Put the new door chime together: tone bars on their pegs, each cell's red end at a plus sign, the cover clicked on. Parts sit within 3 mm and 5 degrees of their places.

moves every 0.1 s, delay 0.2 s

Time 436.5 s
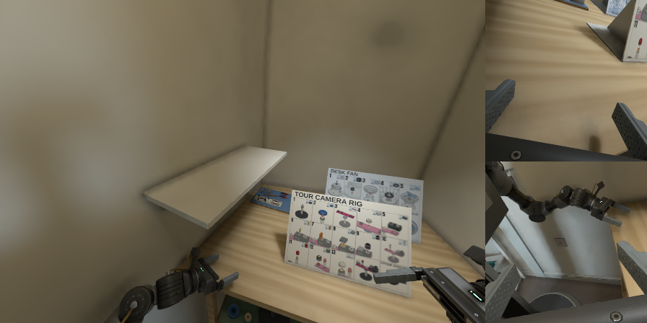C521 R570590294406532512515507599110e653593228 L485650361570536561569487429110e401646271 E512520

hold
E491510
E470536
E441569
E416599
E405612
E412603
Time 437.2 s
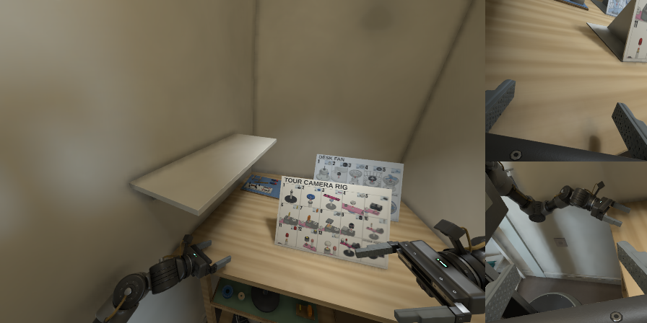C527 R563588301405532504506507600110e652591242 L473647359564536568575487436110e397644262 E507527

E436575
hold
hold
hold
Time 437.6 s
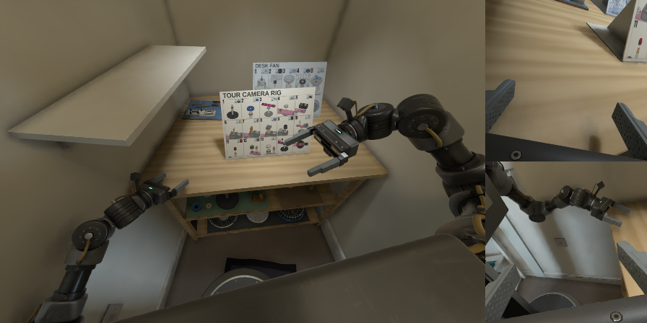C551 R532578323410532469470507595110e636581300 L427637345535536586593487467110e391634226 E486551

hold
hold
hold
R500500501 L502498500
R498497508500502499500 L511491500503501499500
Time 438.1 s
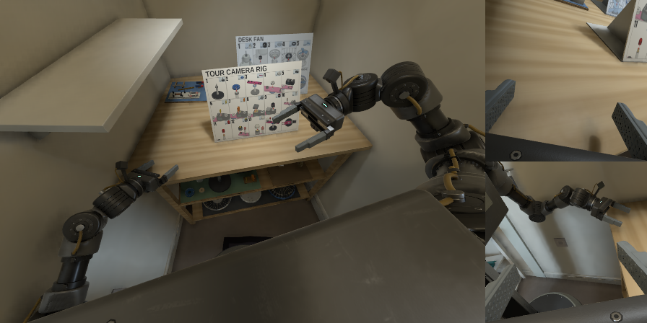C555 R527577325412532464465507593110e632580309 L420636341531536588595487472110e391633221 E483555

R495494518500505498500 L522481501505501497500
R492491533500509496500 L535471500508502495500
R491488544500512495500 L542464498509502495500
R492486553500514493500 L547464495509503495500
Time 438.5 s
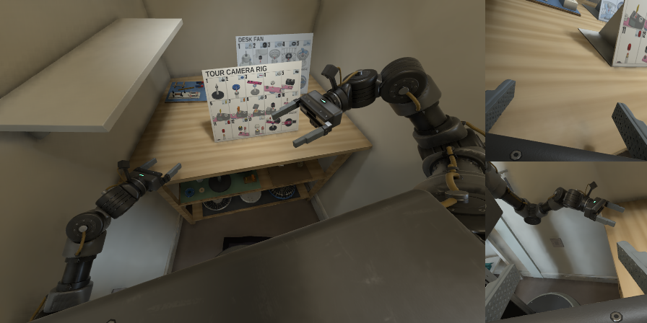C555 R526575330411533468469508595110e631579311 L426632342532532589595486471110e393634222 E483555

R493486557501515493500 L546466492508503496500
R495487559501515493500e484474525 L545470489507504496500
R497488559501515493500e488470520 L543474487506505497500
R499489559501516493500e489467519 L542479485505505498500
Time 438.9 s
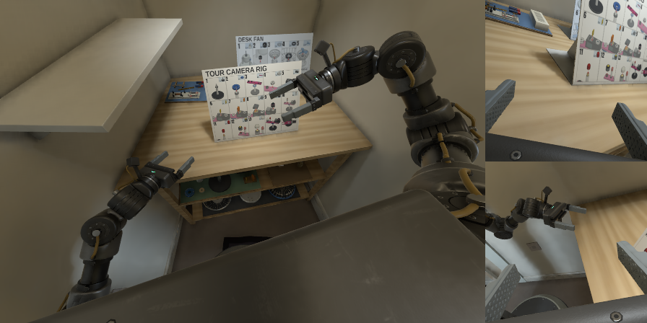C555 R523570350410540484486509599110e624575320 L443618339537520591593484466110e402638223 E483555

R500490559501516493500e489467516 L542483483503505499500
R500492560500516493500e485470516 L542487482502506500500
R501493561500516493500e482469518 L541491480501506501500
R501495561501516493500e479472519 L541496479500507503500
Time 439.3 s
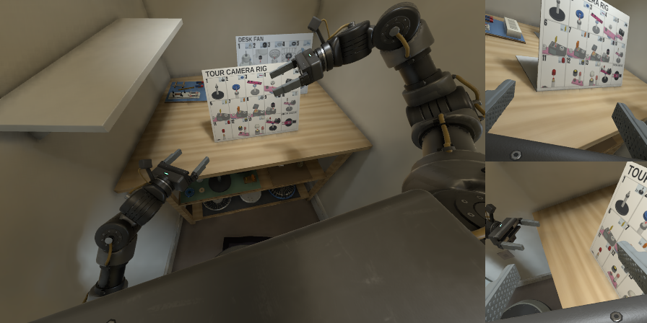C555 R523566372413548501507509599110e619563328 L459610334543514589590484459110e412641224 E483555

R501495560501516493500e478471517 L541499477500508504500
R501497560501516493500e474472515 L542502475499509505500
R501498561501516492500 L542507473498509506500
R500500561501516492500 L542510471498510507500
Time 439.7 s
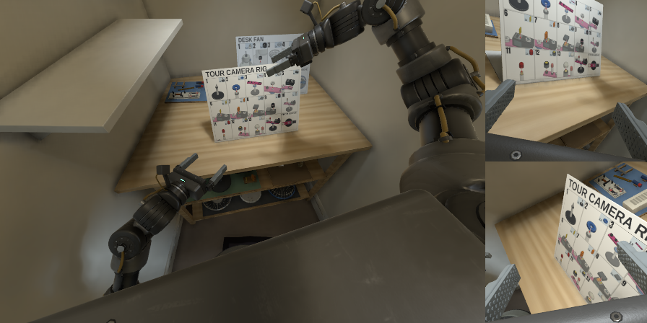C555 R523565395419556518527508596110e611552335 L475609325551516585586488450110e420643222 E483555

R498501560501515493500 L542514469498511509500
R497503559501515493500 L542518465497513510500
R496504556501515493500 L541520463497513511500
R496504545501512494500 L533520467497512510500
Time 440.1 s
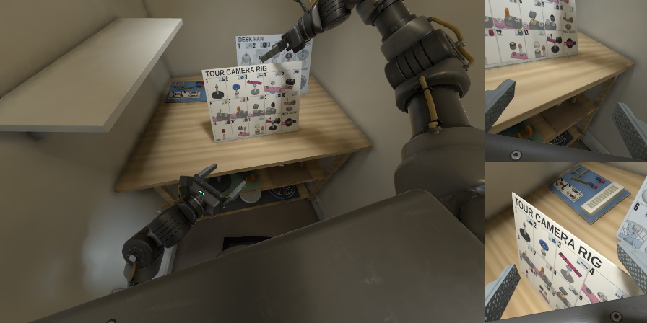C555 R523564418429563533546504589110e597542341 L491613314559523577580495440110e427644220 E483555

R496504531501509496500 L525516474498509508500
R498502517 L514509485
hold
hold
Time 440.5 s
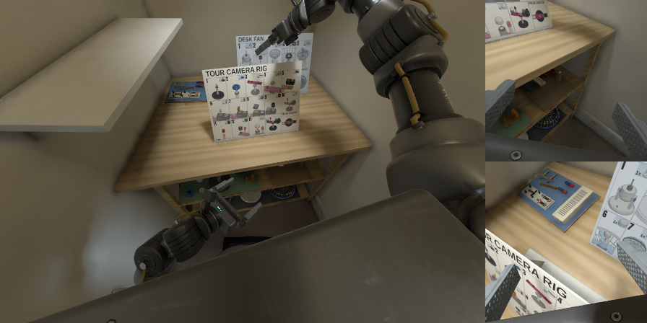C555 R522565433439567543558501582110e580533346 L503620302566533567571502429110e431644217 E483555

L500500500500501500500
hold
hold
hold
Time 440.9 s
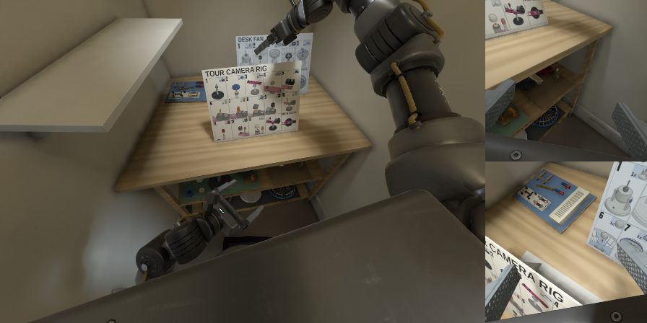C555 R521565434440567543558500581110e577533346 L504620302567534567570503429110e431644216 E483555

B503500500
B512500500
R500501501 B526500500
B540500500
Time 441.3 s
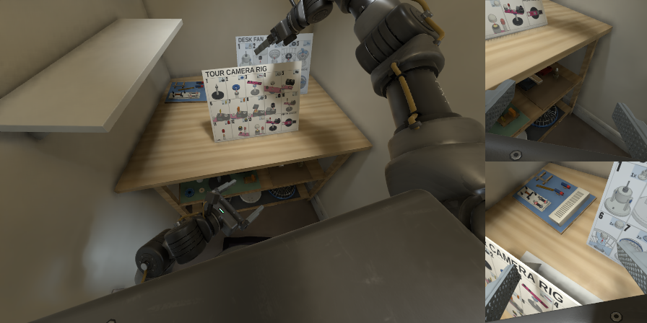C555 R521565434440567544558500581110e577533346 L504620302567534566570503428110e431644217 E483555

B551500500
B559500500
B564500500
B566500500
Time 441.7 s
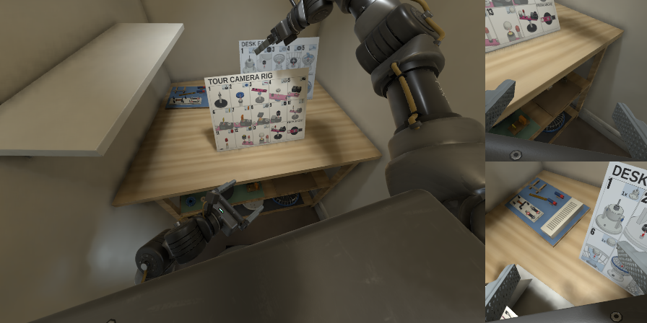C555 R521566434440567544559500581110e579533343 L504620302567534566570503429110e432644214 E483555

B563500500
B558500501
L500500499 B550500501
B538500500
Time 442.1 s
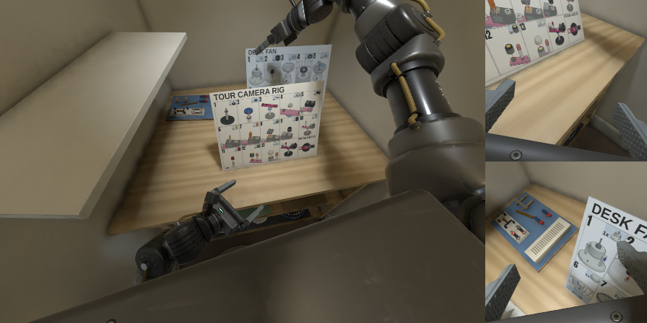C555 R521566434440567543558500581110e579533343 L504620301567534566570503428110e432644213 E483555

B525500500
B512500501
B503500511
B499500528
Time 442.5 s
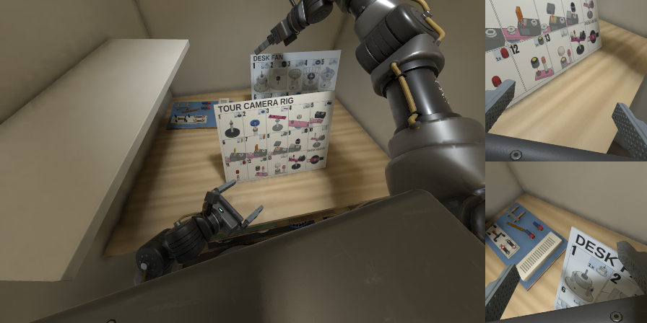C555 R521566434440567543558500581110e578533345 L504620301567534566570502428110e431644215 E483555

R497499499 B499500546
B500500557
R495501502 B500500558
R499500500 L499500500 B500500549
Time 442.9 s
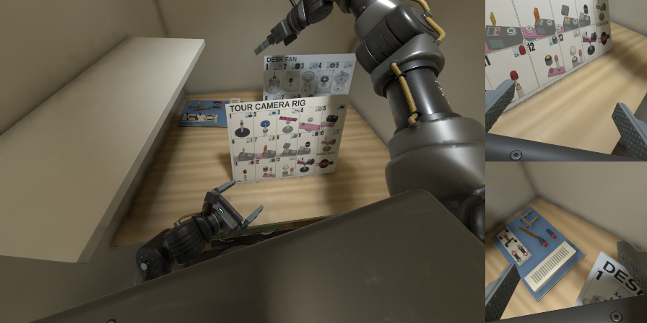C555 R521565434439567543558500581110e580533345 L504620302567534566570503428110e430644219 E483555

B500500531
R504499499
R505500500 L502500500
hold
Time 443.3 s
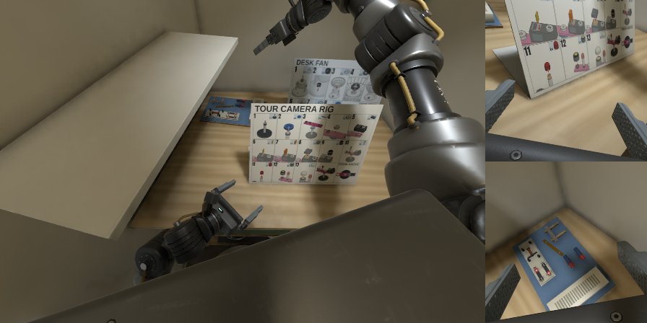C555 R521565434440567543558500581110e578533346 L504620302567534566570503428110e431644217 E483555

L501500500
hold
R499500500
hold
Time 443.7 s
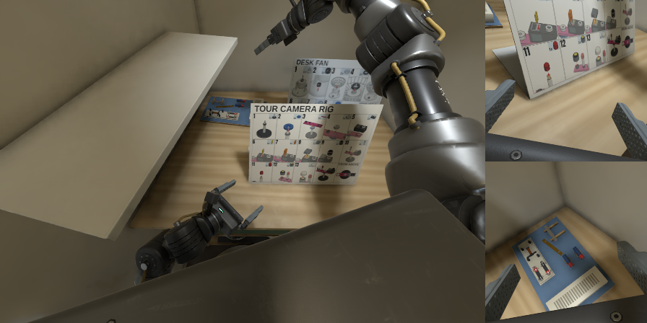C555 R521565434440567543558500581110e578533346 L504620302567534566570503428110e430644217 E483555

hold
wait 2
R501500500
R503500500 B500500502
R505500500500501500500 B500500504
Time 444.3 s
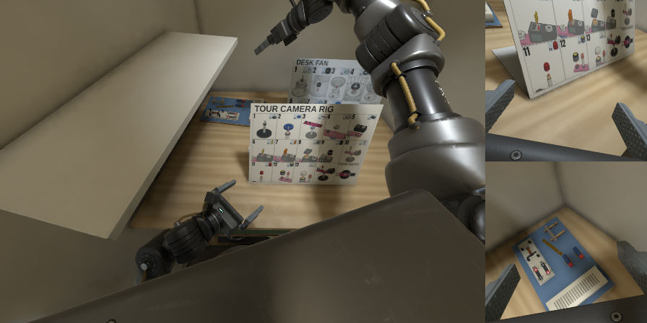C555 R521566434440567543558500581110e578533346 L504620302567534566570503428110e431644217 E483555

R505500499 L498500500 B500500506
R506500499500501500500 L497500500500499500500 B500500508
R508500499500501500500 L496500500 B500500511
R511500499 L497500500500498500500 B500500513
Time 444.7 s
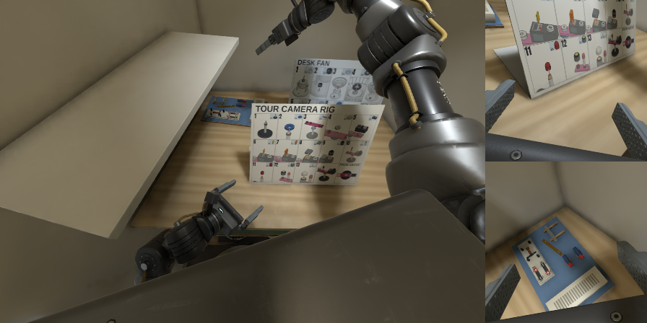C555 R523566434440567544559500581110e579533346 L504620302567534566570503428110e430644217 E483555

R515500498500502500500 L496500500 B500500515
R518500498500502500500 B500500516
R521500497500503500500 L497500500500499500500 B500500518
R524500497500503500500 L497500500 B500500519
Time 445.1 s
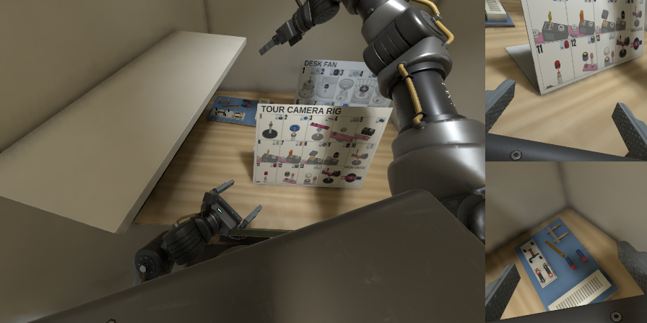C555 R527566434441567545560500580110e583534345 L502620302565534568571503430110e431644215 E483555

R526499496500504500500 L497500499500499500500 B500500521
R529499496500504500500 L497499500 B500500522
R531500495500504500500 L498500500500499500500 B500500524
R533500494500504500500 L498500500 B500500524
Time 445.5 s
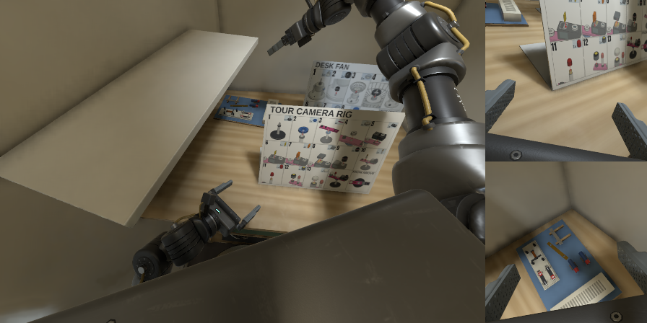C555 R536566432443567547564500577110e591536343 L501620302565534568572503431110e431644214 E483555

R535500493500505500500 L499500500 B500500524
R537500491500505500500 B500500525
R538500491500505500500 L499500500 B500500526
R537500491500505500500 L499500500500499500500 B500500525
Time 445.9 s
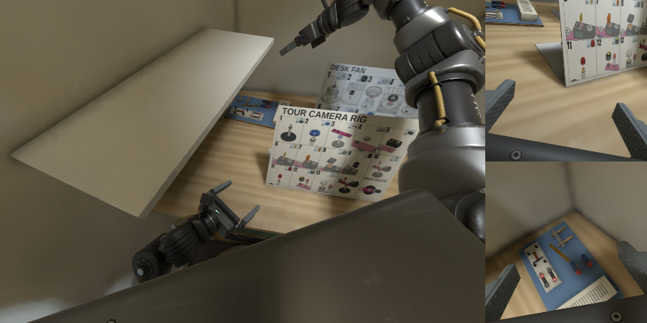C555 R548565430445567551568500573110e601538339 L500620302564534569572503431110e431644213 E483555

R538500490500505500500 B500500525
R539500488500505500500 B500500525
R539500488499505500500 B500500525
R537500488499505500500 B500500523
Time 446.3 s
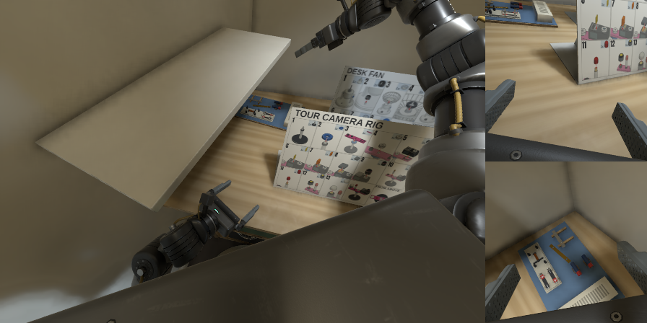C555 R563565427449567555573500568110e612540334 L500620302564534569573503432110e431644213 E483555

R536500487500505500500 L501500500500501500500 B500500522
R536500487500505500500 B500500521
R534500487500505500500 L502500499 B500500520
R531500488500505500500 B500500519
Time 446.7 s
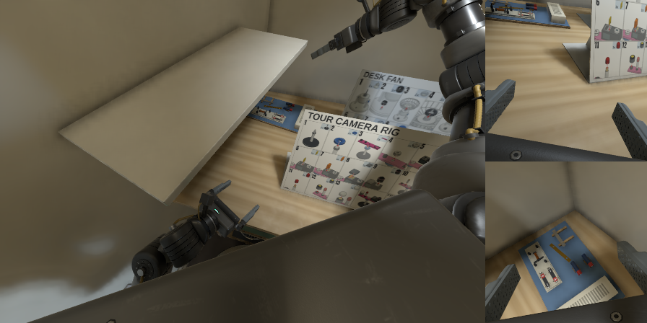C555 R577566422453567558578500563110e621541327 L500620302564534569573503432110e431644213 E483555

R529500487500504500500 L502500500 B500500517
R527499488500504500500 L502500501500501500500 B500500515
R526500488500504500500 L503500500 B500500513
R523500489500503500500 L502500500500501500500 B500500511
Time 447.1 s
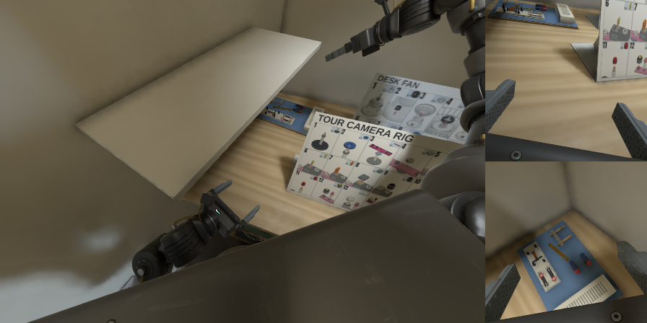C555 R590566417457567561581500558110e629542320 L501620302564534569572503431110e431644213 E483555

R520500490500503500500 L503500500500501500500 B500500509
R517500492 L503500500 B500500507
R514501493500502500500 L503500500500501500500 B500500505
R511501495 L503500500500501500500
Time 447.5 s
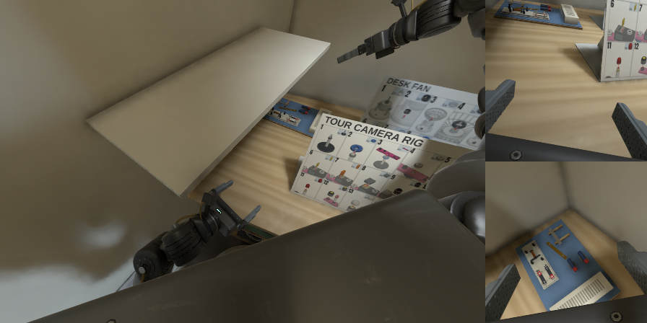C555 R599565413459566563584500554110e634543314 L502620302565534568572503430110e431644215 E483555

R510500495500502500500 L503499500 B500500501
R509500495 L503500500500501500500 B500500502
R507499496 B500500503
R506500497499501500500 L499500500 B500500505
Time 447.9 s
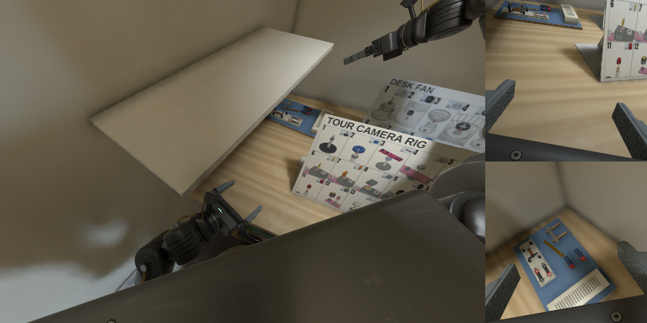C555 R604566410461566564585500552110e636544311 L503620302566534567571503429110e431644216 E483555

R505499497 L498500500 B500500506
R506500496500501500500 L497500500 B500500508
R508499495501501500500 L498500500500499500500 B500500509
R510500494500502500500 L498500500 B500500511
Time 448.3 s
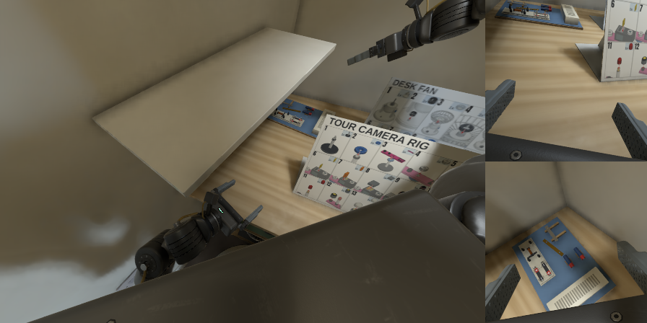C555 R606566409462567564586500551110e637544310 L503620302566534567570503429110e430644216 E483555

R512500494500502500500 L498500500 B500500512
R513500493500502500500 L497500500500499500500 B500500514
R515500492500502500500 L497500500 B500500514
R517500489500503500500 L498500499 B500500516
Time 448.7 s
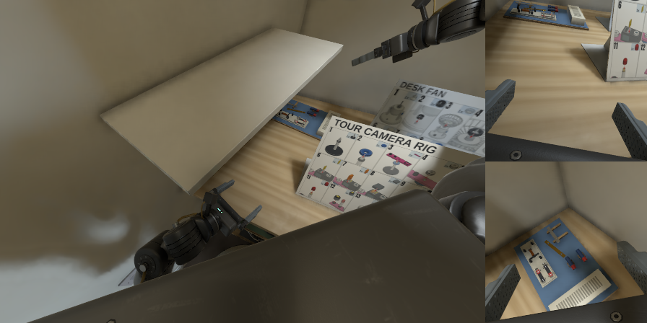C555 R610566407463567565587500549110e639544307 L502620302566534567571503429110e430644216 E483555

R520500488500503500500 B500500516
R520500487500503500500 L499500500 B500500517
R521499487500503500500 L499500500500499500500 B500500517
R522500486500504500500 L499500500 B500500518
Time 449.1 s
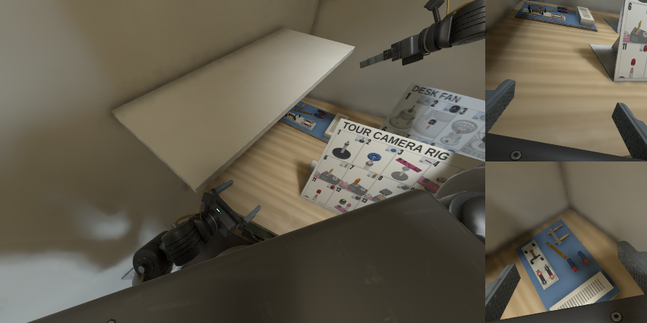C555 R616566403466567566589500546110e642544303 L502620302565534568571503430110e430644215 E483555

R523500485500504500500 L499500499 B500500519
R523500484500504500500 B500500519
R523500483500503500500 B500500519
R524500483500504500500 B500500518
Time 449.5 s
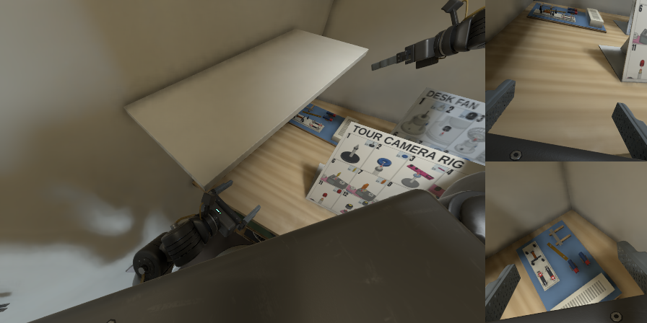C555 R625566398469567568591500542110e645545296 L501620302565534568572503431110e431644214 E483555

R525500482500504500500 B500500518
R524500482499504500500 B500500518
R523500482499504500500 B500500518
R521500482500504500500 B500500517
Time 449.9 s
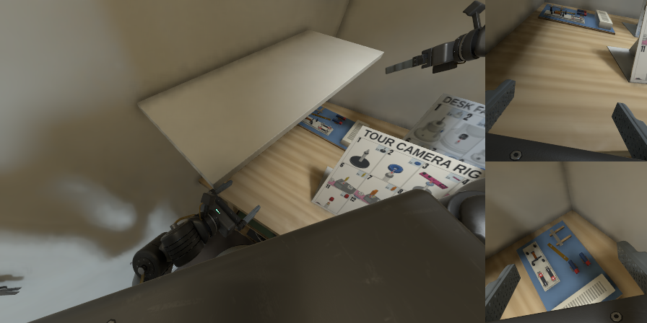C555 R634565391472566569593500537110e649545289 L501620302565534568572503431110e431644214 E483555

R521500482500504500500 B500500516
R521500482500503500500 L501499500 B500500515
R520500483500503500500 L502499500 B500500514
R519500484500503500500 L502500500500501500500 B500500513
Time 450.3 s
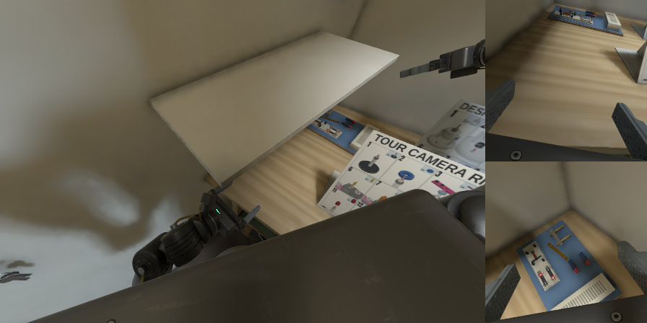C555 R642566384476567571595500532110e651545282 L501620302565534568572503431110e431644214 E483555

R517500485500503500500 L502500500 B500500512
R515499486500503500500 L501500500 B500500511
R514499487500503500500 L502500500 B500500509
R513499488 L502500500500501500500 B500500507
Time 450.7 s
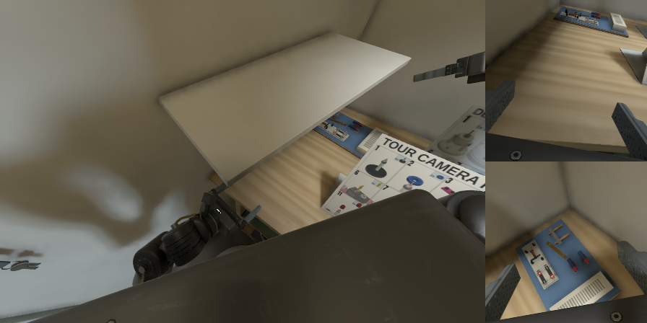C555 R650566378479567571596500529110e653545276 L502620302565534568571503430110e431644215 E483555

R512500489500502500500 L502500500 B500500506
R509500491500502500500 L502500500 B500500504
R506500493e501502495 L502500500500501500500 B500500503
R506500494500501500500e501504497 L502500500
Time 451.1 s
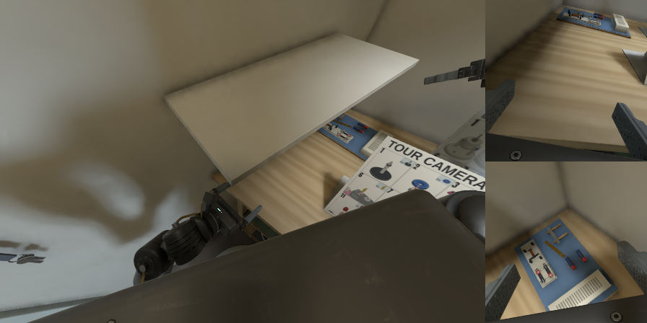C555 R655565373481567572597500525110e654545271 L502620302566534567571503429110e430644216 E483555

R505500495500501500500 L502500500
R503501496
R502500497 L502500500500501500500
hold
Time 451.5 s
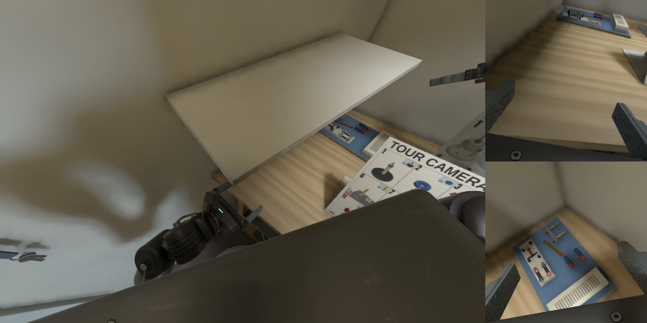C555 R657565371482567572597500524110e654546269 L503620302566534567570503429110e431644216 E483555

L500500500
hold
hold
hold
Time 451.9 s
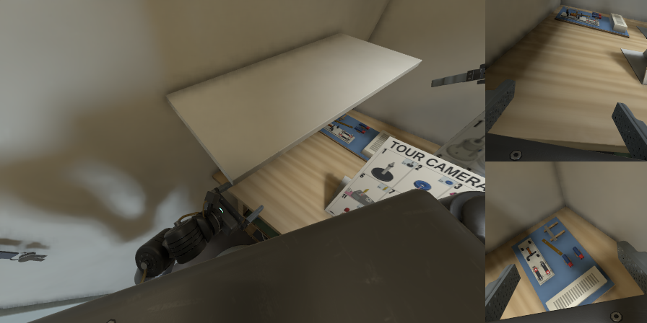C555 R658565370482567572597500523110e654546269 L504620302567534566570503428110e430644217 E483555

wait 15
R499500503 B498500500
R498500506 B494500500
R497500509 B491500500
R498499508 B490500500
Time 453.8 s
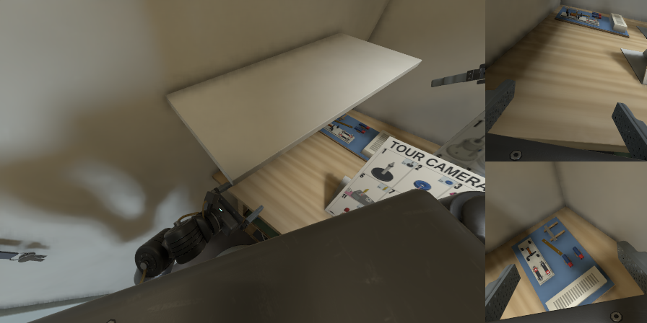C555 R658565370482567572597500524110e654546269 L504620302567534566570503428110e430644217 E483555

R497499508 B491500500
hold
R500500501 B498500501
R503500498500501500500 L499500501 B500500504
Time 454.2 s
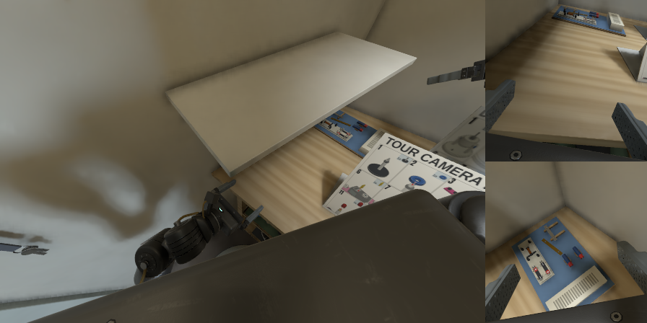C555 R657565374482567572597500524110e653546272 L504620302567534566570503428110e430644218 E483555

R505500496 L497500500500499500500 B500500508
R506500494500501500500 L496500499 B500500512
R507500493500501500500 L495500500500498500500 B500500514
R509500491500502500500 L495500500 B500500516
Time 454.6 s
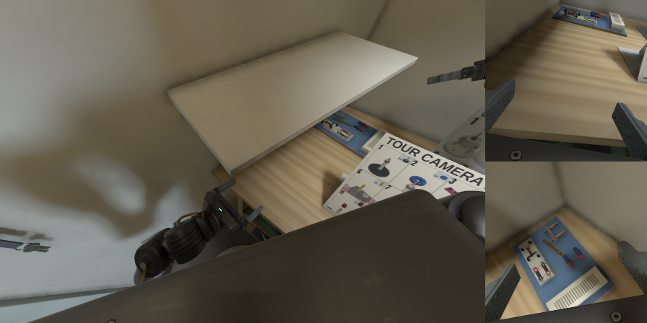C555 R657565373483567573597500523110e653546272 L503620302567534566570503429110e430644217 E483555

R511500489500502500500 L496500500 B500500516
R513500486500503500500 L498500500500499500500 B500500515
R513499485 B500500512
R513500486500503500500 L502500500500500500500 B500500509
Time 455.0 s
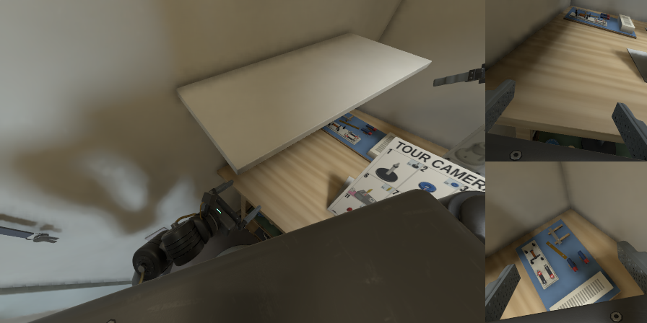C555 R661565370484567573598500521110e654546269 L502620301565534568571503430110e429644216 E483555

R512500487 L503500500500501500500 B500500505
R510500489500502500500 L505500500500502500500
R508500490500502500500 L505500500500502500500
R507500492 L504500500
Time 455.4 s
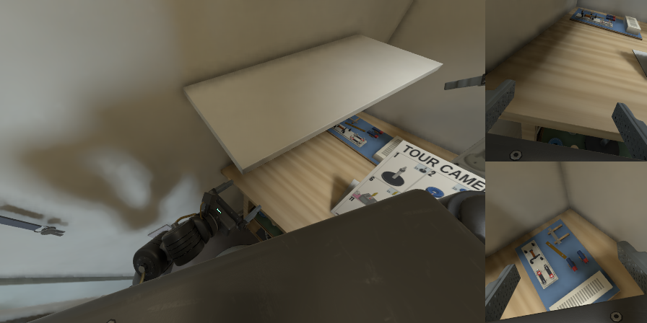C555 R666565365487567573598500517110e655546264 L502620302565534568571503430110e430644216 E483555

R504500495 L503500500500501500500
L501500500
hold
R500500500
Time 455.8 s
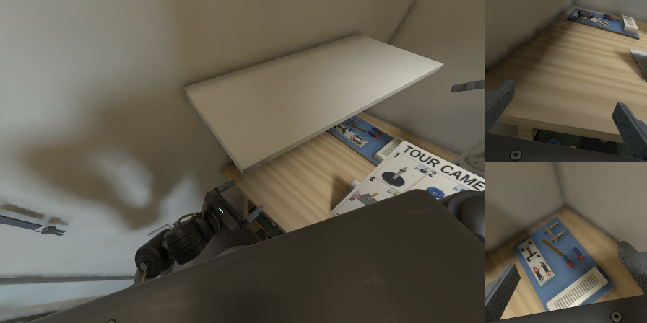C555 R668565362488566574599500516110e655546261 L504620302567534566570503428110e430644217 E483555

hold
hold
hold
hold
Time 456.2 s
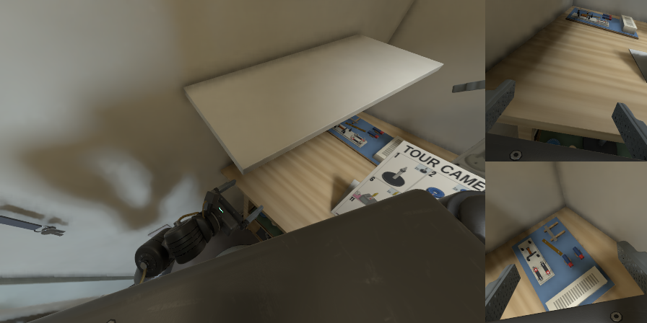C555 R669565361488567574599500516110e655546261 L504620302567534566570503428110e430644218 E483555

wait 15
R500496500e500497500 L500496500e500497500
R500489500e500489500 L500489500e500489500
R500481500e500481500 L500481500e500481500
R499476500e500476500 L500477500e499477500
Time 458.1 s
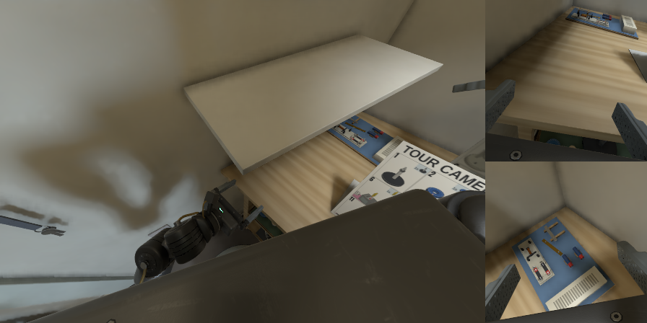C555 R669565361488567574599500516110e655546261 L504620302567534566570503428110e430644218 E483555

R499478500e500477499 L499478500e500477498
R500484500e500484499 L500484500e501483498
Le501492498
hold
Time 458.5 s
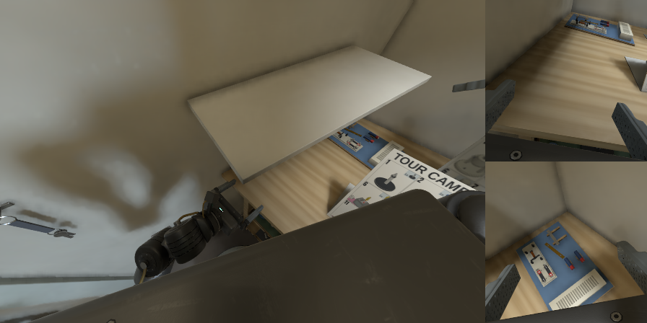C555 R668565362488567574599500516110e655547261 L504620302567534566570503428110e430645218 E483555

L500500500
hold
hold
E494497
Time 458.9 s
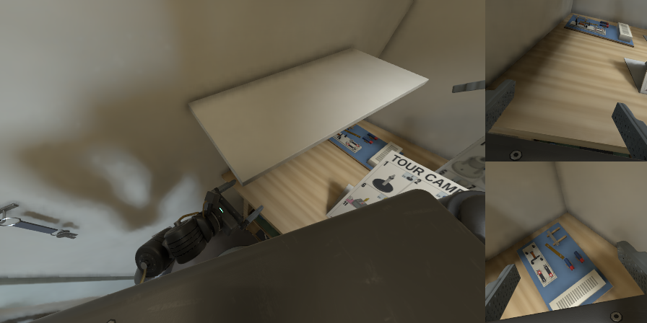C555 R669566361488567574599500516110e655546261 L504620302567534566570503428110e430644217 E483555

E472489
E439476
E405463
E381453
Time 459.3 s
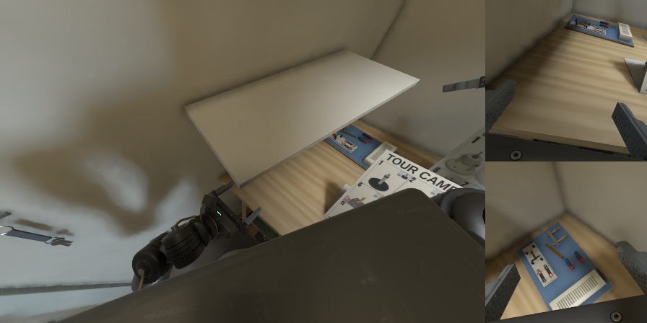C554 R662566370484567573598500521110e653546269 L500620302563534570573503432110e430644214 E480554

E375450
E387455
E416467
hold
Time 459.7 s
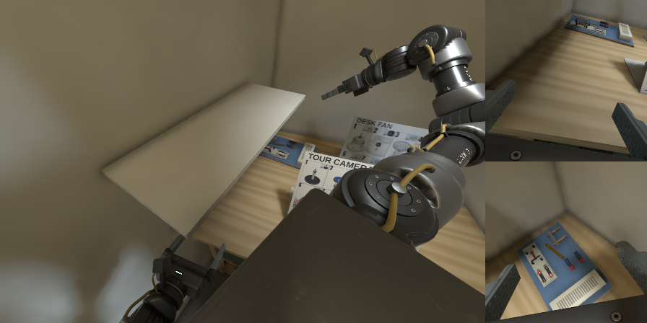C543 R581570425453567558578500563110e619550331 L468624292525534591596503472110e445648182 E453543

hold
hold
hold
hold
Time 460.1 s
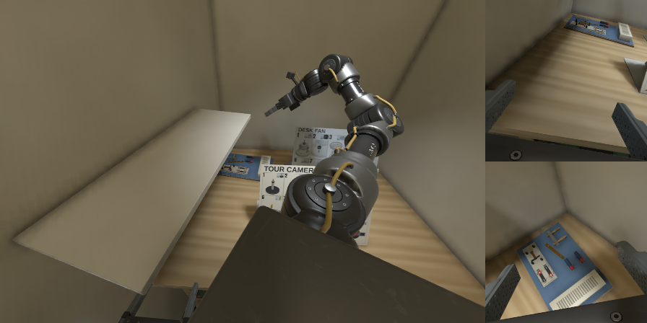C538 R535572438441567546562500578110e593552355 L454626282504534594600503494110e457650170 E440538

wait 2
R498508500500500500460
R495518501500500500460e506500494
R488531504500500500460
R481540506500500500460
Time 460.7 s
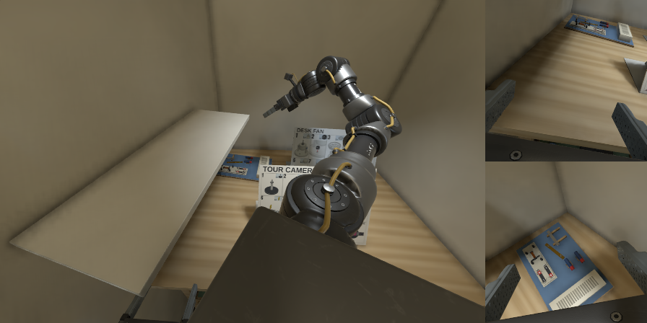C538 R534573438441567546562500579106e593552355 L454626282504534594600503495110e457650170 E440538

R473545509500499500460
R469547510501498500460
R466546511502495498461
R465545511502493497500
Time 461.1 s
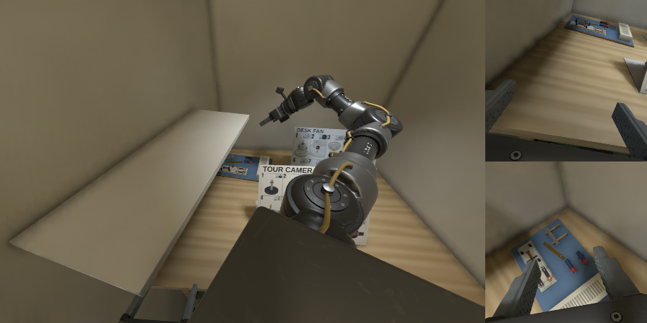C538 R526589441441567545561500579053e593554354 L454626282504534594600503495110e457650170 E440538

R464544511503491496500
R463545512503490495500
R464545512503490495500
R463544513503489495500
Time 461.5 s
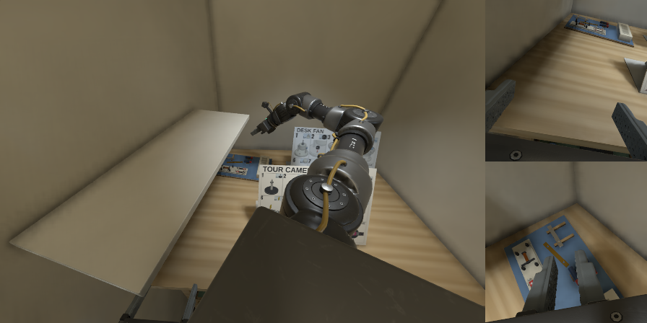C538 R513606445440568542553496585021e586555360 L454626282504534594600503495110e457650170 E440538

R463543512504490496500
R462543512504490496500
R463544512503490495500
R463543512503490495500
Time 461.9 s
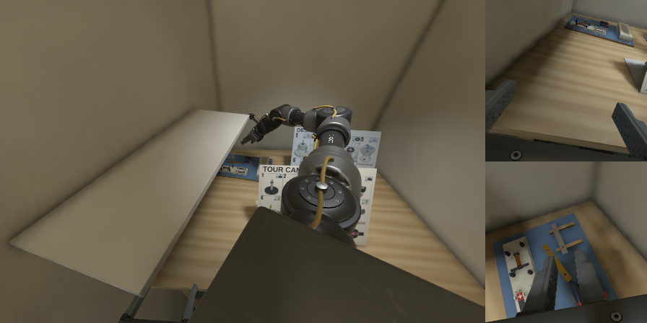C538 R499623450438570536540489591021e572557369 L454626282504534594600503495110e457650170 E440538

R464543512503490495500
R466541511503491496500
R475533508503493497500
R484523505502495498500
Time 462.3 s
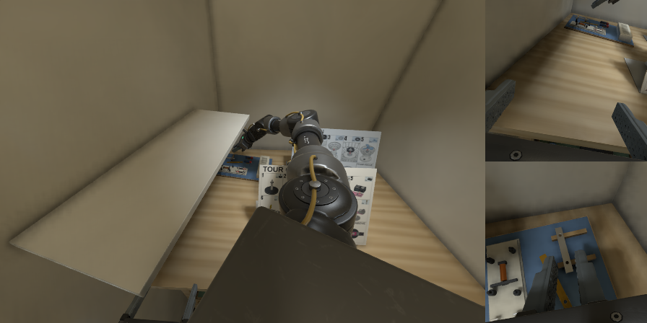C538 R485639454439573530527484595021e553563377 L454626282504534594600503495110e457650170 E440538

R493512502
hold
hold
hold
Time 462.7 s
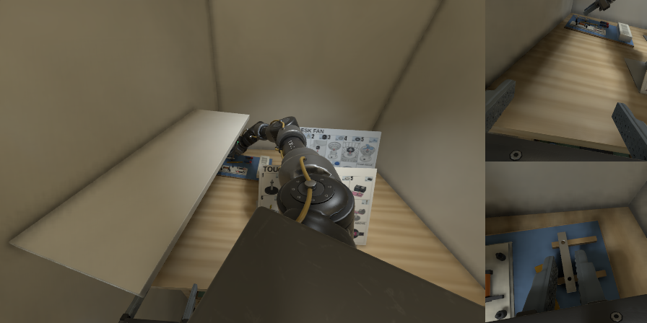C538 R479648456439574527520481596021e539570379 L454626282504534594600503495110e457650170 E440538

R497502501
R494505502
R491511503
R491516503501500499500
R493516502
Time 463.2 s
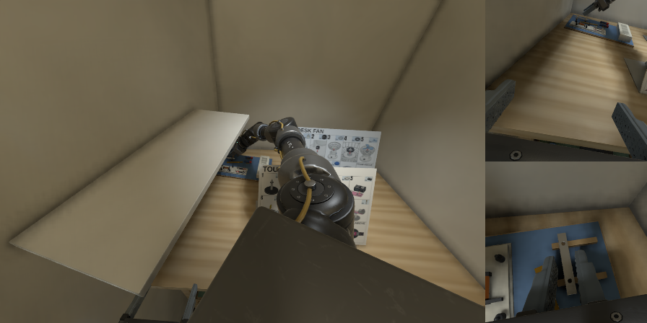C538 R478648457439574528521481596021e538571379 L454626282504534594600503495110e457650170 E440538

R497512501
R499506501
hold
hold
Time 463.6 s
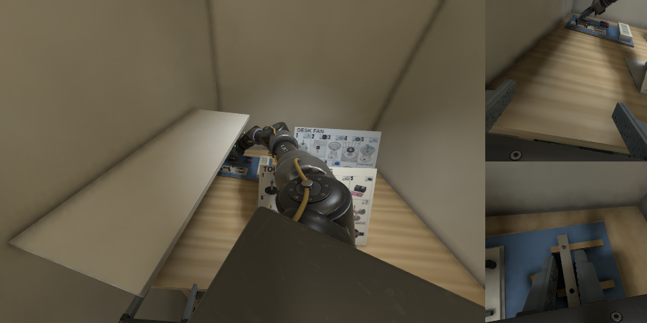C538 R476654457439574528520480596021e532576378 L454626282504534594600503495110e457650170 E440538

R500499500500501500488
hold
hold
hold
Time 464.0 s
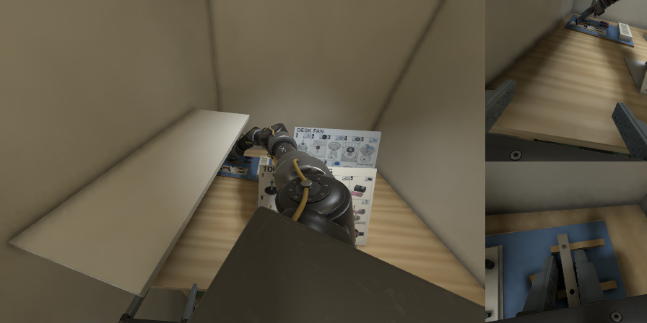C538 R476654458439574528521480596021e532577378 L454626282504534594600503495110e457650170 E440538

R500499500
R500494500500500500497
R500488498
R499480489499500501500
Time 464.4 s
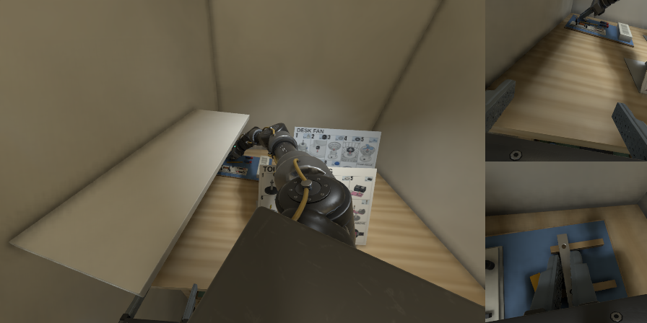C538 R476654458439574529521480596011e532576378 L454626282504534594600503495110e457650170 E440538

R499476476498499501500
R498479460496499501500e544471498
R497487449495500501500e544477495
R496498444495500501500e538484493
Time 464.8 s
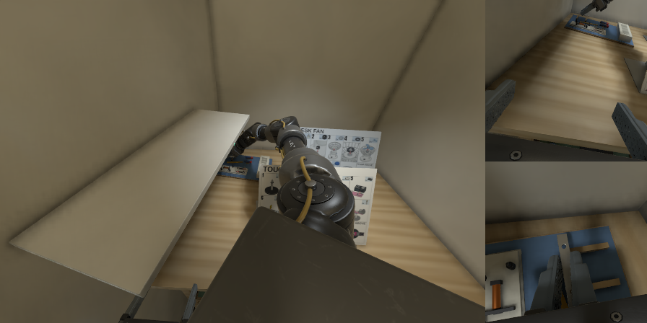C538 R475647452439574527521482596011e540570378 L454626282504534594600503495110e457650170 E440538

R497504448495500501500e530493493
R497509461
R499510475497499500500
R498507488
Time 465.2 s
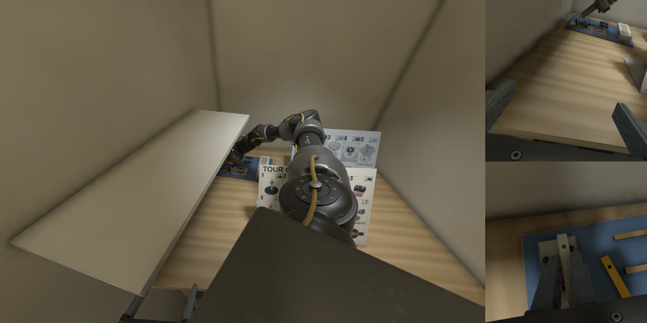C538 R474646432438575523522488597011e555563376 L454626282504534594600503495110e457650170 E440538

hold
hold
hold
R501501500499501501500
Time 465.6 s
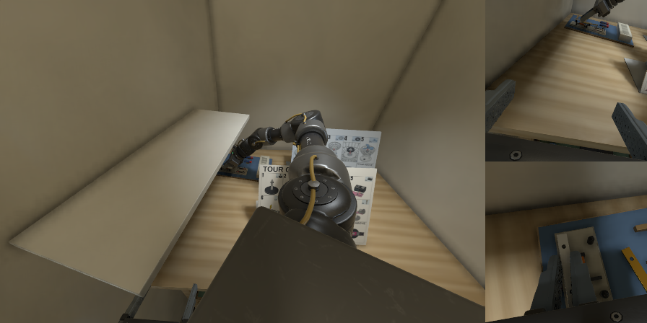C538 R474648428438575521521490597011e557563376 L454626282504534594600503495110e457650170 E440538

R501503500
R501505500
R500506500500500501500
R500506500
R500506500500500500507
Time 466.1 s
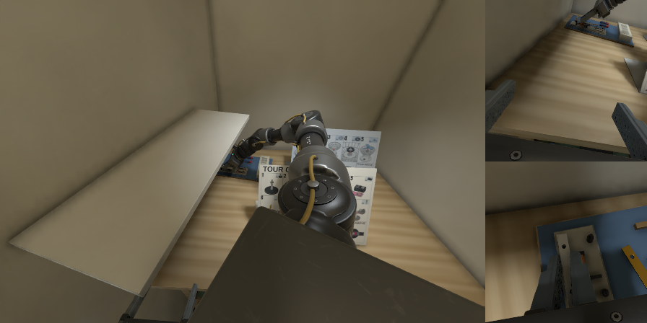C538 R474649428437575521522491597011e557564376 L454626282504534594600503495110e457650170 E440538

hold
hold
hold
R500499500
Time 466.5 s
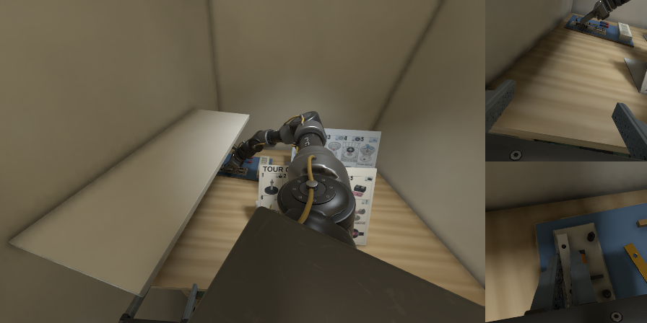C538 R474651428437575521522491597012e556565376 L454626282504534594600503495110e457650170 E440538

R500493500
R502487501500500500503
R512482510499501501500
R525483520497502501500
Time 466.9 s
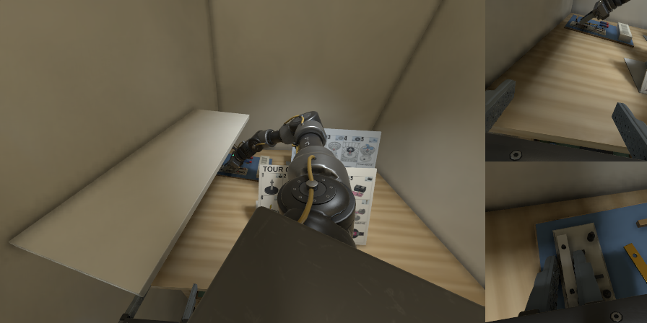C538 R474651428437575521522491597018e556564376 L454626282504534594600503495110e457650170 E440538

R537490531496502502500
R542498535496502502500
R542506536496502502500
R539510533496502501500
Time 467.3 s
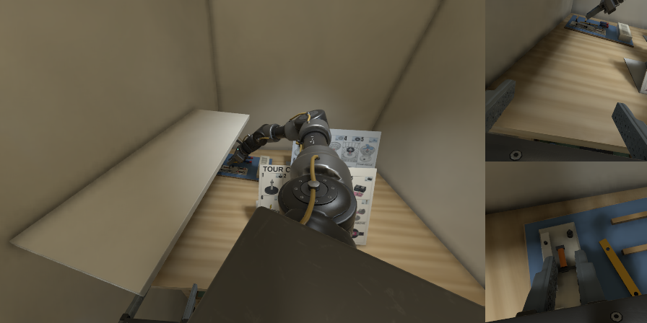C538 R482645434436574520524494597021e559562375 L454626282504534594600503495110e457650170 E440538

R529513525497502501500
R519513515
R508509506
hold
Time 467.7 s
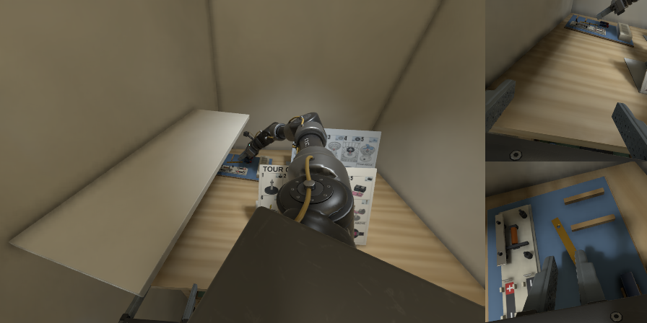C538 R497648447435574518526500597021e556566376 L454626282504534594600503495110e457650170 E440538

R500500501500500500500
hold
R500500500
hold
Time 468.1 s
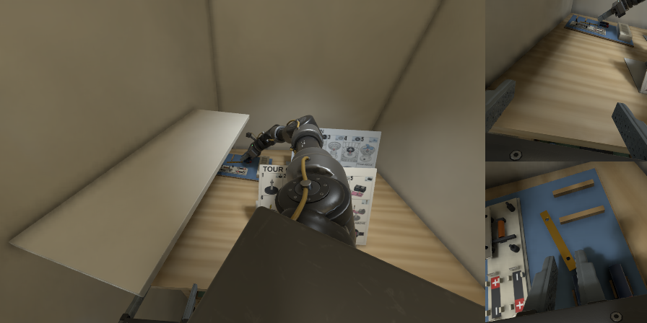C538 R499650448435574518527500596021e554568376 L454626282504534594600503495110e457650170 E440538

R499500500
R496502501
R492506502
R490511502500501500500
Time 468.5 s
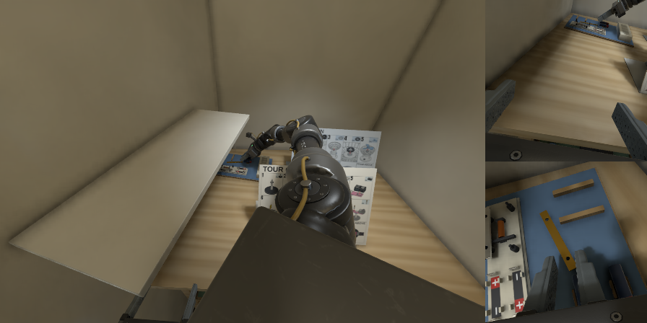C538 R499650448435574518527500596021e554568376 L454626282504534594600503495110e457650170 E440538

R491514502
R495512501
R498508498
R498503495
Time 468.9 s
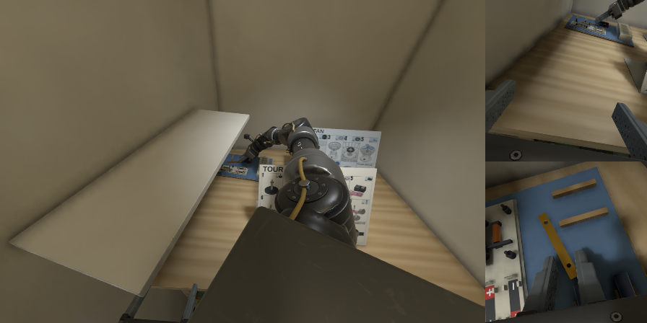C538 R496654449435574518527500596021e550571376 L454626282504534594600503495110e457650170 E440538

R498500492
R497499490
R497500489
R497500489
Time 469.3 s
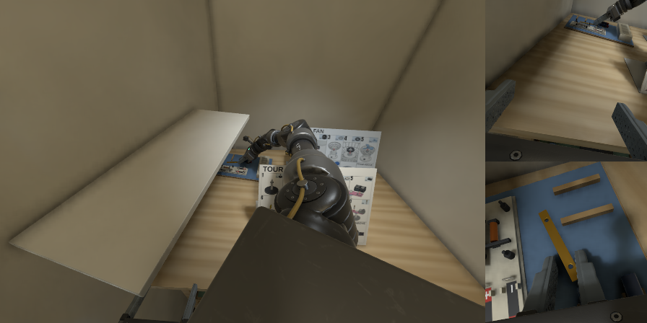C538 R495656448435574518527500596021e550572376 L454626282504534594600503495110e457650170 E440538

R496495493
R494487498500501500500
R492481504
R490482506500501500500
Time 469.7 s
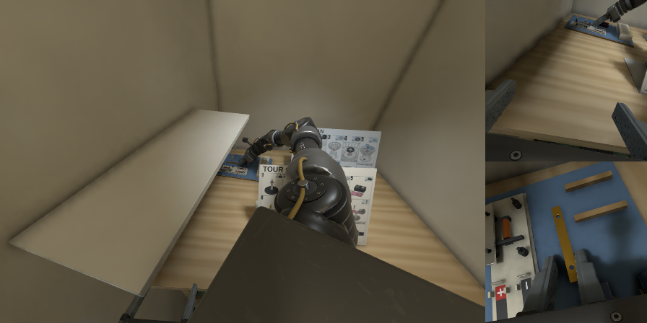C538 R493655444435574518527500596021e554570376 L454626282504534594600503495110e457650170 E440538

R490487506500501500500
R494494503
hold
hold
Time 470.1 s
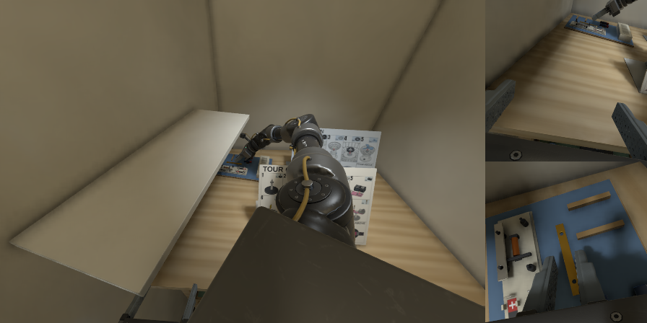C538 R490649446436574520529500596021e554567376 L454626282504534594600503495110e457650170 E440538

hold
R497502500500498500500
R494506501500496500500
R490512502500494500500
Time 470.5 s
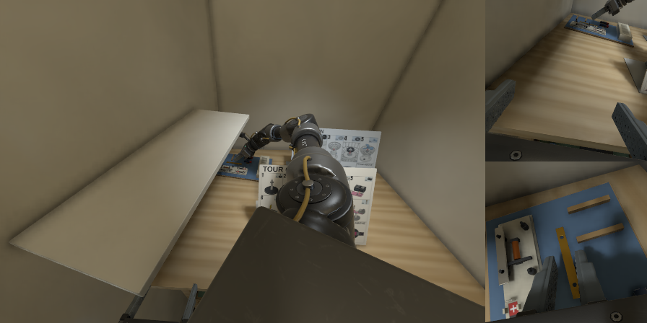C538 R490649446436574520529500596021e553567376 L454626282504534594600503495110e457650170 E440538

R490517502500494500500
R492517501
R496513500
R499507500
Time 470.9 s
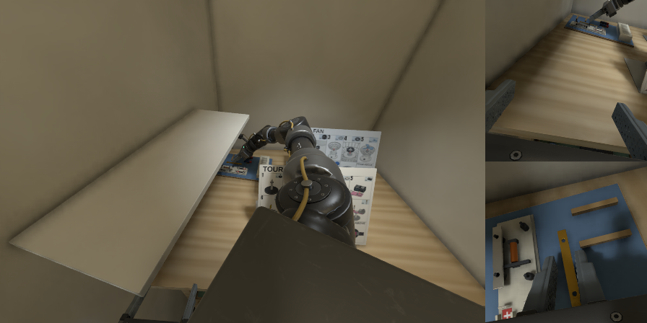C538 R487652446434574515523500597021e547571377 L454626282504534594600503495110e457650170 E440538

R500502500500500500500
R500500500
R500500500500500500488
hold
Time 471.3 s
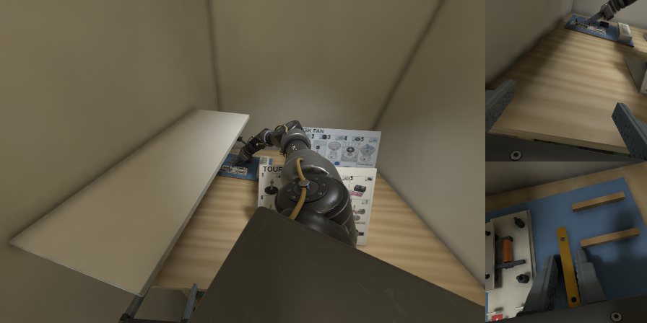C538 R486656447434574515522500598021e544574377 L454626282504534594600503495110e457650170 E440538

hold
hold
hold
hold
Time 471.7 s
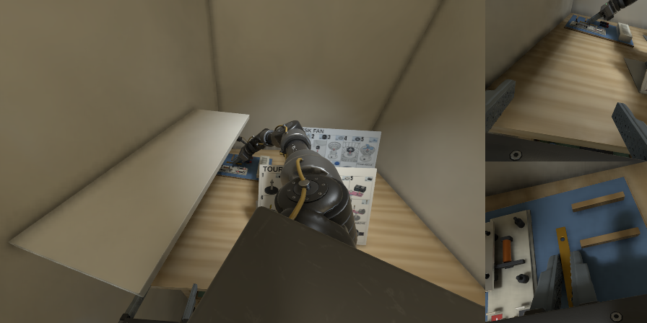C538 R486656447434574515522500598011e544574377 L454626282504534594600503495110e457650170 E440538

R499499500500500500497
R499494500
R499488499
R496478495
R490472489
R481476480
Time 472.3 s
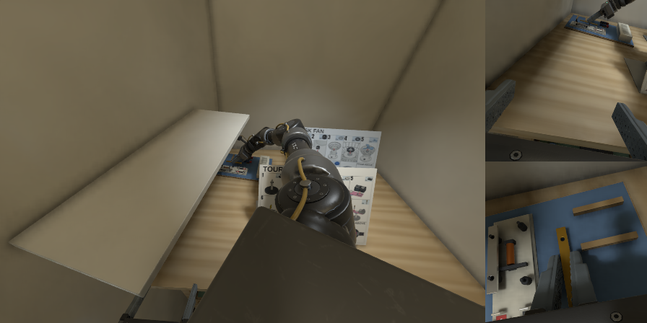C538 R485653446434574515522500598011e545572377 L454626282504534594600503495110e457650170 E440538

R476488474500499499500e511486499
R479500478e504493499
R487506486e499498501
R494506494
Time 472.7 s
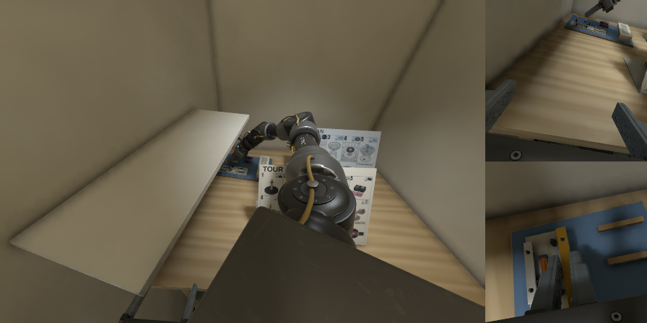C538 R478646439435574515521500598011e551565377 L454626282504534594600503495110e457650170 E440538

R498503497499500501500
hold
hold
hold
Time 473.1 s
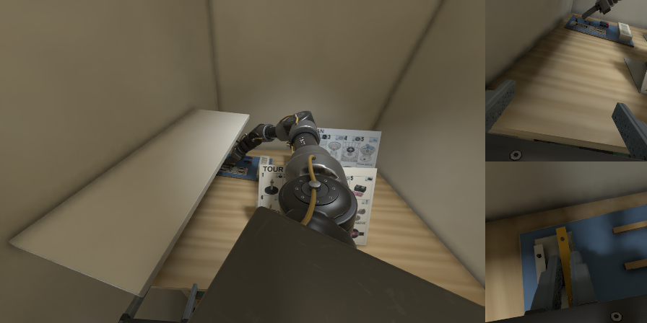C538 R476648436435574514521500598011e551565377 L454626282504534594600503495110e457650170 E440538

R500502501501500500500
R500504501
R500505501
R500506500
R500506500
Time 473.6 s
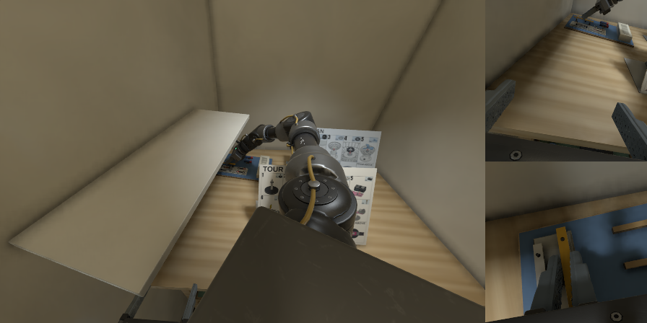C538 R476648437434574515521500598011e551565377 L454626282504534594600503495110e457650170 E440538

R500506500500500500507
hold
hold
hold
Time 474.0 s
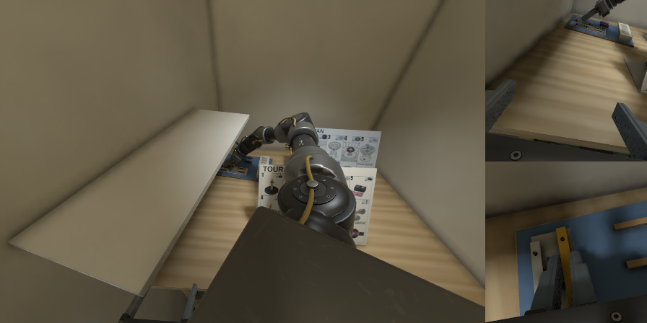C538 R476651437434574514521500598011e550566377 L454626282504534594600503495110e457650170 E440538

R501499500
R501493500
R503486501
R516481506500500499503
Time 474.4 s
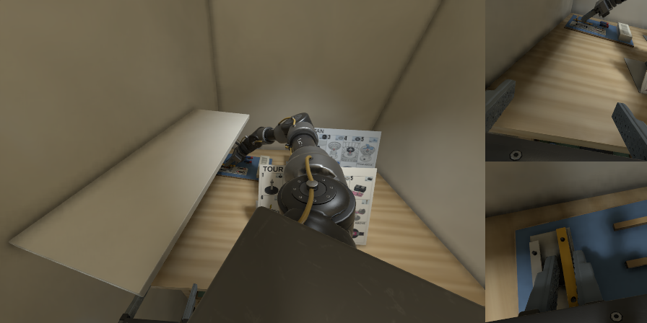C538 R476651437434574514521500598018e549566377 L454626282504534594600503495110e457650170 E440538

R533481511500500498500
R548486516500500498500
R555493518499499498500
R558501519499499497500
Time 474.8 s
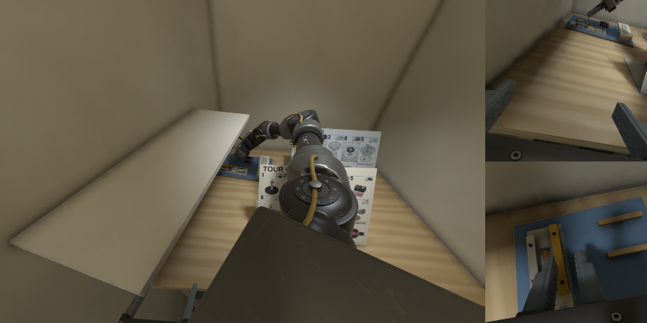C538 R484644439436575515521499598021e554563377 L454626282504534594600503495110e457650170 E440538

R554506518
R541510514500500498500
R526511509
R511508504500500499500
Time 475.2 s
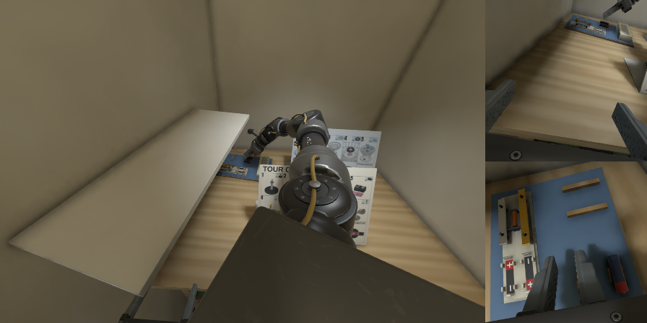C538 R505644446438577513521500598021e558563375 L454626282504534594600503495110e457650170 E440538

hold
hold
hold
hold
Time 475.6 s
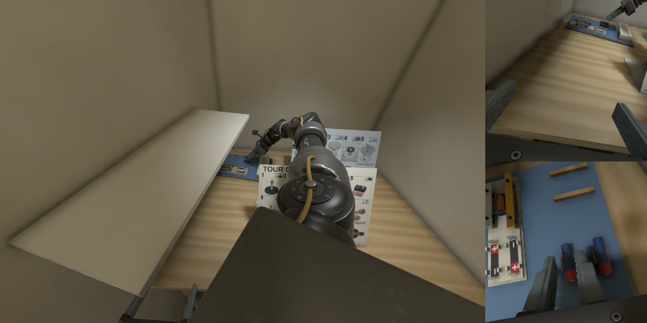C538 R510647448438578513521499598021e557565375 L454626282504534594600503495110e457650170 E440538

R498503500
R496507500
R493513500499501500500
R493517501
R495517501
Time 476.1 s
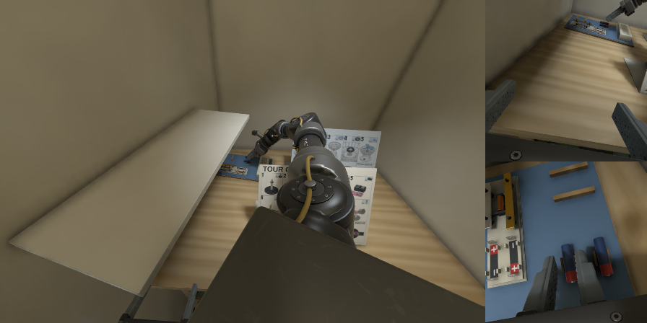C538 R509648448438578513521500598021e556566376 L454626282504534594600503495110e457650170 E440538

R498513500
R500506500
R500502500
hold
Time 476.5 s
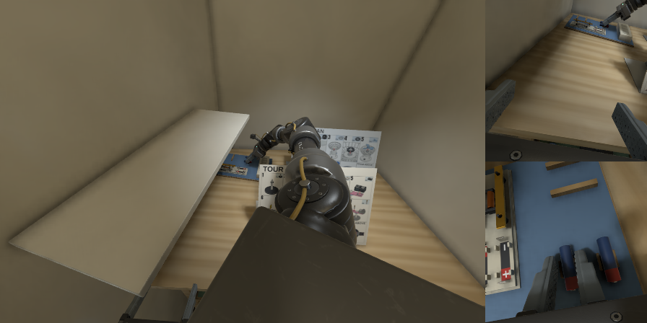C538 R507654448439578513521500598021e552570376 L454626282504534594600503495110e457650170 E440538

R500500500500500500489
hold
hold
hold
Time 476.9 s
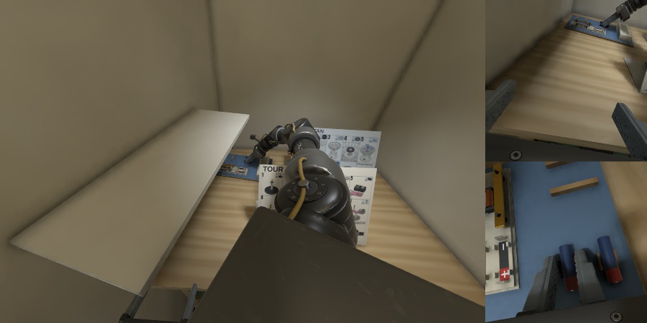C538 R507654448438578513521500598021e552571376 L454626282504534594600503495110e457650170 E440538

hold
R500495500500500500496
R499488499
R494478491500500497500
R488473480499500494500 L500500499
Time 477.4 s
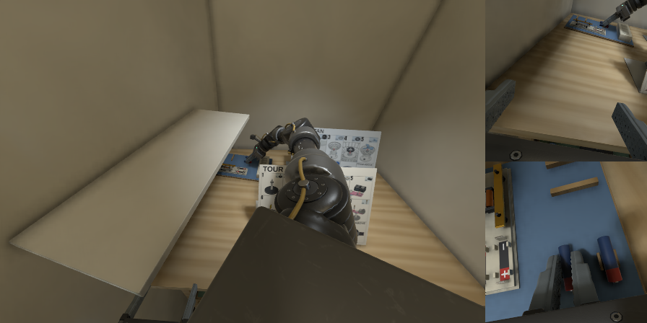C538 R507654448438578513521500598013e552571376 L454626282504534594600503495110e457650170 E440538

R482479465498500490500
R478491457497499489500
R480503463497499490500
R487509477498499493500
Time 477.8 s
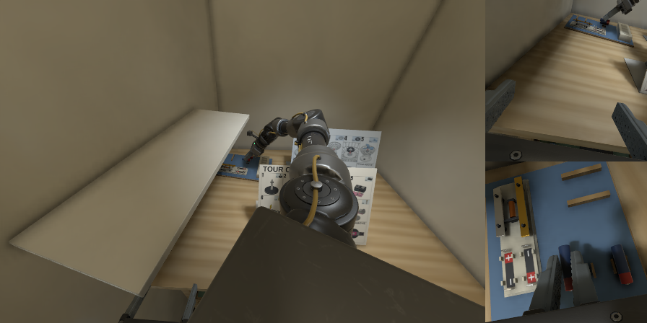C538 R503646442444582513522500597013e559561375 L454626282504534594600503495110e457650170 E440538

R493508490
R497504496
hold
hold
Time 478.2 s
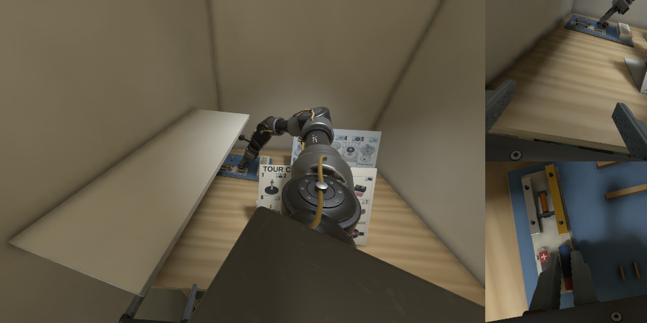C538 R498648431452587510521500598013e561560374 L454626282504534594600503495110e457650170 E440538

hold
R500504500499500497500
R501508501499500496500
R500508500499500496500
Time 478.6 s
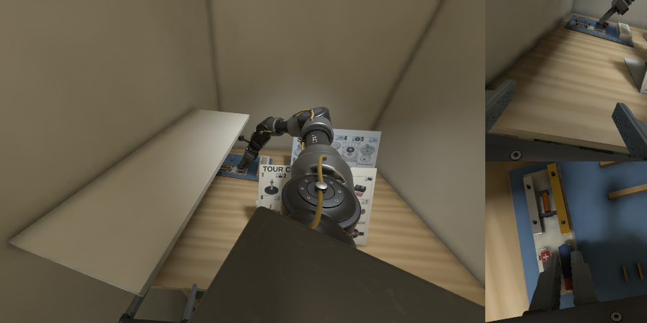C538 R497648431452587510521500598013e561560375 L454626282504534594600503495110e457650170 E440538

R500506500
R498503500500500500500
R498502501501500503500
R498502501502500508500
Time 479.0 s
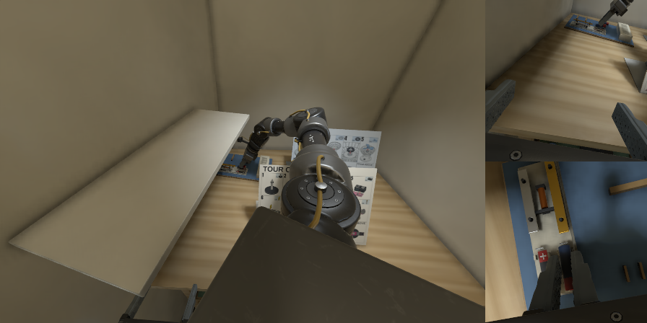C538 R497651431456589509521500598013e558561375 L454626282504534594600503495110e457650170 E440538

R500503500503500513500
R501503499503500514500
R502503499503500513510
R501502499501500508506
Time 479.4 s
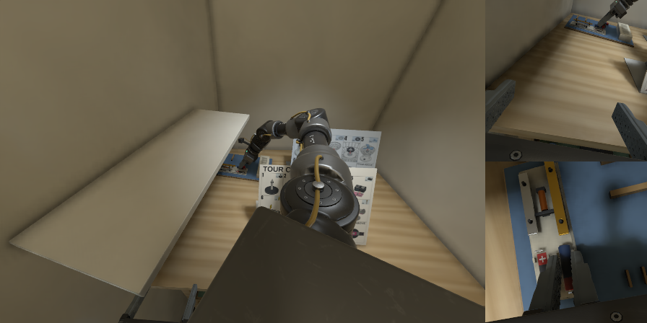C538 R497652431448585511521500598013e560561375 L454626282504534594600503495110e457650170 E440538

hold
hold
R500499500
R500493500
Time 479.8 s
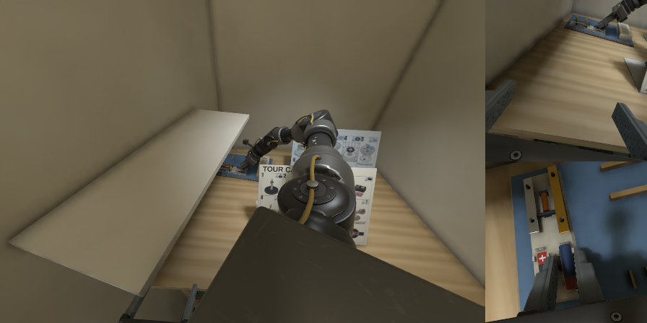C538 R497653431439578513521500598019e564562373 L454626282504534594600503495110e457650170 E440538

R500487501501501500540
R501484503501508501540 L500500500
R503486505502516501540
R505489509502521502540
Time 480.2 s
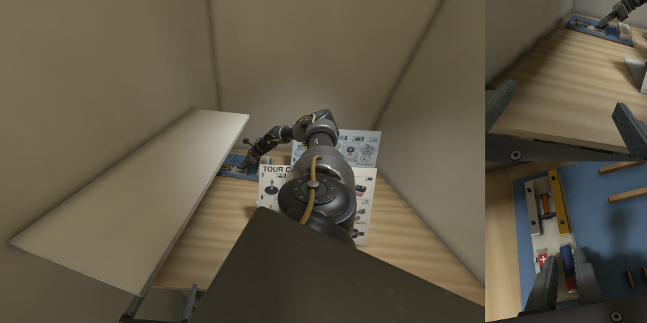C538 R497650431439578513521500598019e565562373 L454626282504534594600503495110e457650170 E440538

R506492511502522501500
R506495513502522501500
R506496513502521501500
R507498513502521502500
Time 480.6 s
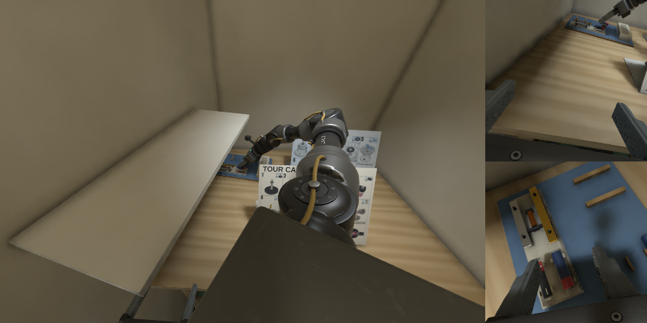C538 R499646434443577529544499590061e571559370 L454626282504534594600503495110e457650170 E440538

R507498513502521502500
R507499514502522501500
R507499514502522501500
R507500514502522501500
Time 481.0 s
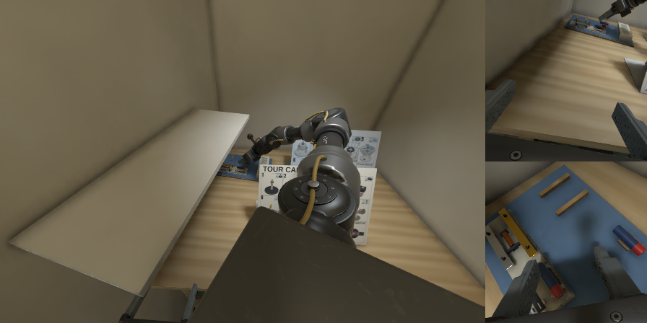C538 R501645439452575546567498574061e572559370 L454626282504534594600503495110e457650170 E440538

R507500513503522501500
R507500513503522501500
R507501513502521501500
R507501514502521501500
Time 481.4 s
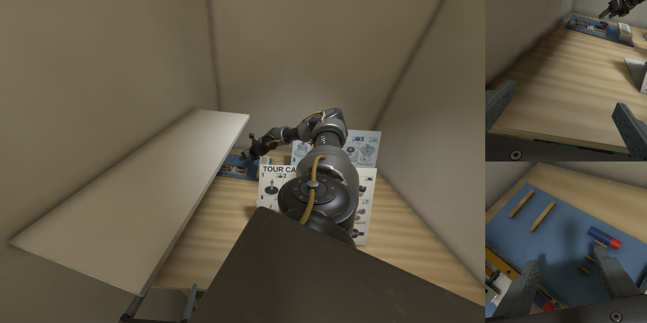C538 R504645445466572560586497551061e570560371 L454626282504534594600503495110e457650170 E440538

R507502513502522501500e480502510
R507502513502522501500e475501510
R506502514502522501500e472502510
R507503513502522500500
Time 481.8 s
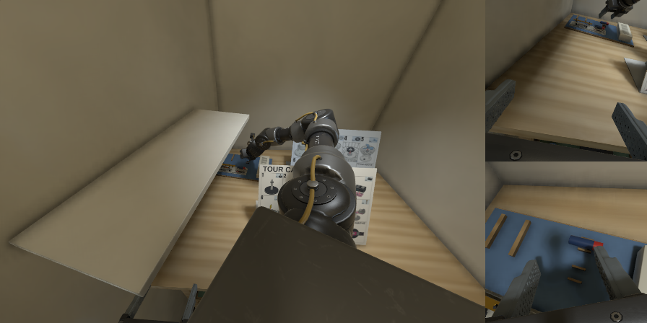C538 R507645450484570569597498525061e564561373 L454626282504534594600503495110e457650170 E440538

R507505512502522500500
R506507510502521501500
R504508508502518501500
R502506505501512500500
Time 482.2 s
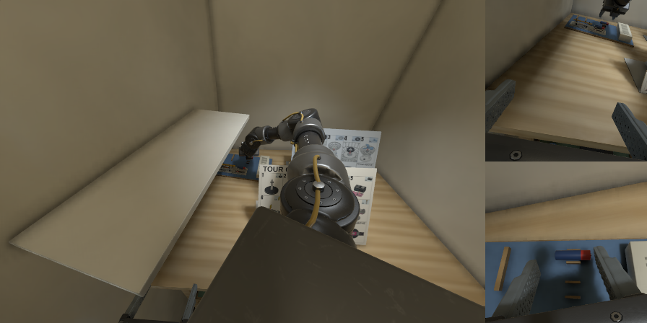C538 R510646455504568573600499496061e553563377 L454626282504534594600503495110e457650170 E440538

hold
hold
hold
R501502502
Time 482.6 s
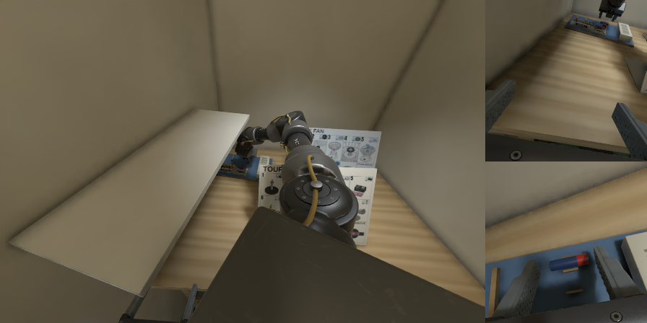C538 R511649457516567572598500479061e544565378 L454626282504534594600503495110e457650170 E440538

R501505505
R502510508
R502514509501500500500
R502514506
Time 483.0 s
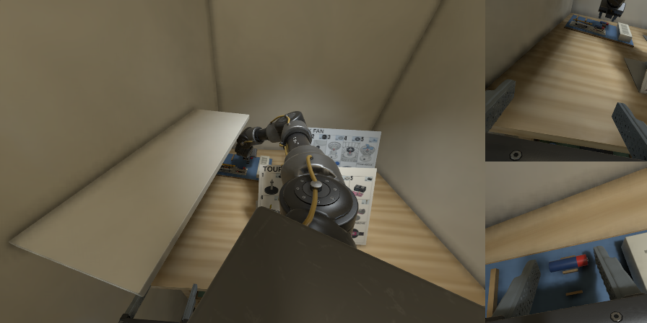C538 R511649458516567572598500479061e543566379 L454626282504534594600503495110e457650170 E440538

R501512503
hold
R500502500
hold
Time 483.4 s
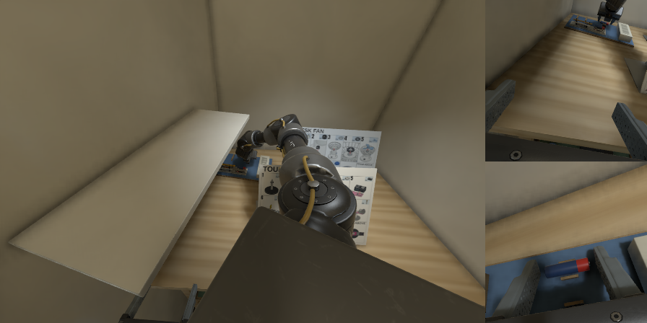C538 R512654460516567573598500479061e540569379 L454626282504534594600503495110e457650170 E440538

R500500499500500500485
hold
R500500500
hold
hold
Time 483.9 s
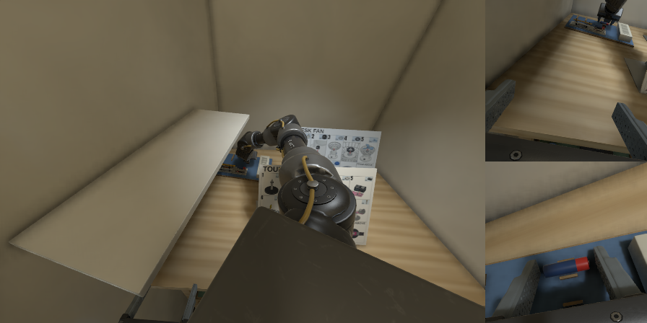C538 R512655460516567573598500479055e540569379 L454626282504534594600503495110e457650170 E440538

hold
R499497500500500500496
R500491500
R500487499499496500500
R501486498498490499500
R501488496497484498500
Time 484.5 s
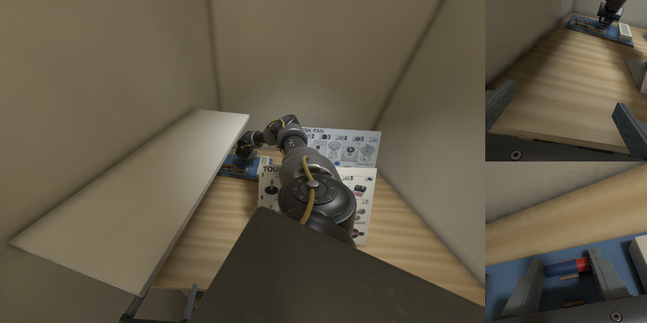C538 R511654460516567573598500479049e540568379 L454626282504534594600503495110e457650170 E440538

R501491495497481498500
R501493493497480498500
R501494492497480498500
R502495491497479498500
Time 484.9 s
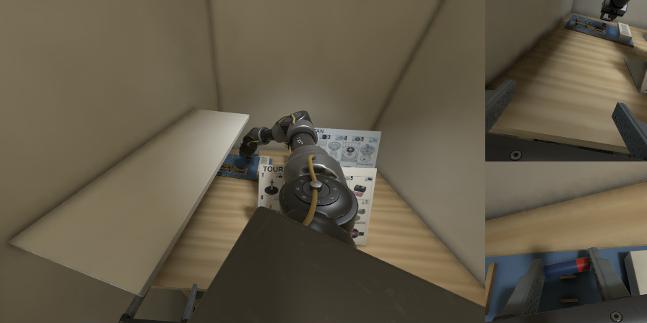C538 R512649459505569572600497496049e550564377 L454626282504534594600503495110e457650170 E440538

R502496491497479498500
R502497491496479498500
R501498491496480498500
R501498491496480498500
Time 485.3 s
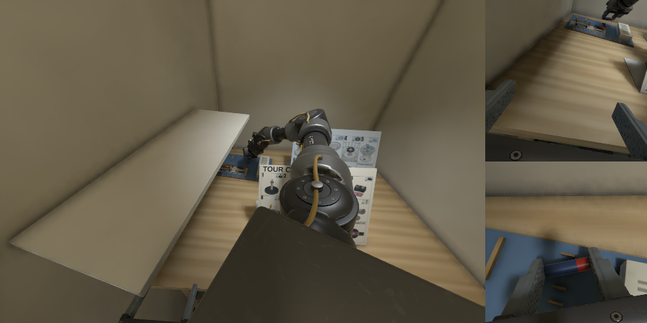C538 R512648456488572569597494523049e561562374 L454626282504534594600503495110e457650170 E440538

R502498490497480497500
R502498490497480497500
R502499490496479498500
R502500491496479498500
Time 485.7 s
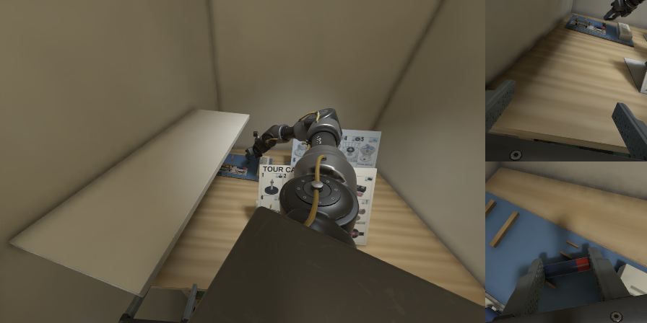C538 R513647452473576560587493548049e567560372 L454626282504534594600503495110e457650170 E440538

R502500491496480498500
R501501490497480498500
R501501490497480498500
R501501490496480497500
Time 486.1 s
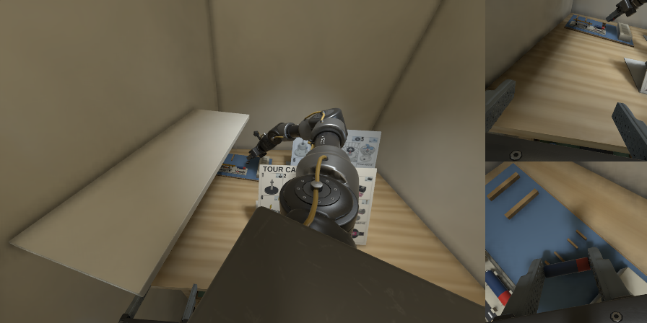C538 R513647449461579547570493571049e570560370 L454626282504534594600503495110e457650170 E440538

R501501490496480497500
R501502491496480497500
R502503491496479497500
R502504491496480497500
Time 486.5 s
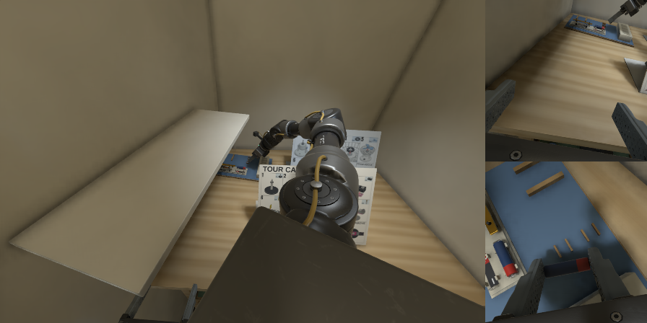C538 R514647445453582532549495587049e569560371 L454626282504534594600503495110e457650170 E440538

R501505491497480497500
R501506492497481498500
R501506494497484498500
R500505496498489499500
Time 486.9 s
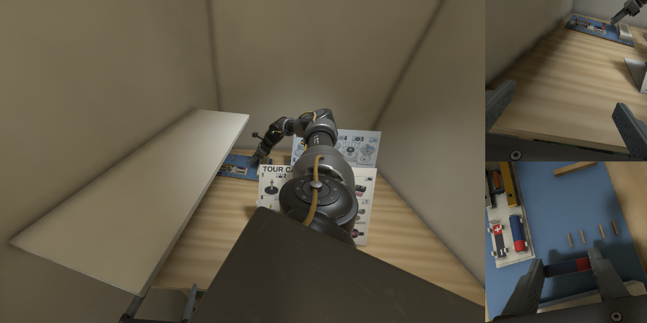C538 R515649441450585514524498597049e563561374 L454626282504534594600503495110e457650170 E440538

R500503498
hold
hold
R500500500
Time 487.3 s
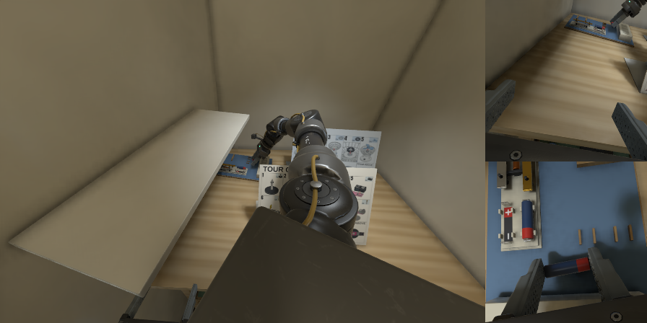C538 R515650440450586504508500600049e556563376 L454626282504534594600503495110e457650170 E440538

R500501500
R499505501500500499500
R499510501
R499512501
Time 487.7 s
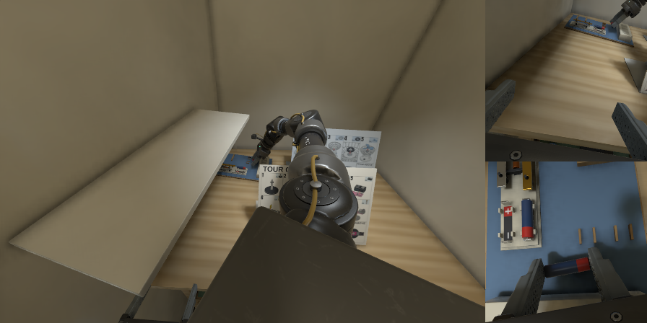C538 R515651440450586504508500600049e556563376 L454626282504534594600503495110e457650170 E440538

R500511500
R500508500
R500505500500500500513
R500502500
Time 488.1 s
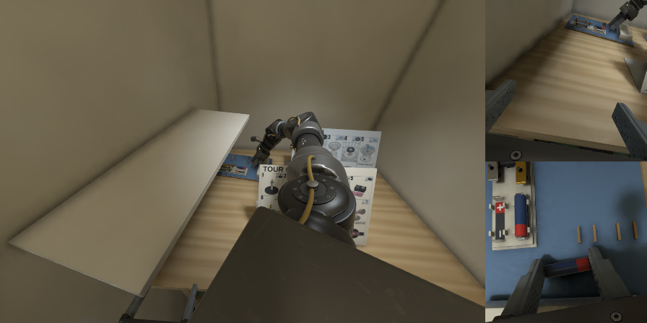C538 R515655440450587504508500600049e554565376 L454626282504534594600503495110e457650170 E440538

hold
hold
R500499500
R500491500
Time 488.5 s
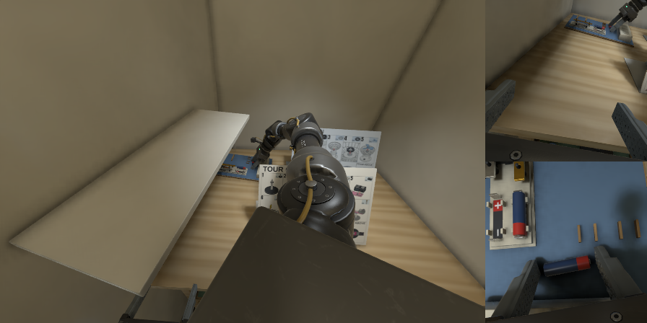C538 R515656440450587504508500600062e554566376 L454626282504534594600503495110e457650170 E440538

R500485500500502500500
R500485500501508501500
R500492500502515502460
R501496499503520502460
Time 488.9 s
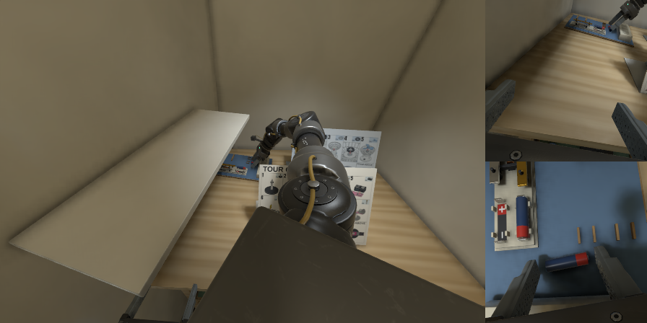C538 R515653440450587505509500600062e555565376 L454626282504534594600503495110e457650170 E440538

R500496500503522503462
R500496499503522503500
R500496499503521503500
R501497499504521503500
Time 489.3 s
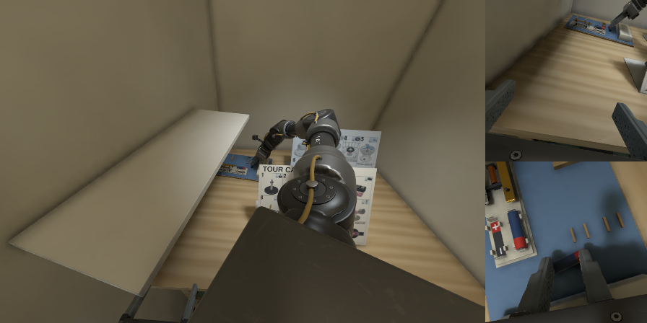C538 R515651440451585520535497594023e566561372 L454626282504534594600503495110e457650170 E440538

R501497499504521503500
R501497499503521503500
R500497499503521502500
R501497499503522502500e507501496
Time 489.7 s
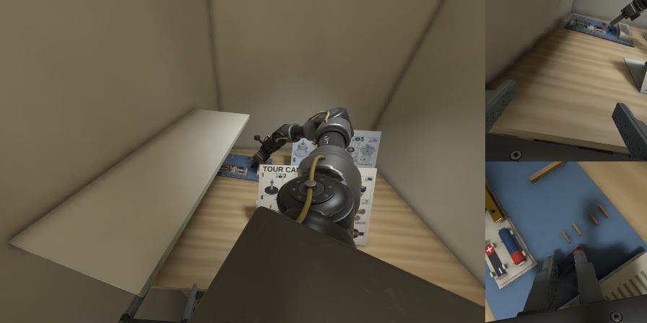C538 R515650440456582538560495580020e573559369 L454626282504534594600503495110e457650170 E440538

R500498499503521502500 Le502500500
R501498499503521503500e503502498
R501497499503521503500 Le505497499
R502498498503521503500
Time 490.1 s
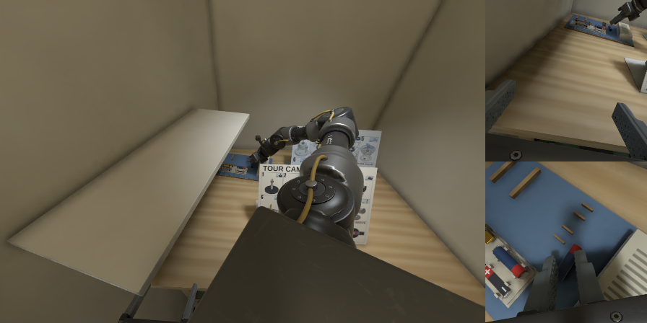C538 R515648439467579552580494560020e576558367 L454626282504534594600503495110e456651170 E440538

R500496499503521502500
R501498498503521502500
R500498498503521502500
R501498499503522502500
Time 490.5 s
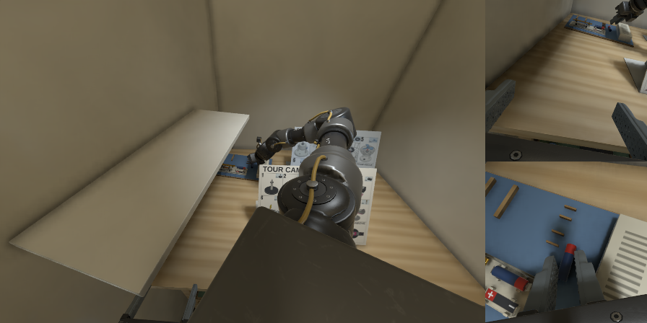C538 R516648439480576562594496535020e575558368 L454626282504534594600503495110e457650170 E440538

R501498499503522502500
R501500498503521502500
R501501498503519502500
R500501499502513502500e481502508
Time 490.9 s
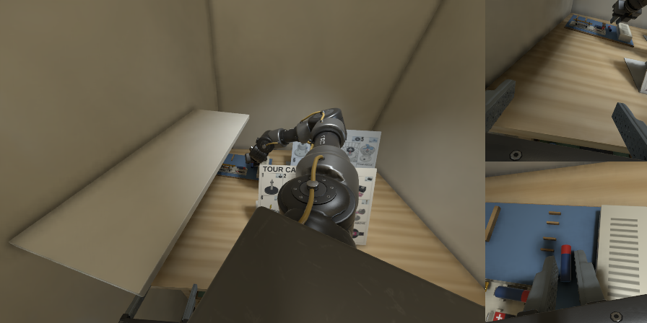C538 R516647438496573569600498507020e569560371 L454626282504534594600503495110e457650170 E440538

R500500500501506501500
hold
hold
hold
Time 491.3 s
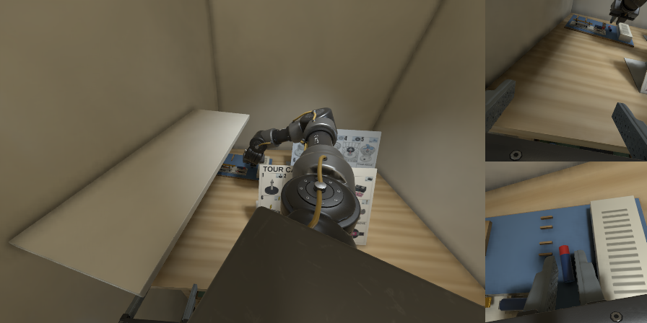C538 R516647438505571570600501492020e564560373 L454626282504534594600503495110e457650170 E440538

R499500504500500499508
R497500508
R496506510
R497513509
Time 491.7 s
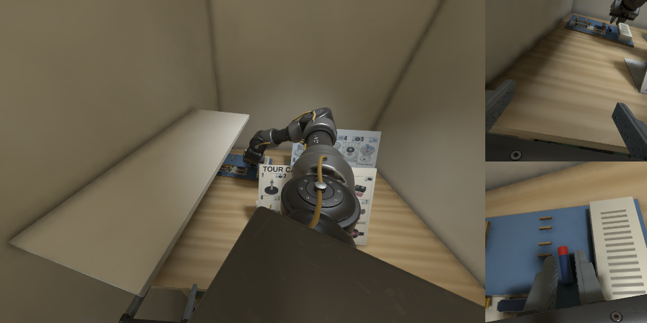C538 R516647439506571570600500492021e563560374 L454626282504534594600503495110e457650170 E440538

R499517505
R500516502
R500512500
R500509500
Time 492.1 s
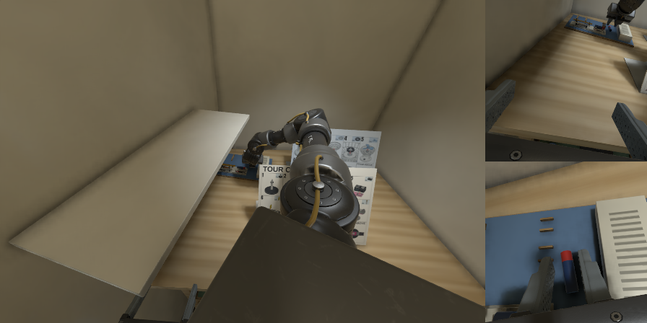C538 R515652442506571570600500492028e559562375 L454626282504534594600503495110e457650170 E440538

hold
hold
hold
R500500499500500500481
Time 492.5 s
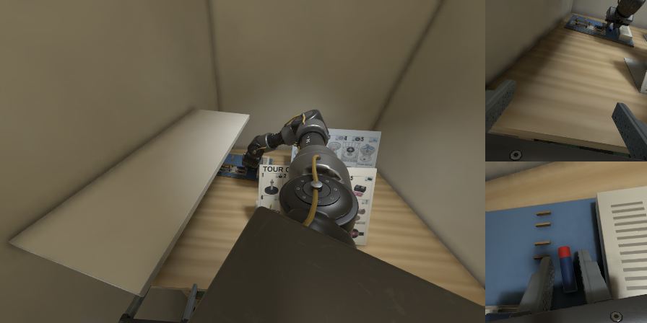C538 R515655442506571570600500492028e557563375 L454626282504534594600503495110e457650170 E440538

hold
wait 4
R500497500
R500492500
R499485500500497500500
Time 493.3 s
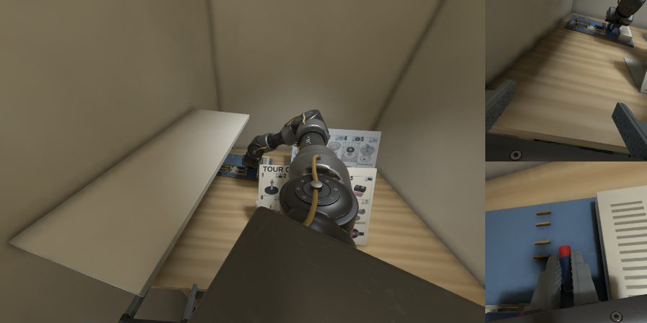C538 R515655442506571570600500492013e557563375 L454626282504534594600503495110e457650170 E440538

R499480500500493500500
R497479499500487499500
R496483497499483499500
R493489494498481499500
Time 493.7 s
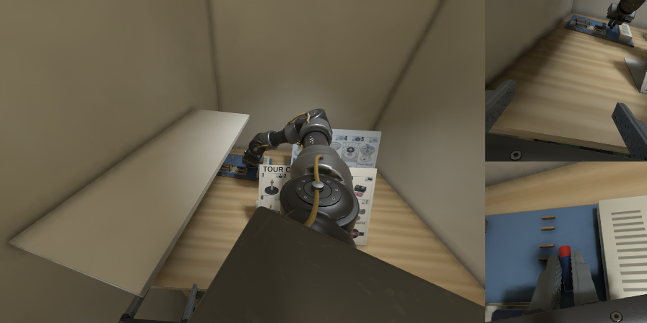C538 R515650441503571570600500496013e561561374 L454626282504534594600503495110e457650170 E440538

R491493492498480499500
R489496490498479499500
R489497490498479498500
R490498490498479498500
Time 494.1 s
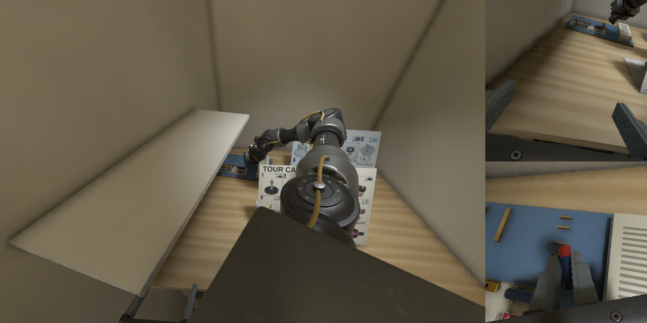C538 R513645440488572568598498519013e570559370 L454626282504534594600503495110e457650170 E440538

R489498490497479498500
R489500489497480499500
R489500489497480499500
R489501490498480499500
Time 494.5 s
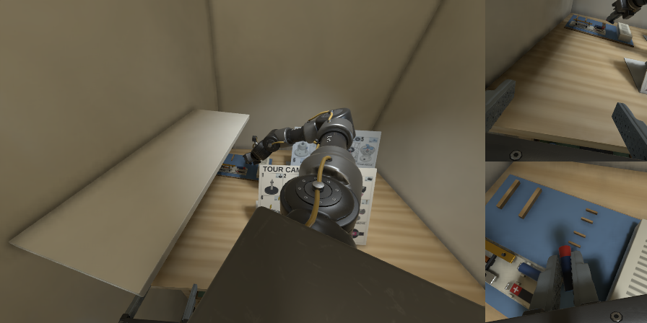C538 R508644436472575560589496546013e575558368 L454626282504534594600503495110e457650170 E440538

R490501490498479498500
R489501490498479498500
R489501490498480498500
R489502489497480499500
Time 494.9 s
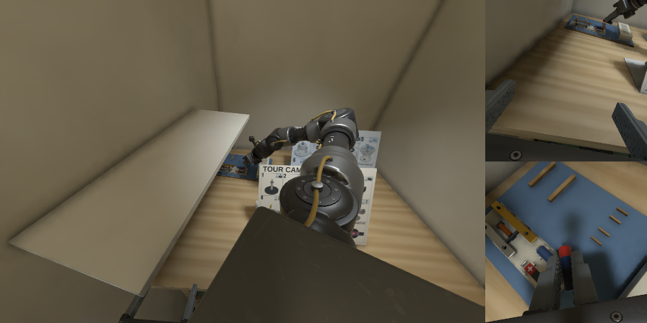C538 R504645432459577549573496568013e576558367 L454626282504534594600503495110e457650170 E440538

R490503490497480498500
R490503490497479498500
R489504490498479498500
R490505490498480499500
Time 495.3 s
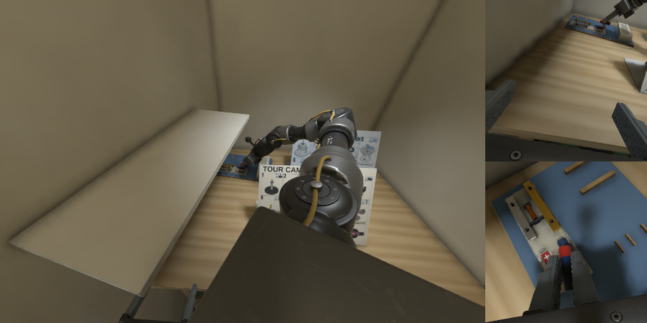C538 R500645428449580534552497585013e575558368 L454626282504534594600503495110e457650170 E440538

R492506492498482499500
R494506495498486499500
hold
hold
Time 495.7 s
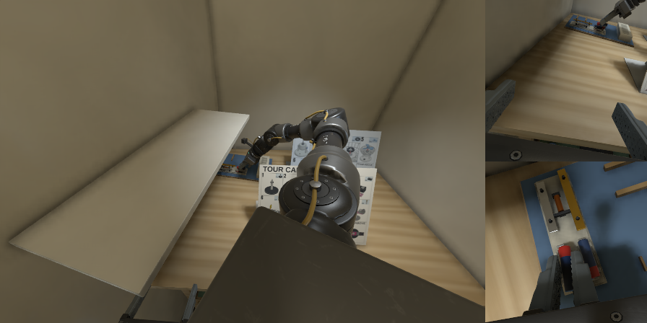C538 R496647424444581517528499596013e571559370 L454626282504534594600503495110e457650170 E440538

hold
hold
R500503499500499498500
R500507499499499496500
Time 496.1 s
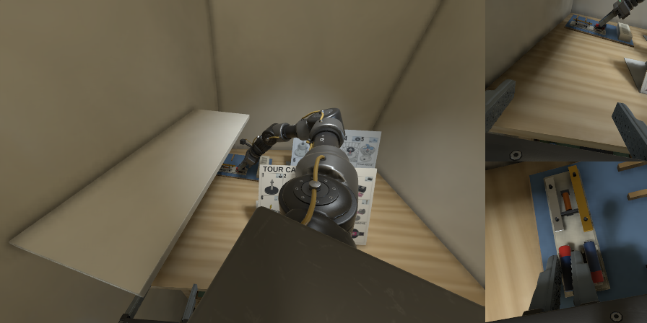C538 R496648424444582513522500598013e569560371 L454626282504534594600503495110e457650170 E440538

R500508499
R500506500
R499503500500500501500
R498501501501500503500
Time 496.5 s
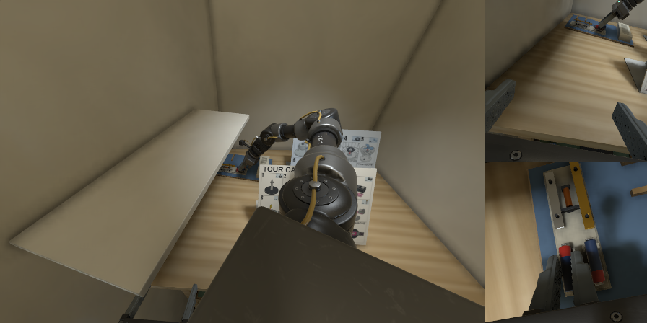C538 R496650424446584511521500598013e567560372 L454626282504534594600503495110e457650170 E440538

R498502501502500508500
R500503500503500512500
R501504499503500514500
R501503499503500513510
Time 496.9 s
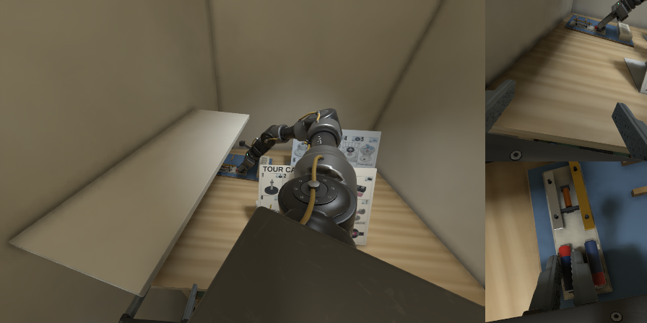C538 R495651424443581512521500598013e567561372 L454626282504534594600503495110e457650170 E440538

R501502500502500508506
hold
R500499500500500501500
R500498500
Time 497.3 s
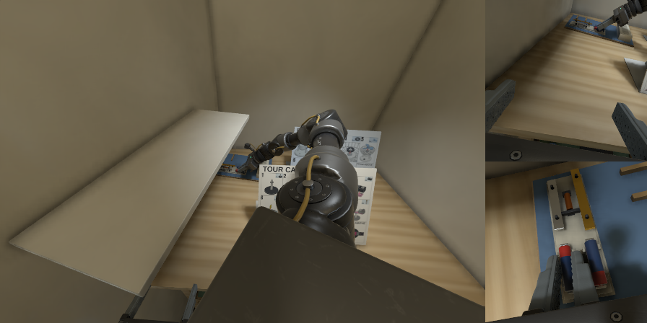C538 R495653424431571515521499598019e569561371 L454626282504534594600503495110e457650170 E440538

R501493500
R501487500500502500540
R504483501500508500540
R508483502499516500540
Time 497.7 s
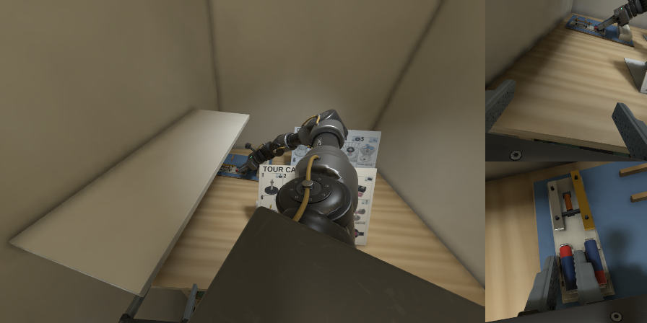C538 R495652424431571515521500598019e570561370 L454626282504534594600503495110e457650170 E440538

R513485504499521499540e522494488 Le500500500
R515488505499522499500
R516490505500521499500
R518491505499521500500
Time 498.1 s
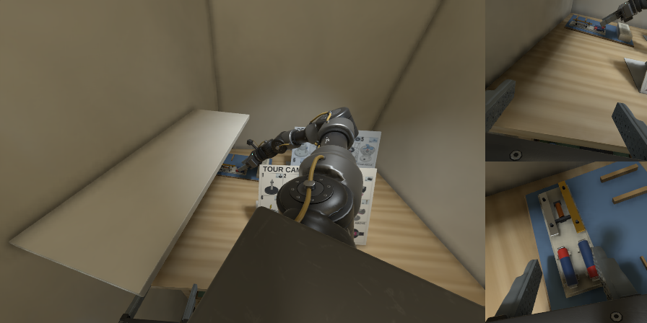C538 R498646425435571526537500593065e576558367 L454626282504534594600503495110e457650170 E440538

R518491506499522500500
R518492506499522500500
R517492505500522499500
R518493506500522499500
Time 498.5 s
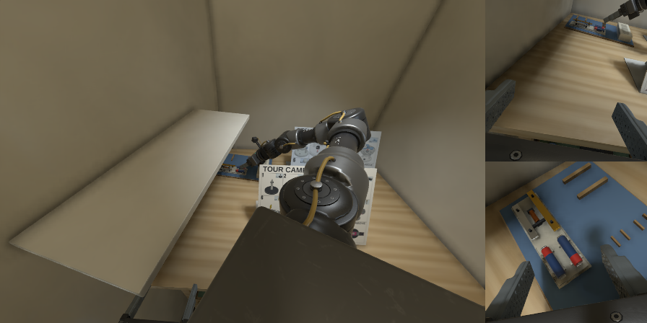C538 R505642427445572543562501578076e583557363 L454626282504534594600503495110e457650170 E440538

R518493506499522499500
R518494506499521499500
R519494506499521499500
R519494506500522499500
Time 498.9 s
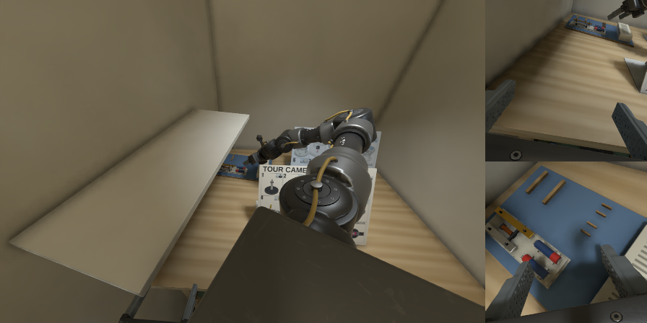C538 R512639429460572556582501557076e585556361 L454626282504534594600503495110e457650170 E440538

R519494506500522500500e498503502
R518495506500522500500e495504504 Le500500500
R519496506499522499500
R519496506499522499500
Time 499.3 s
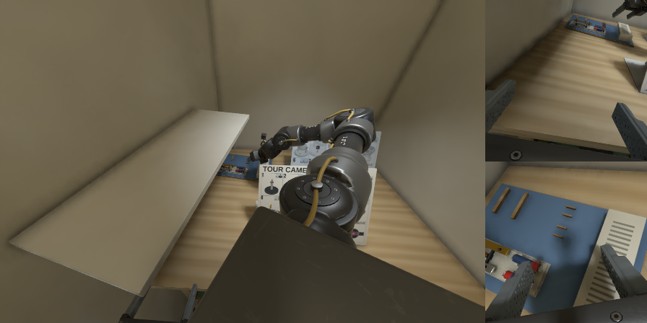C538 R519637431478573565595501532076e585555361 L454626282504534594600503495110e457650170 E440538

R519497506499522499500
R518499506499522499500
R516501506499520499500
R514504505499518499500
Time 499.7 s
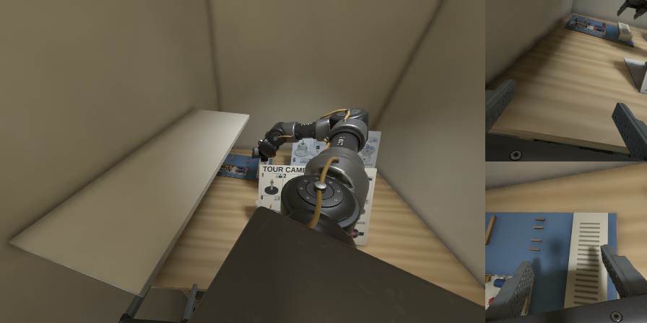C538 R527635433497574567600501503076e582556364 L454626282504534594600503495110e457650170 E440538

R509504503500512499500
hold
hold
hold
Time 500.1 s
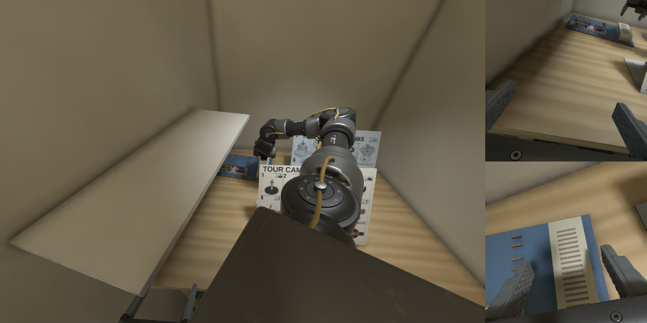C538 R532636435513574566598500480076e575557368 L454626282504534594600503495110e457650170 E440538

R499508500
R499518500499500500500
R499532500
R499541500
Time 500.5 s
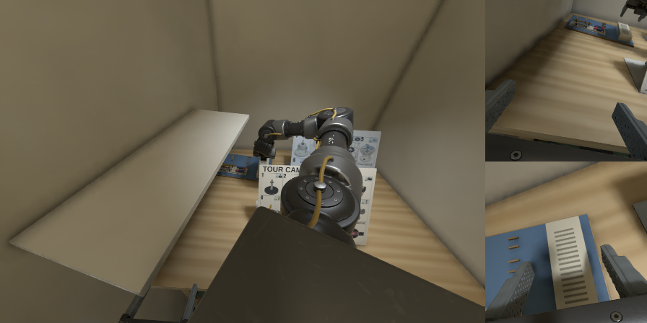C538 R532638435514574566598500479076e574557369 L454626282504534594600503495110e457650170 E440538

R499538500
R500528500
R500514500
hold
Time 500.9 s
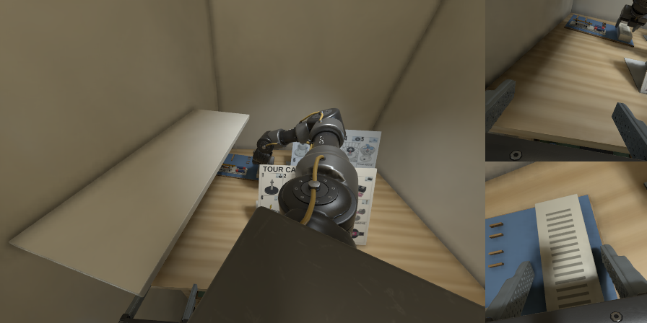C538 R531652435515575565598499479076e569560371 L454626282504534594600503495110e457650170 E440538

hold
R500500500500500501471
R500500500
hold
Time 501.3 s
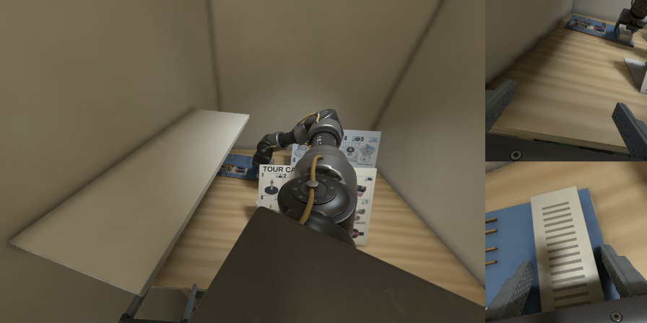C538 R531654435514575565598500479076e567561372 L454626282504534594600503495110e457650170 E440538

hold
R500498500
R500492500
R500485500500499500500
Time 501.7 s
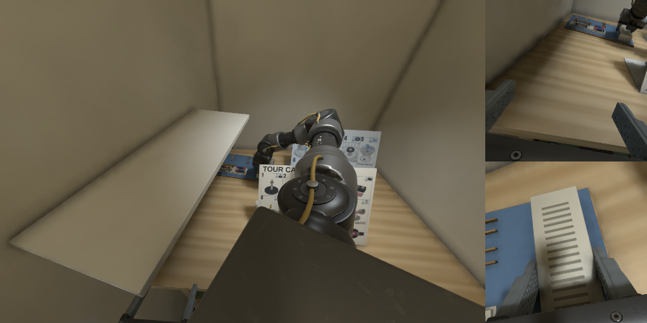C538 R531654435514575565598500479057e568561372 L454626282504534594600503495110e457650170 E440538

R499478500500496500500
R498474500500492499500
R492478501500487500500
R485486501500483500500
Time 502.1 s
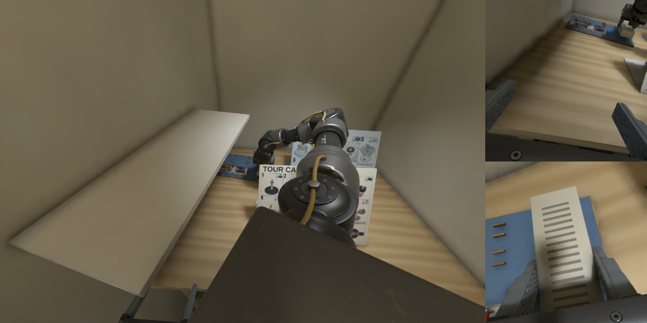C538 R531648435512575565598500482057e570559370 L454626282504534594600503495110e457650170 E440538

R480493502500480500500
R478497502500479500500
R479498502500480500500
R479499502500480501500
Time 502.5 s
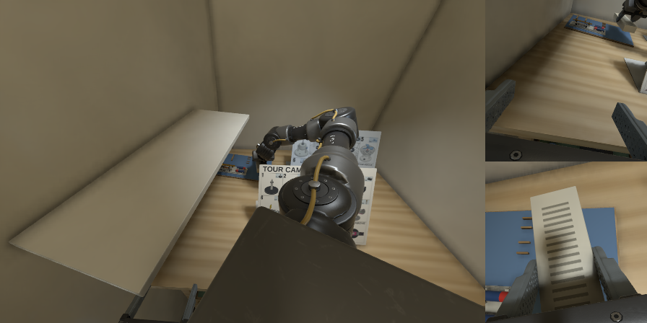C538 R526643436497575566600499505057e576557367 L454626282504534594600503495110e457650170 E440538

R479499502500480501500e504501496
R479500501500480501500e503502497
R478500501500480500500e500503500
R478500502500480500500
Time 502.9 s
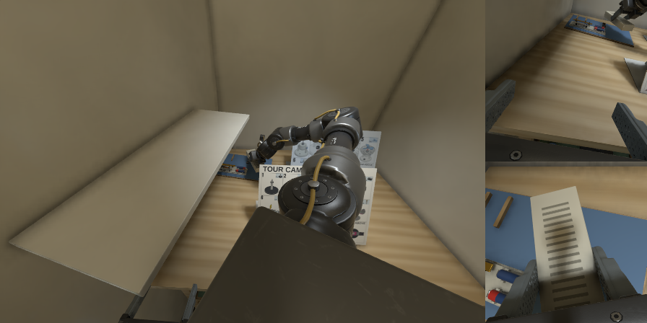C538 R517643437480575563595500531057e578557366 L454626282504534594600503495110e457650170 E440538

R478501502500480500500
R478501502500481501500
R478501501500480501500
R478501502500480500500
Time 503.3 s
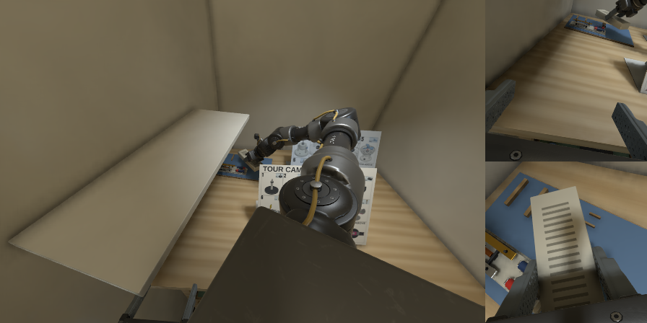C538 R509643438464575556584500555057e577557366 L454626282504534594600503495110e457650170 E440538

R479501502500480500500
R478503502500481500500
R481504501500482500500
R482504501500484500500
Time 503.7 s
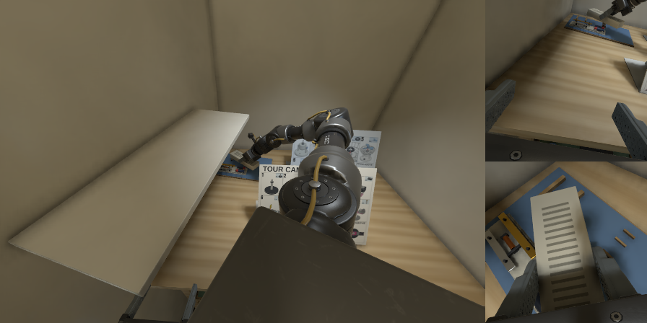C538 R501643438450575544566500575057e573559369 L454626282504534594600503495110e457650170 E440538

R490502501500490500500
R495501500
R500500500500499500500
hold
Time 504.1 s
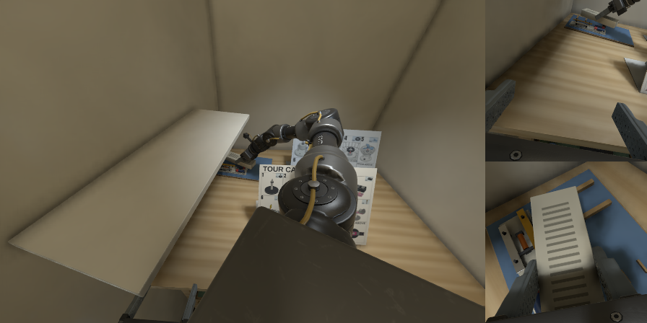C538 R495645439443575534552500586057e568560371 L454626282504534594600503495110e457650170 E440538

hold
hold
R493499495500495500500
R486498490500490500500
R478498485500484501500
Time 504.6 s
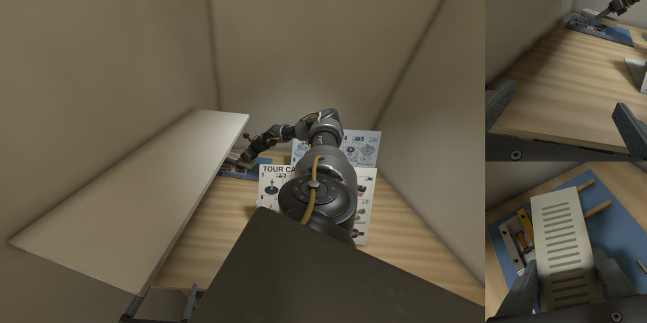C538 R495645439443575534551500586057e567560372 L454626282504534594600503495110e457650170 E440538

R475500483500482501500
R476503483500482500500
R480506486500485500500
R488509491500490500500
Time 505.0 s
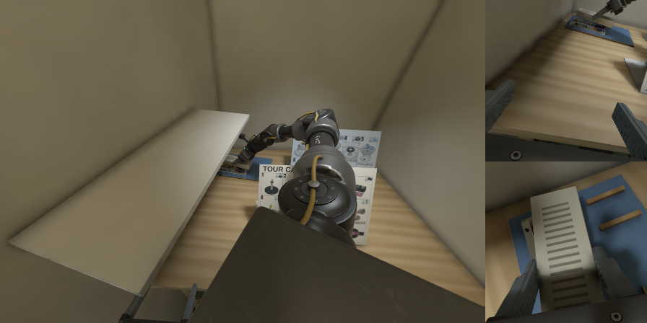C538 R488645434437574523535500594057e564561373 L454626282504534594600503495110e457650170 E440538

R495513496
R500514499
R500513500
R500510500
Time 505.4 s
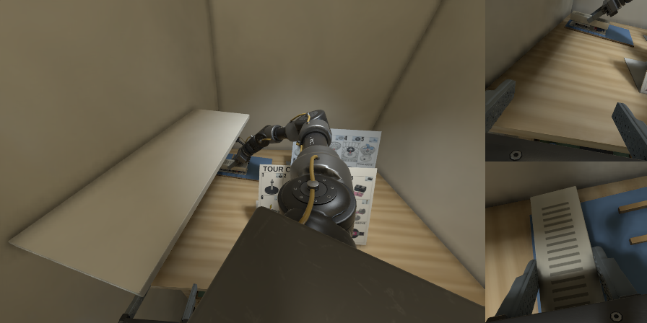C538 R483648430435575514521500598057e560563375 L454626282504534594600503495110e457650170 E440538

R500510500
R501511500e494503502
R500513500e492503502
R501514499
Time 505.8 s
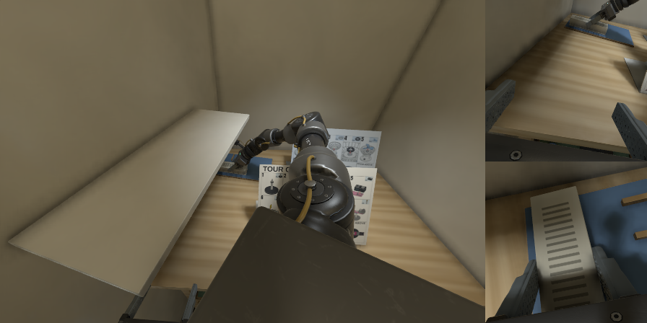C538 R482652430435575514521500598057e558565375 L454626282504534594600503495110e457650170 E440538

R501513499
R501506499
R501499499
R501497499
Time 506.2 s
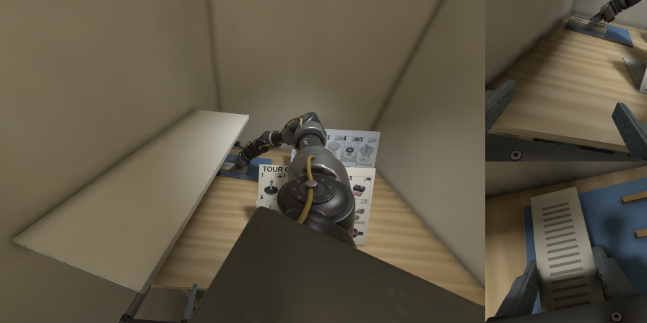C538 R482654432434574515521500598057e556566377 L454626282504534594600503495110e457650171 E440538

hold
hold
hold
hold
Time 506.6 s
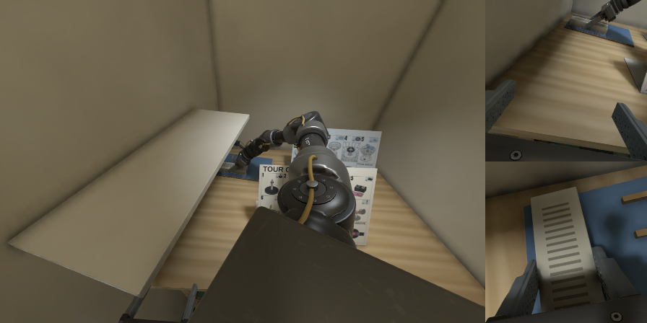C538 R483653430435574514521500598057e557564375 L454626282504534594600503495110e457650170 E440538

hold
hold
R499499500
R499500500500500500515
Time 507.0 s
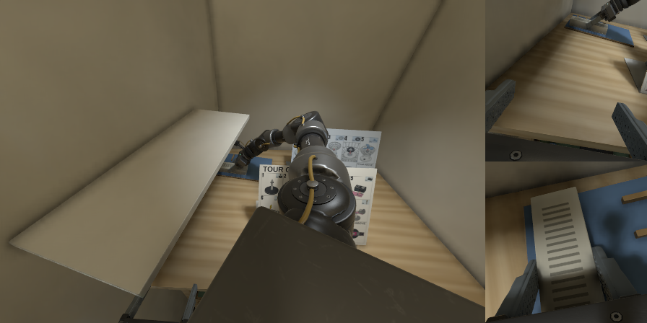C538 R483653430435575514521500598057e557564375 L454626282504534594600503495110e457650170 E440538

hold
hold
hold
hold
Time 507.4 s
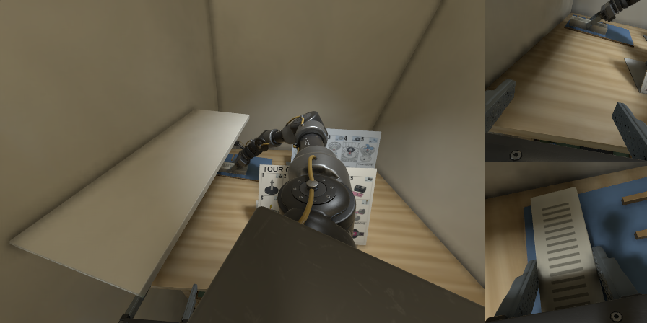C538 R482653430435575514521500598066e557565375 L454626282504534594600503495110e457650170 E440538

hold
R501499500500500500518
R502490500
R505479500
R512467500
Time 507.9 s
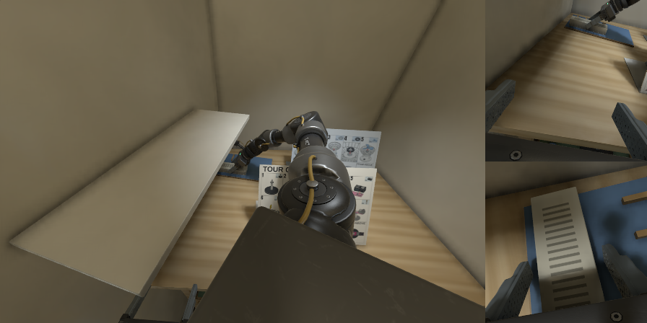C538 R482653430435575514521500598086e557564375 L454626282504534594600503495110e457650170 E440538

R519459500
R524456500
R527456500
R528459500
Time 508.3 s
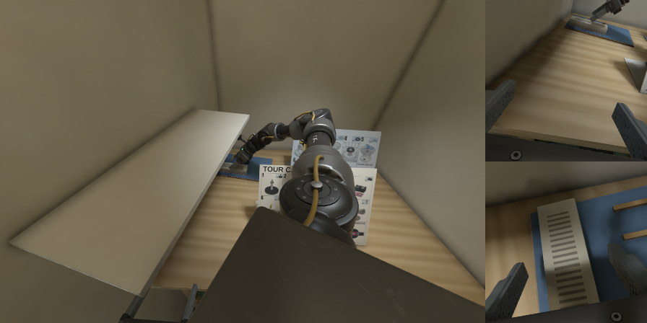C538 R487642430435575514521500598090e564560373 L454626282504534594600503495110e457650170 E440538

R526464500
R520473500
R514482500
R506491500
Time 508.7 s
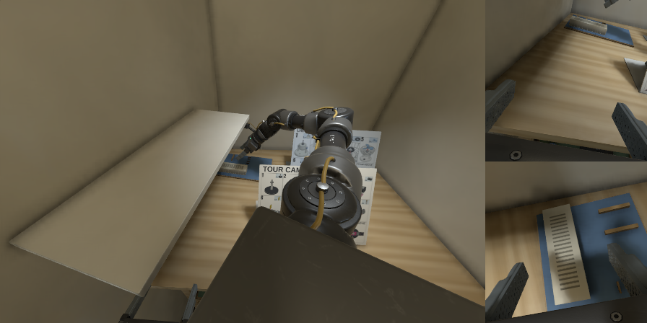C538 R497626430435574515521500598090e575557368 L454626282504534594600503495110e457650170 E440538

R502497500
hold
hold
hold
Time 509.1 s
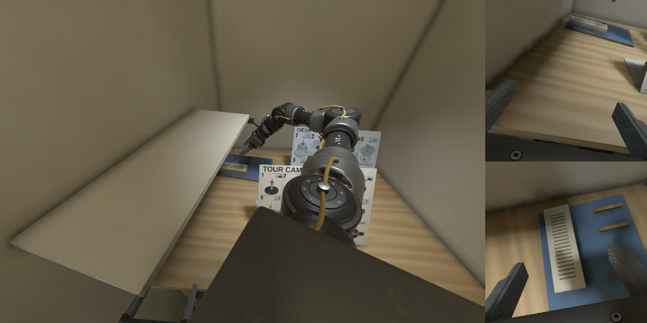C538 R500621430435574514521500598090e577556367 L454626282504534594600503495110e457650170 E440538

hold
hold
hold
hold
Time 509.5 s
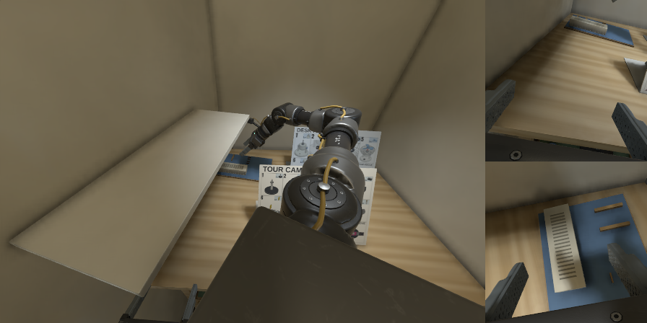C538 R500622430435575514521500598090e577556367 L454626282504534594600503495110e457650170 E440538

hold
hold
hold
hold
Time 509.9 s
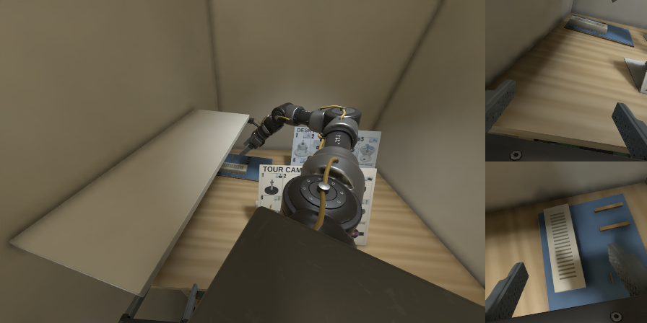C538 R500622430435575514521500598090e577556367 L454626282504534594600503495110e457650170 E440538

done
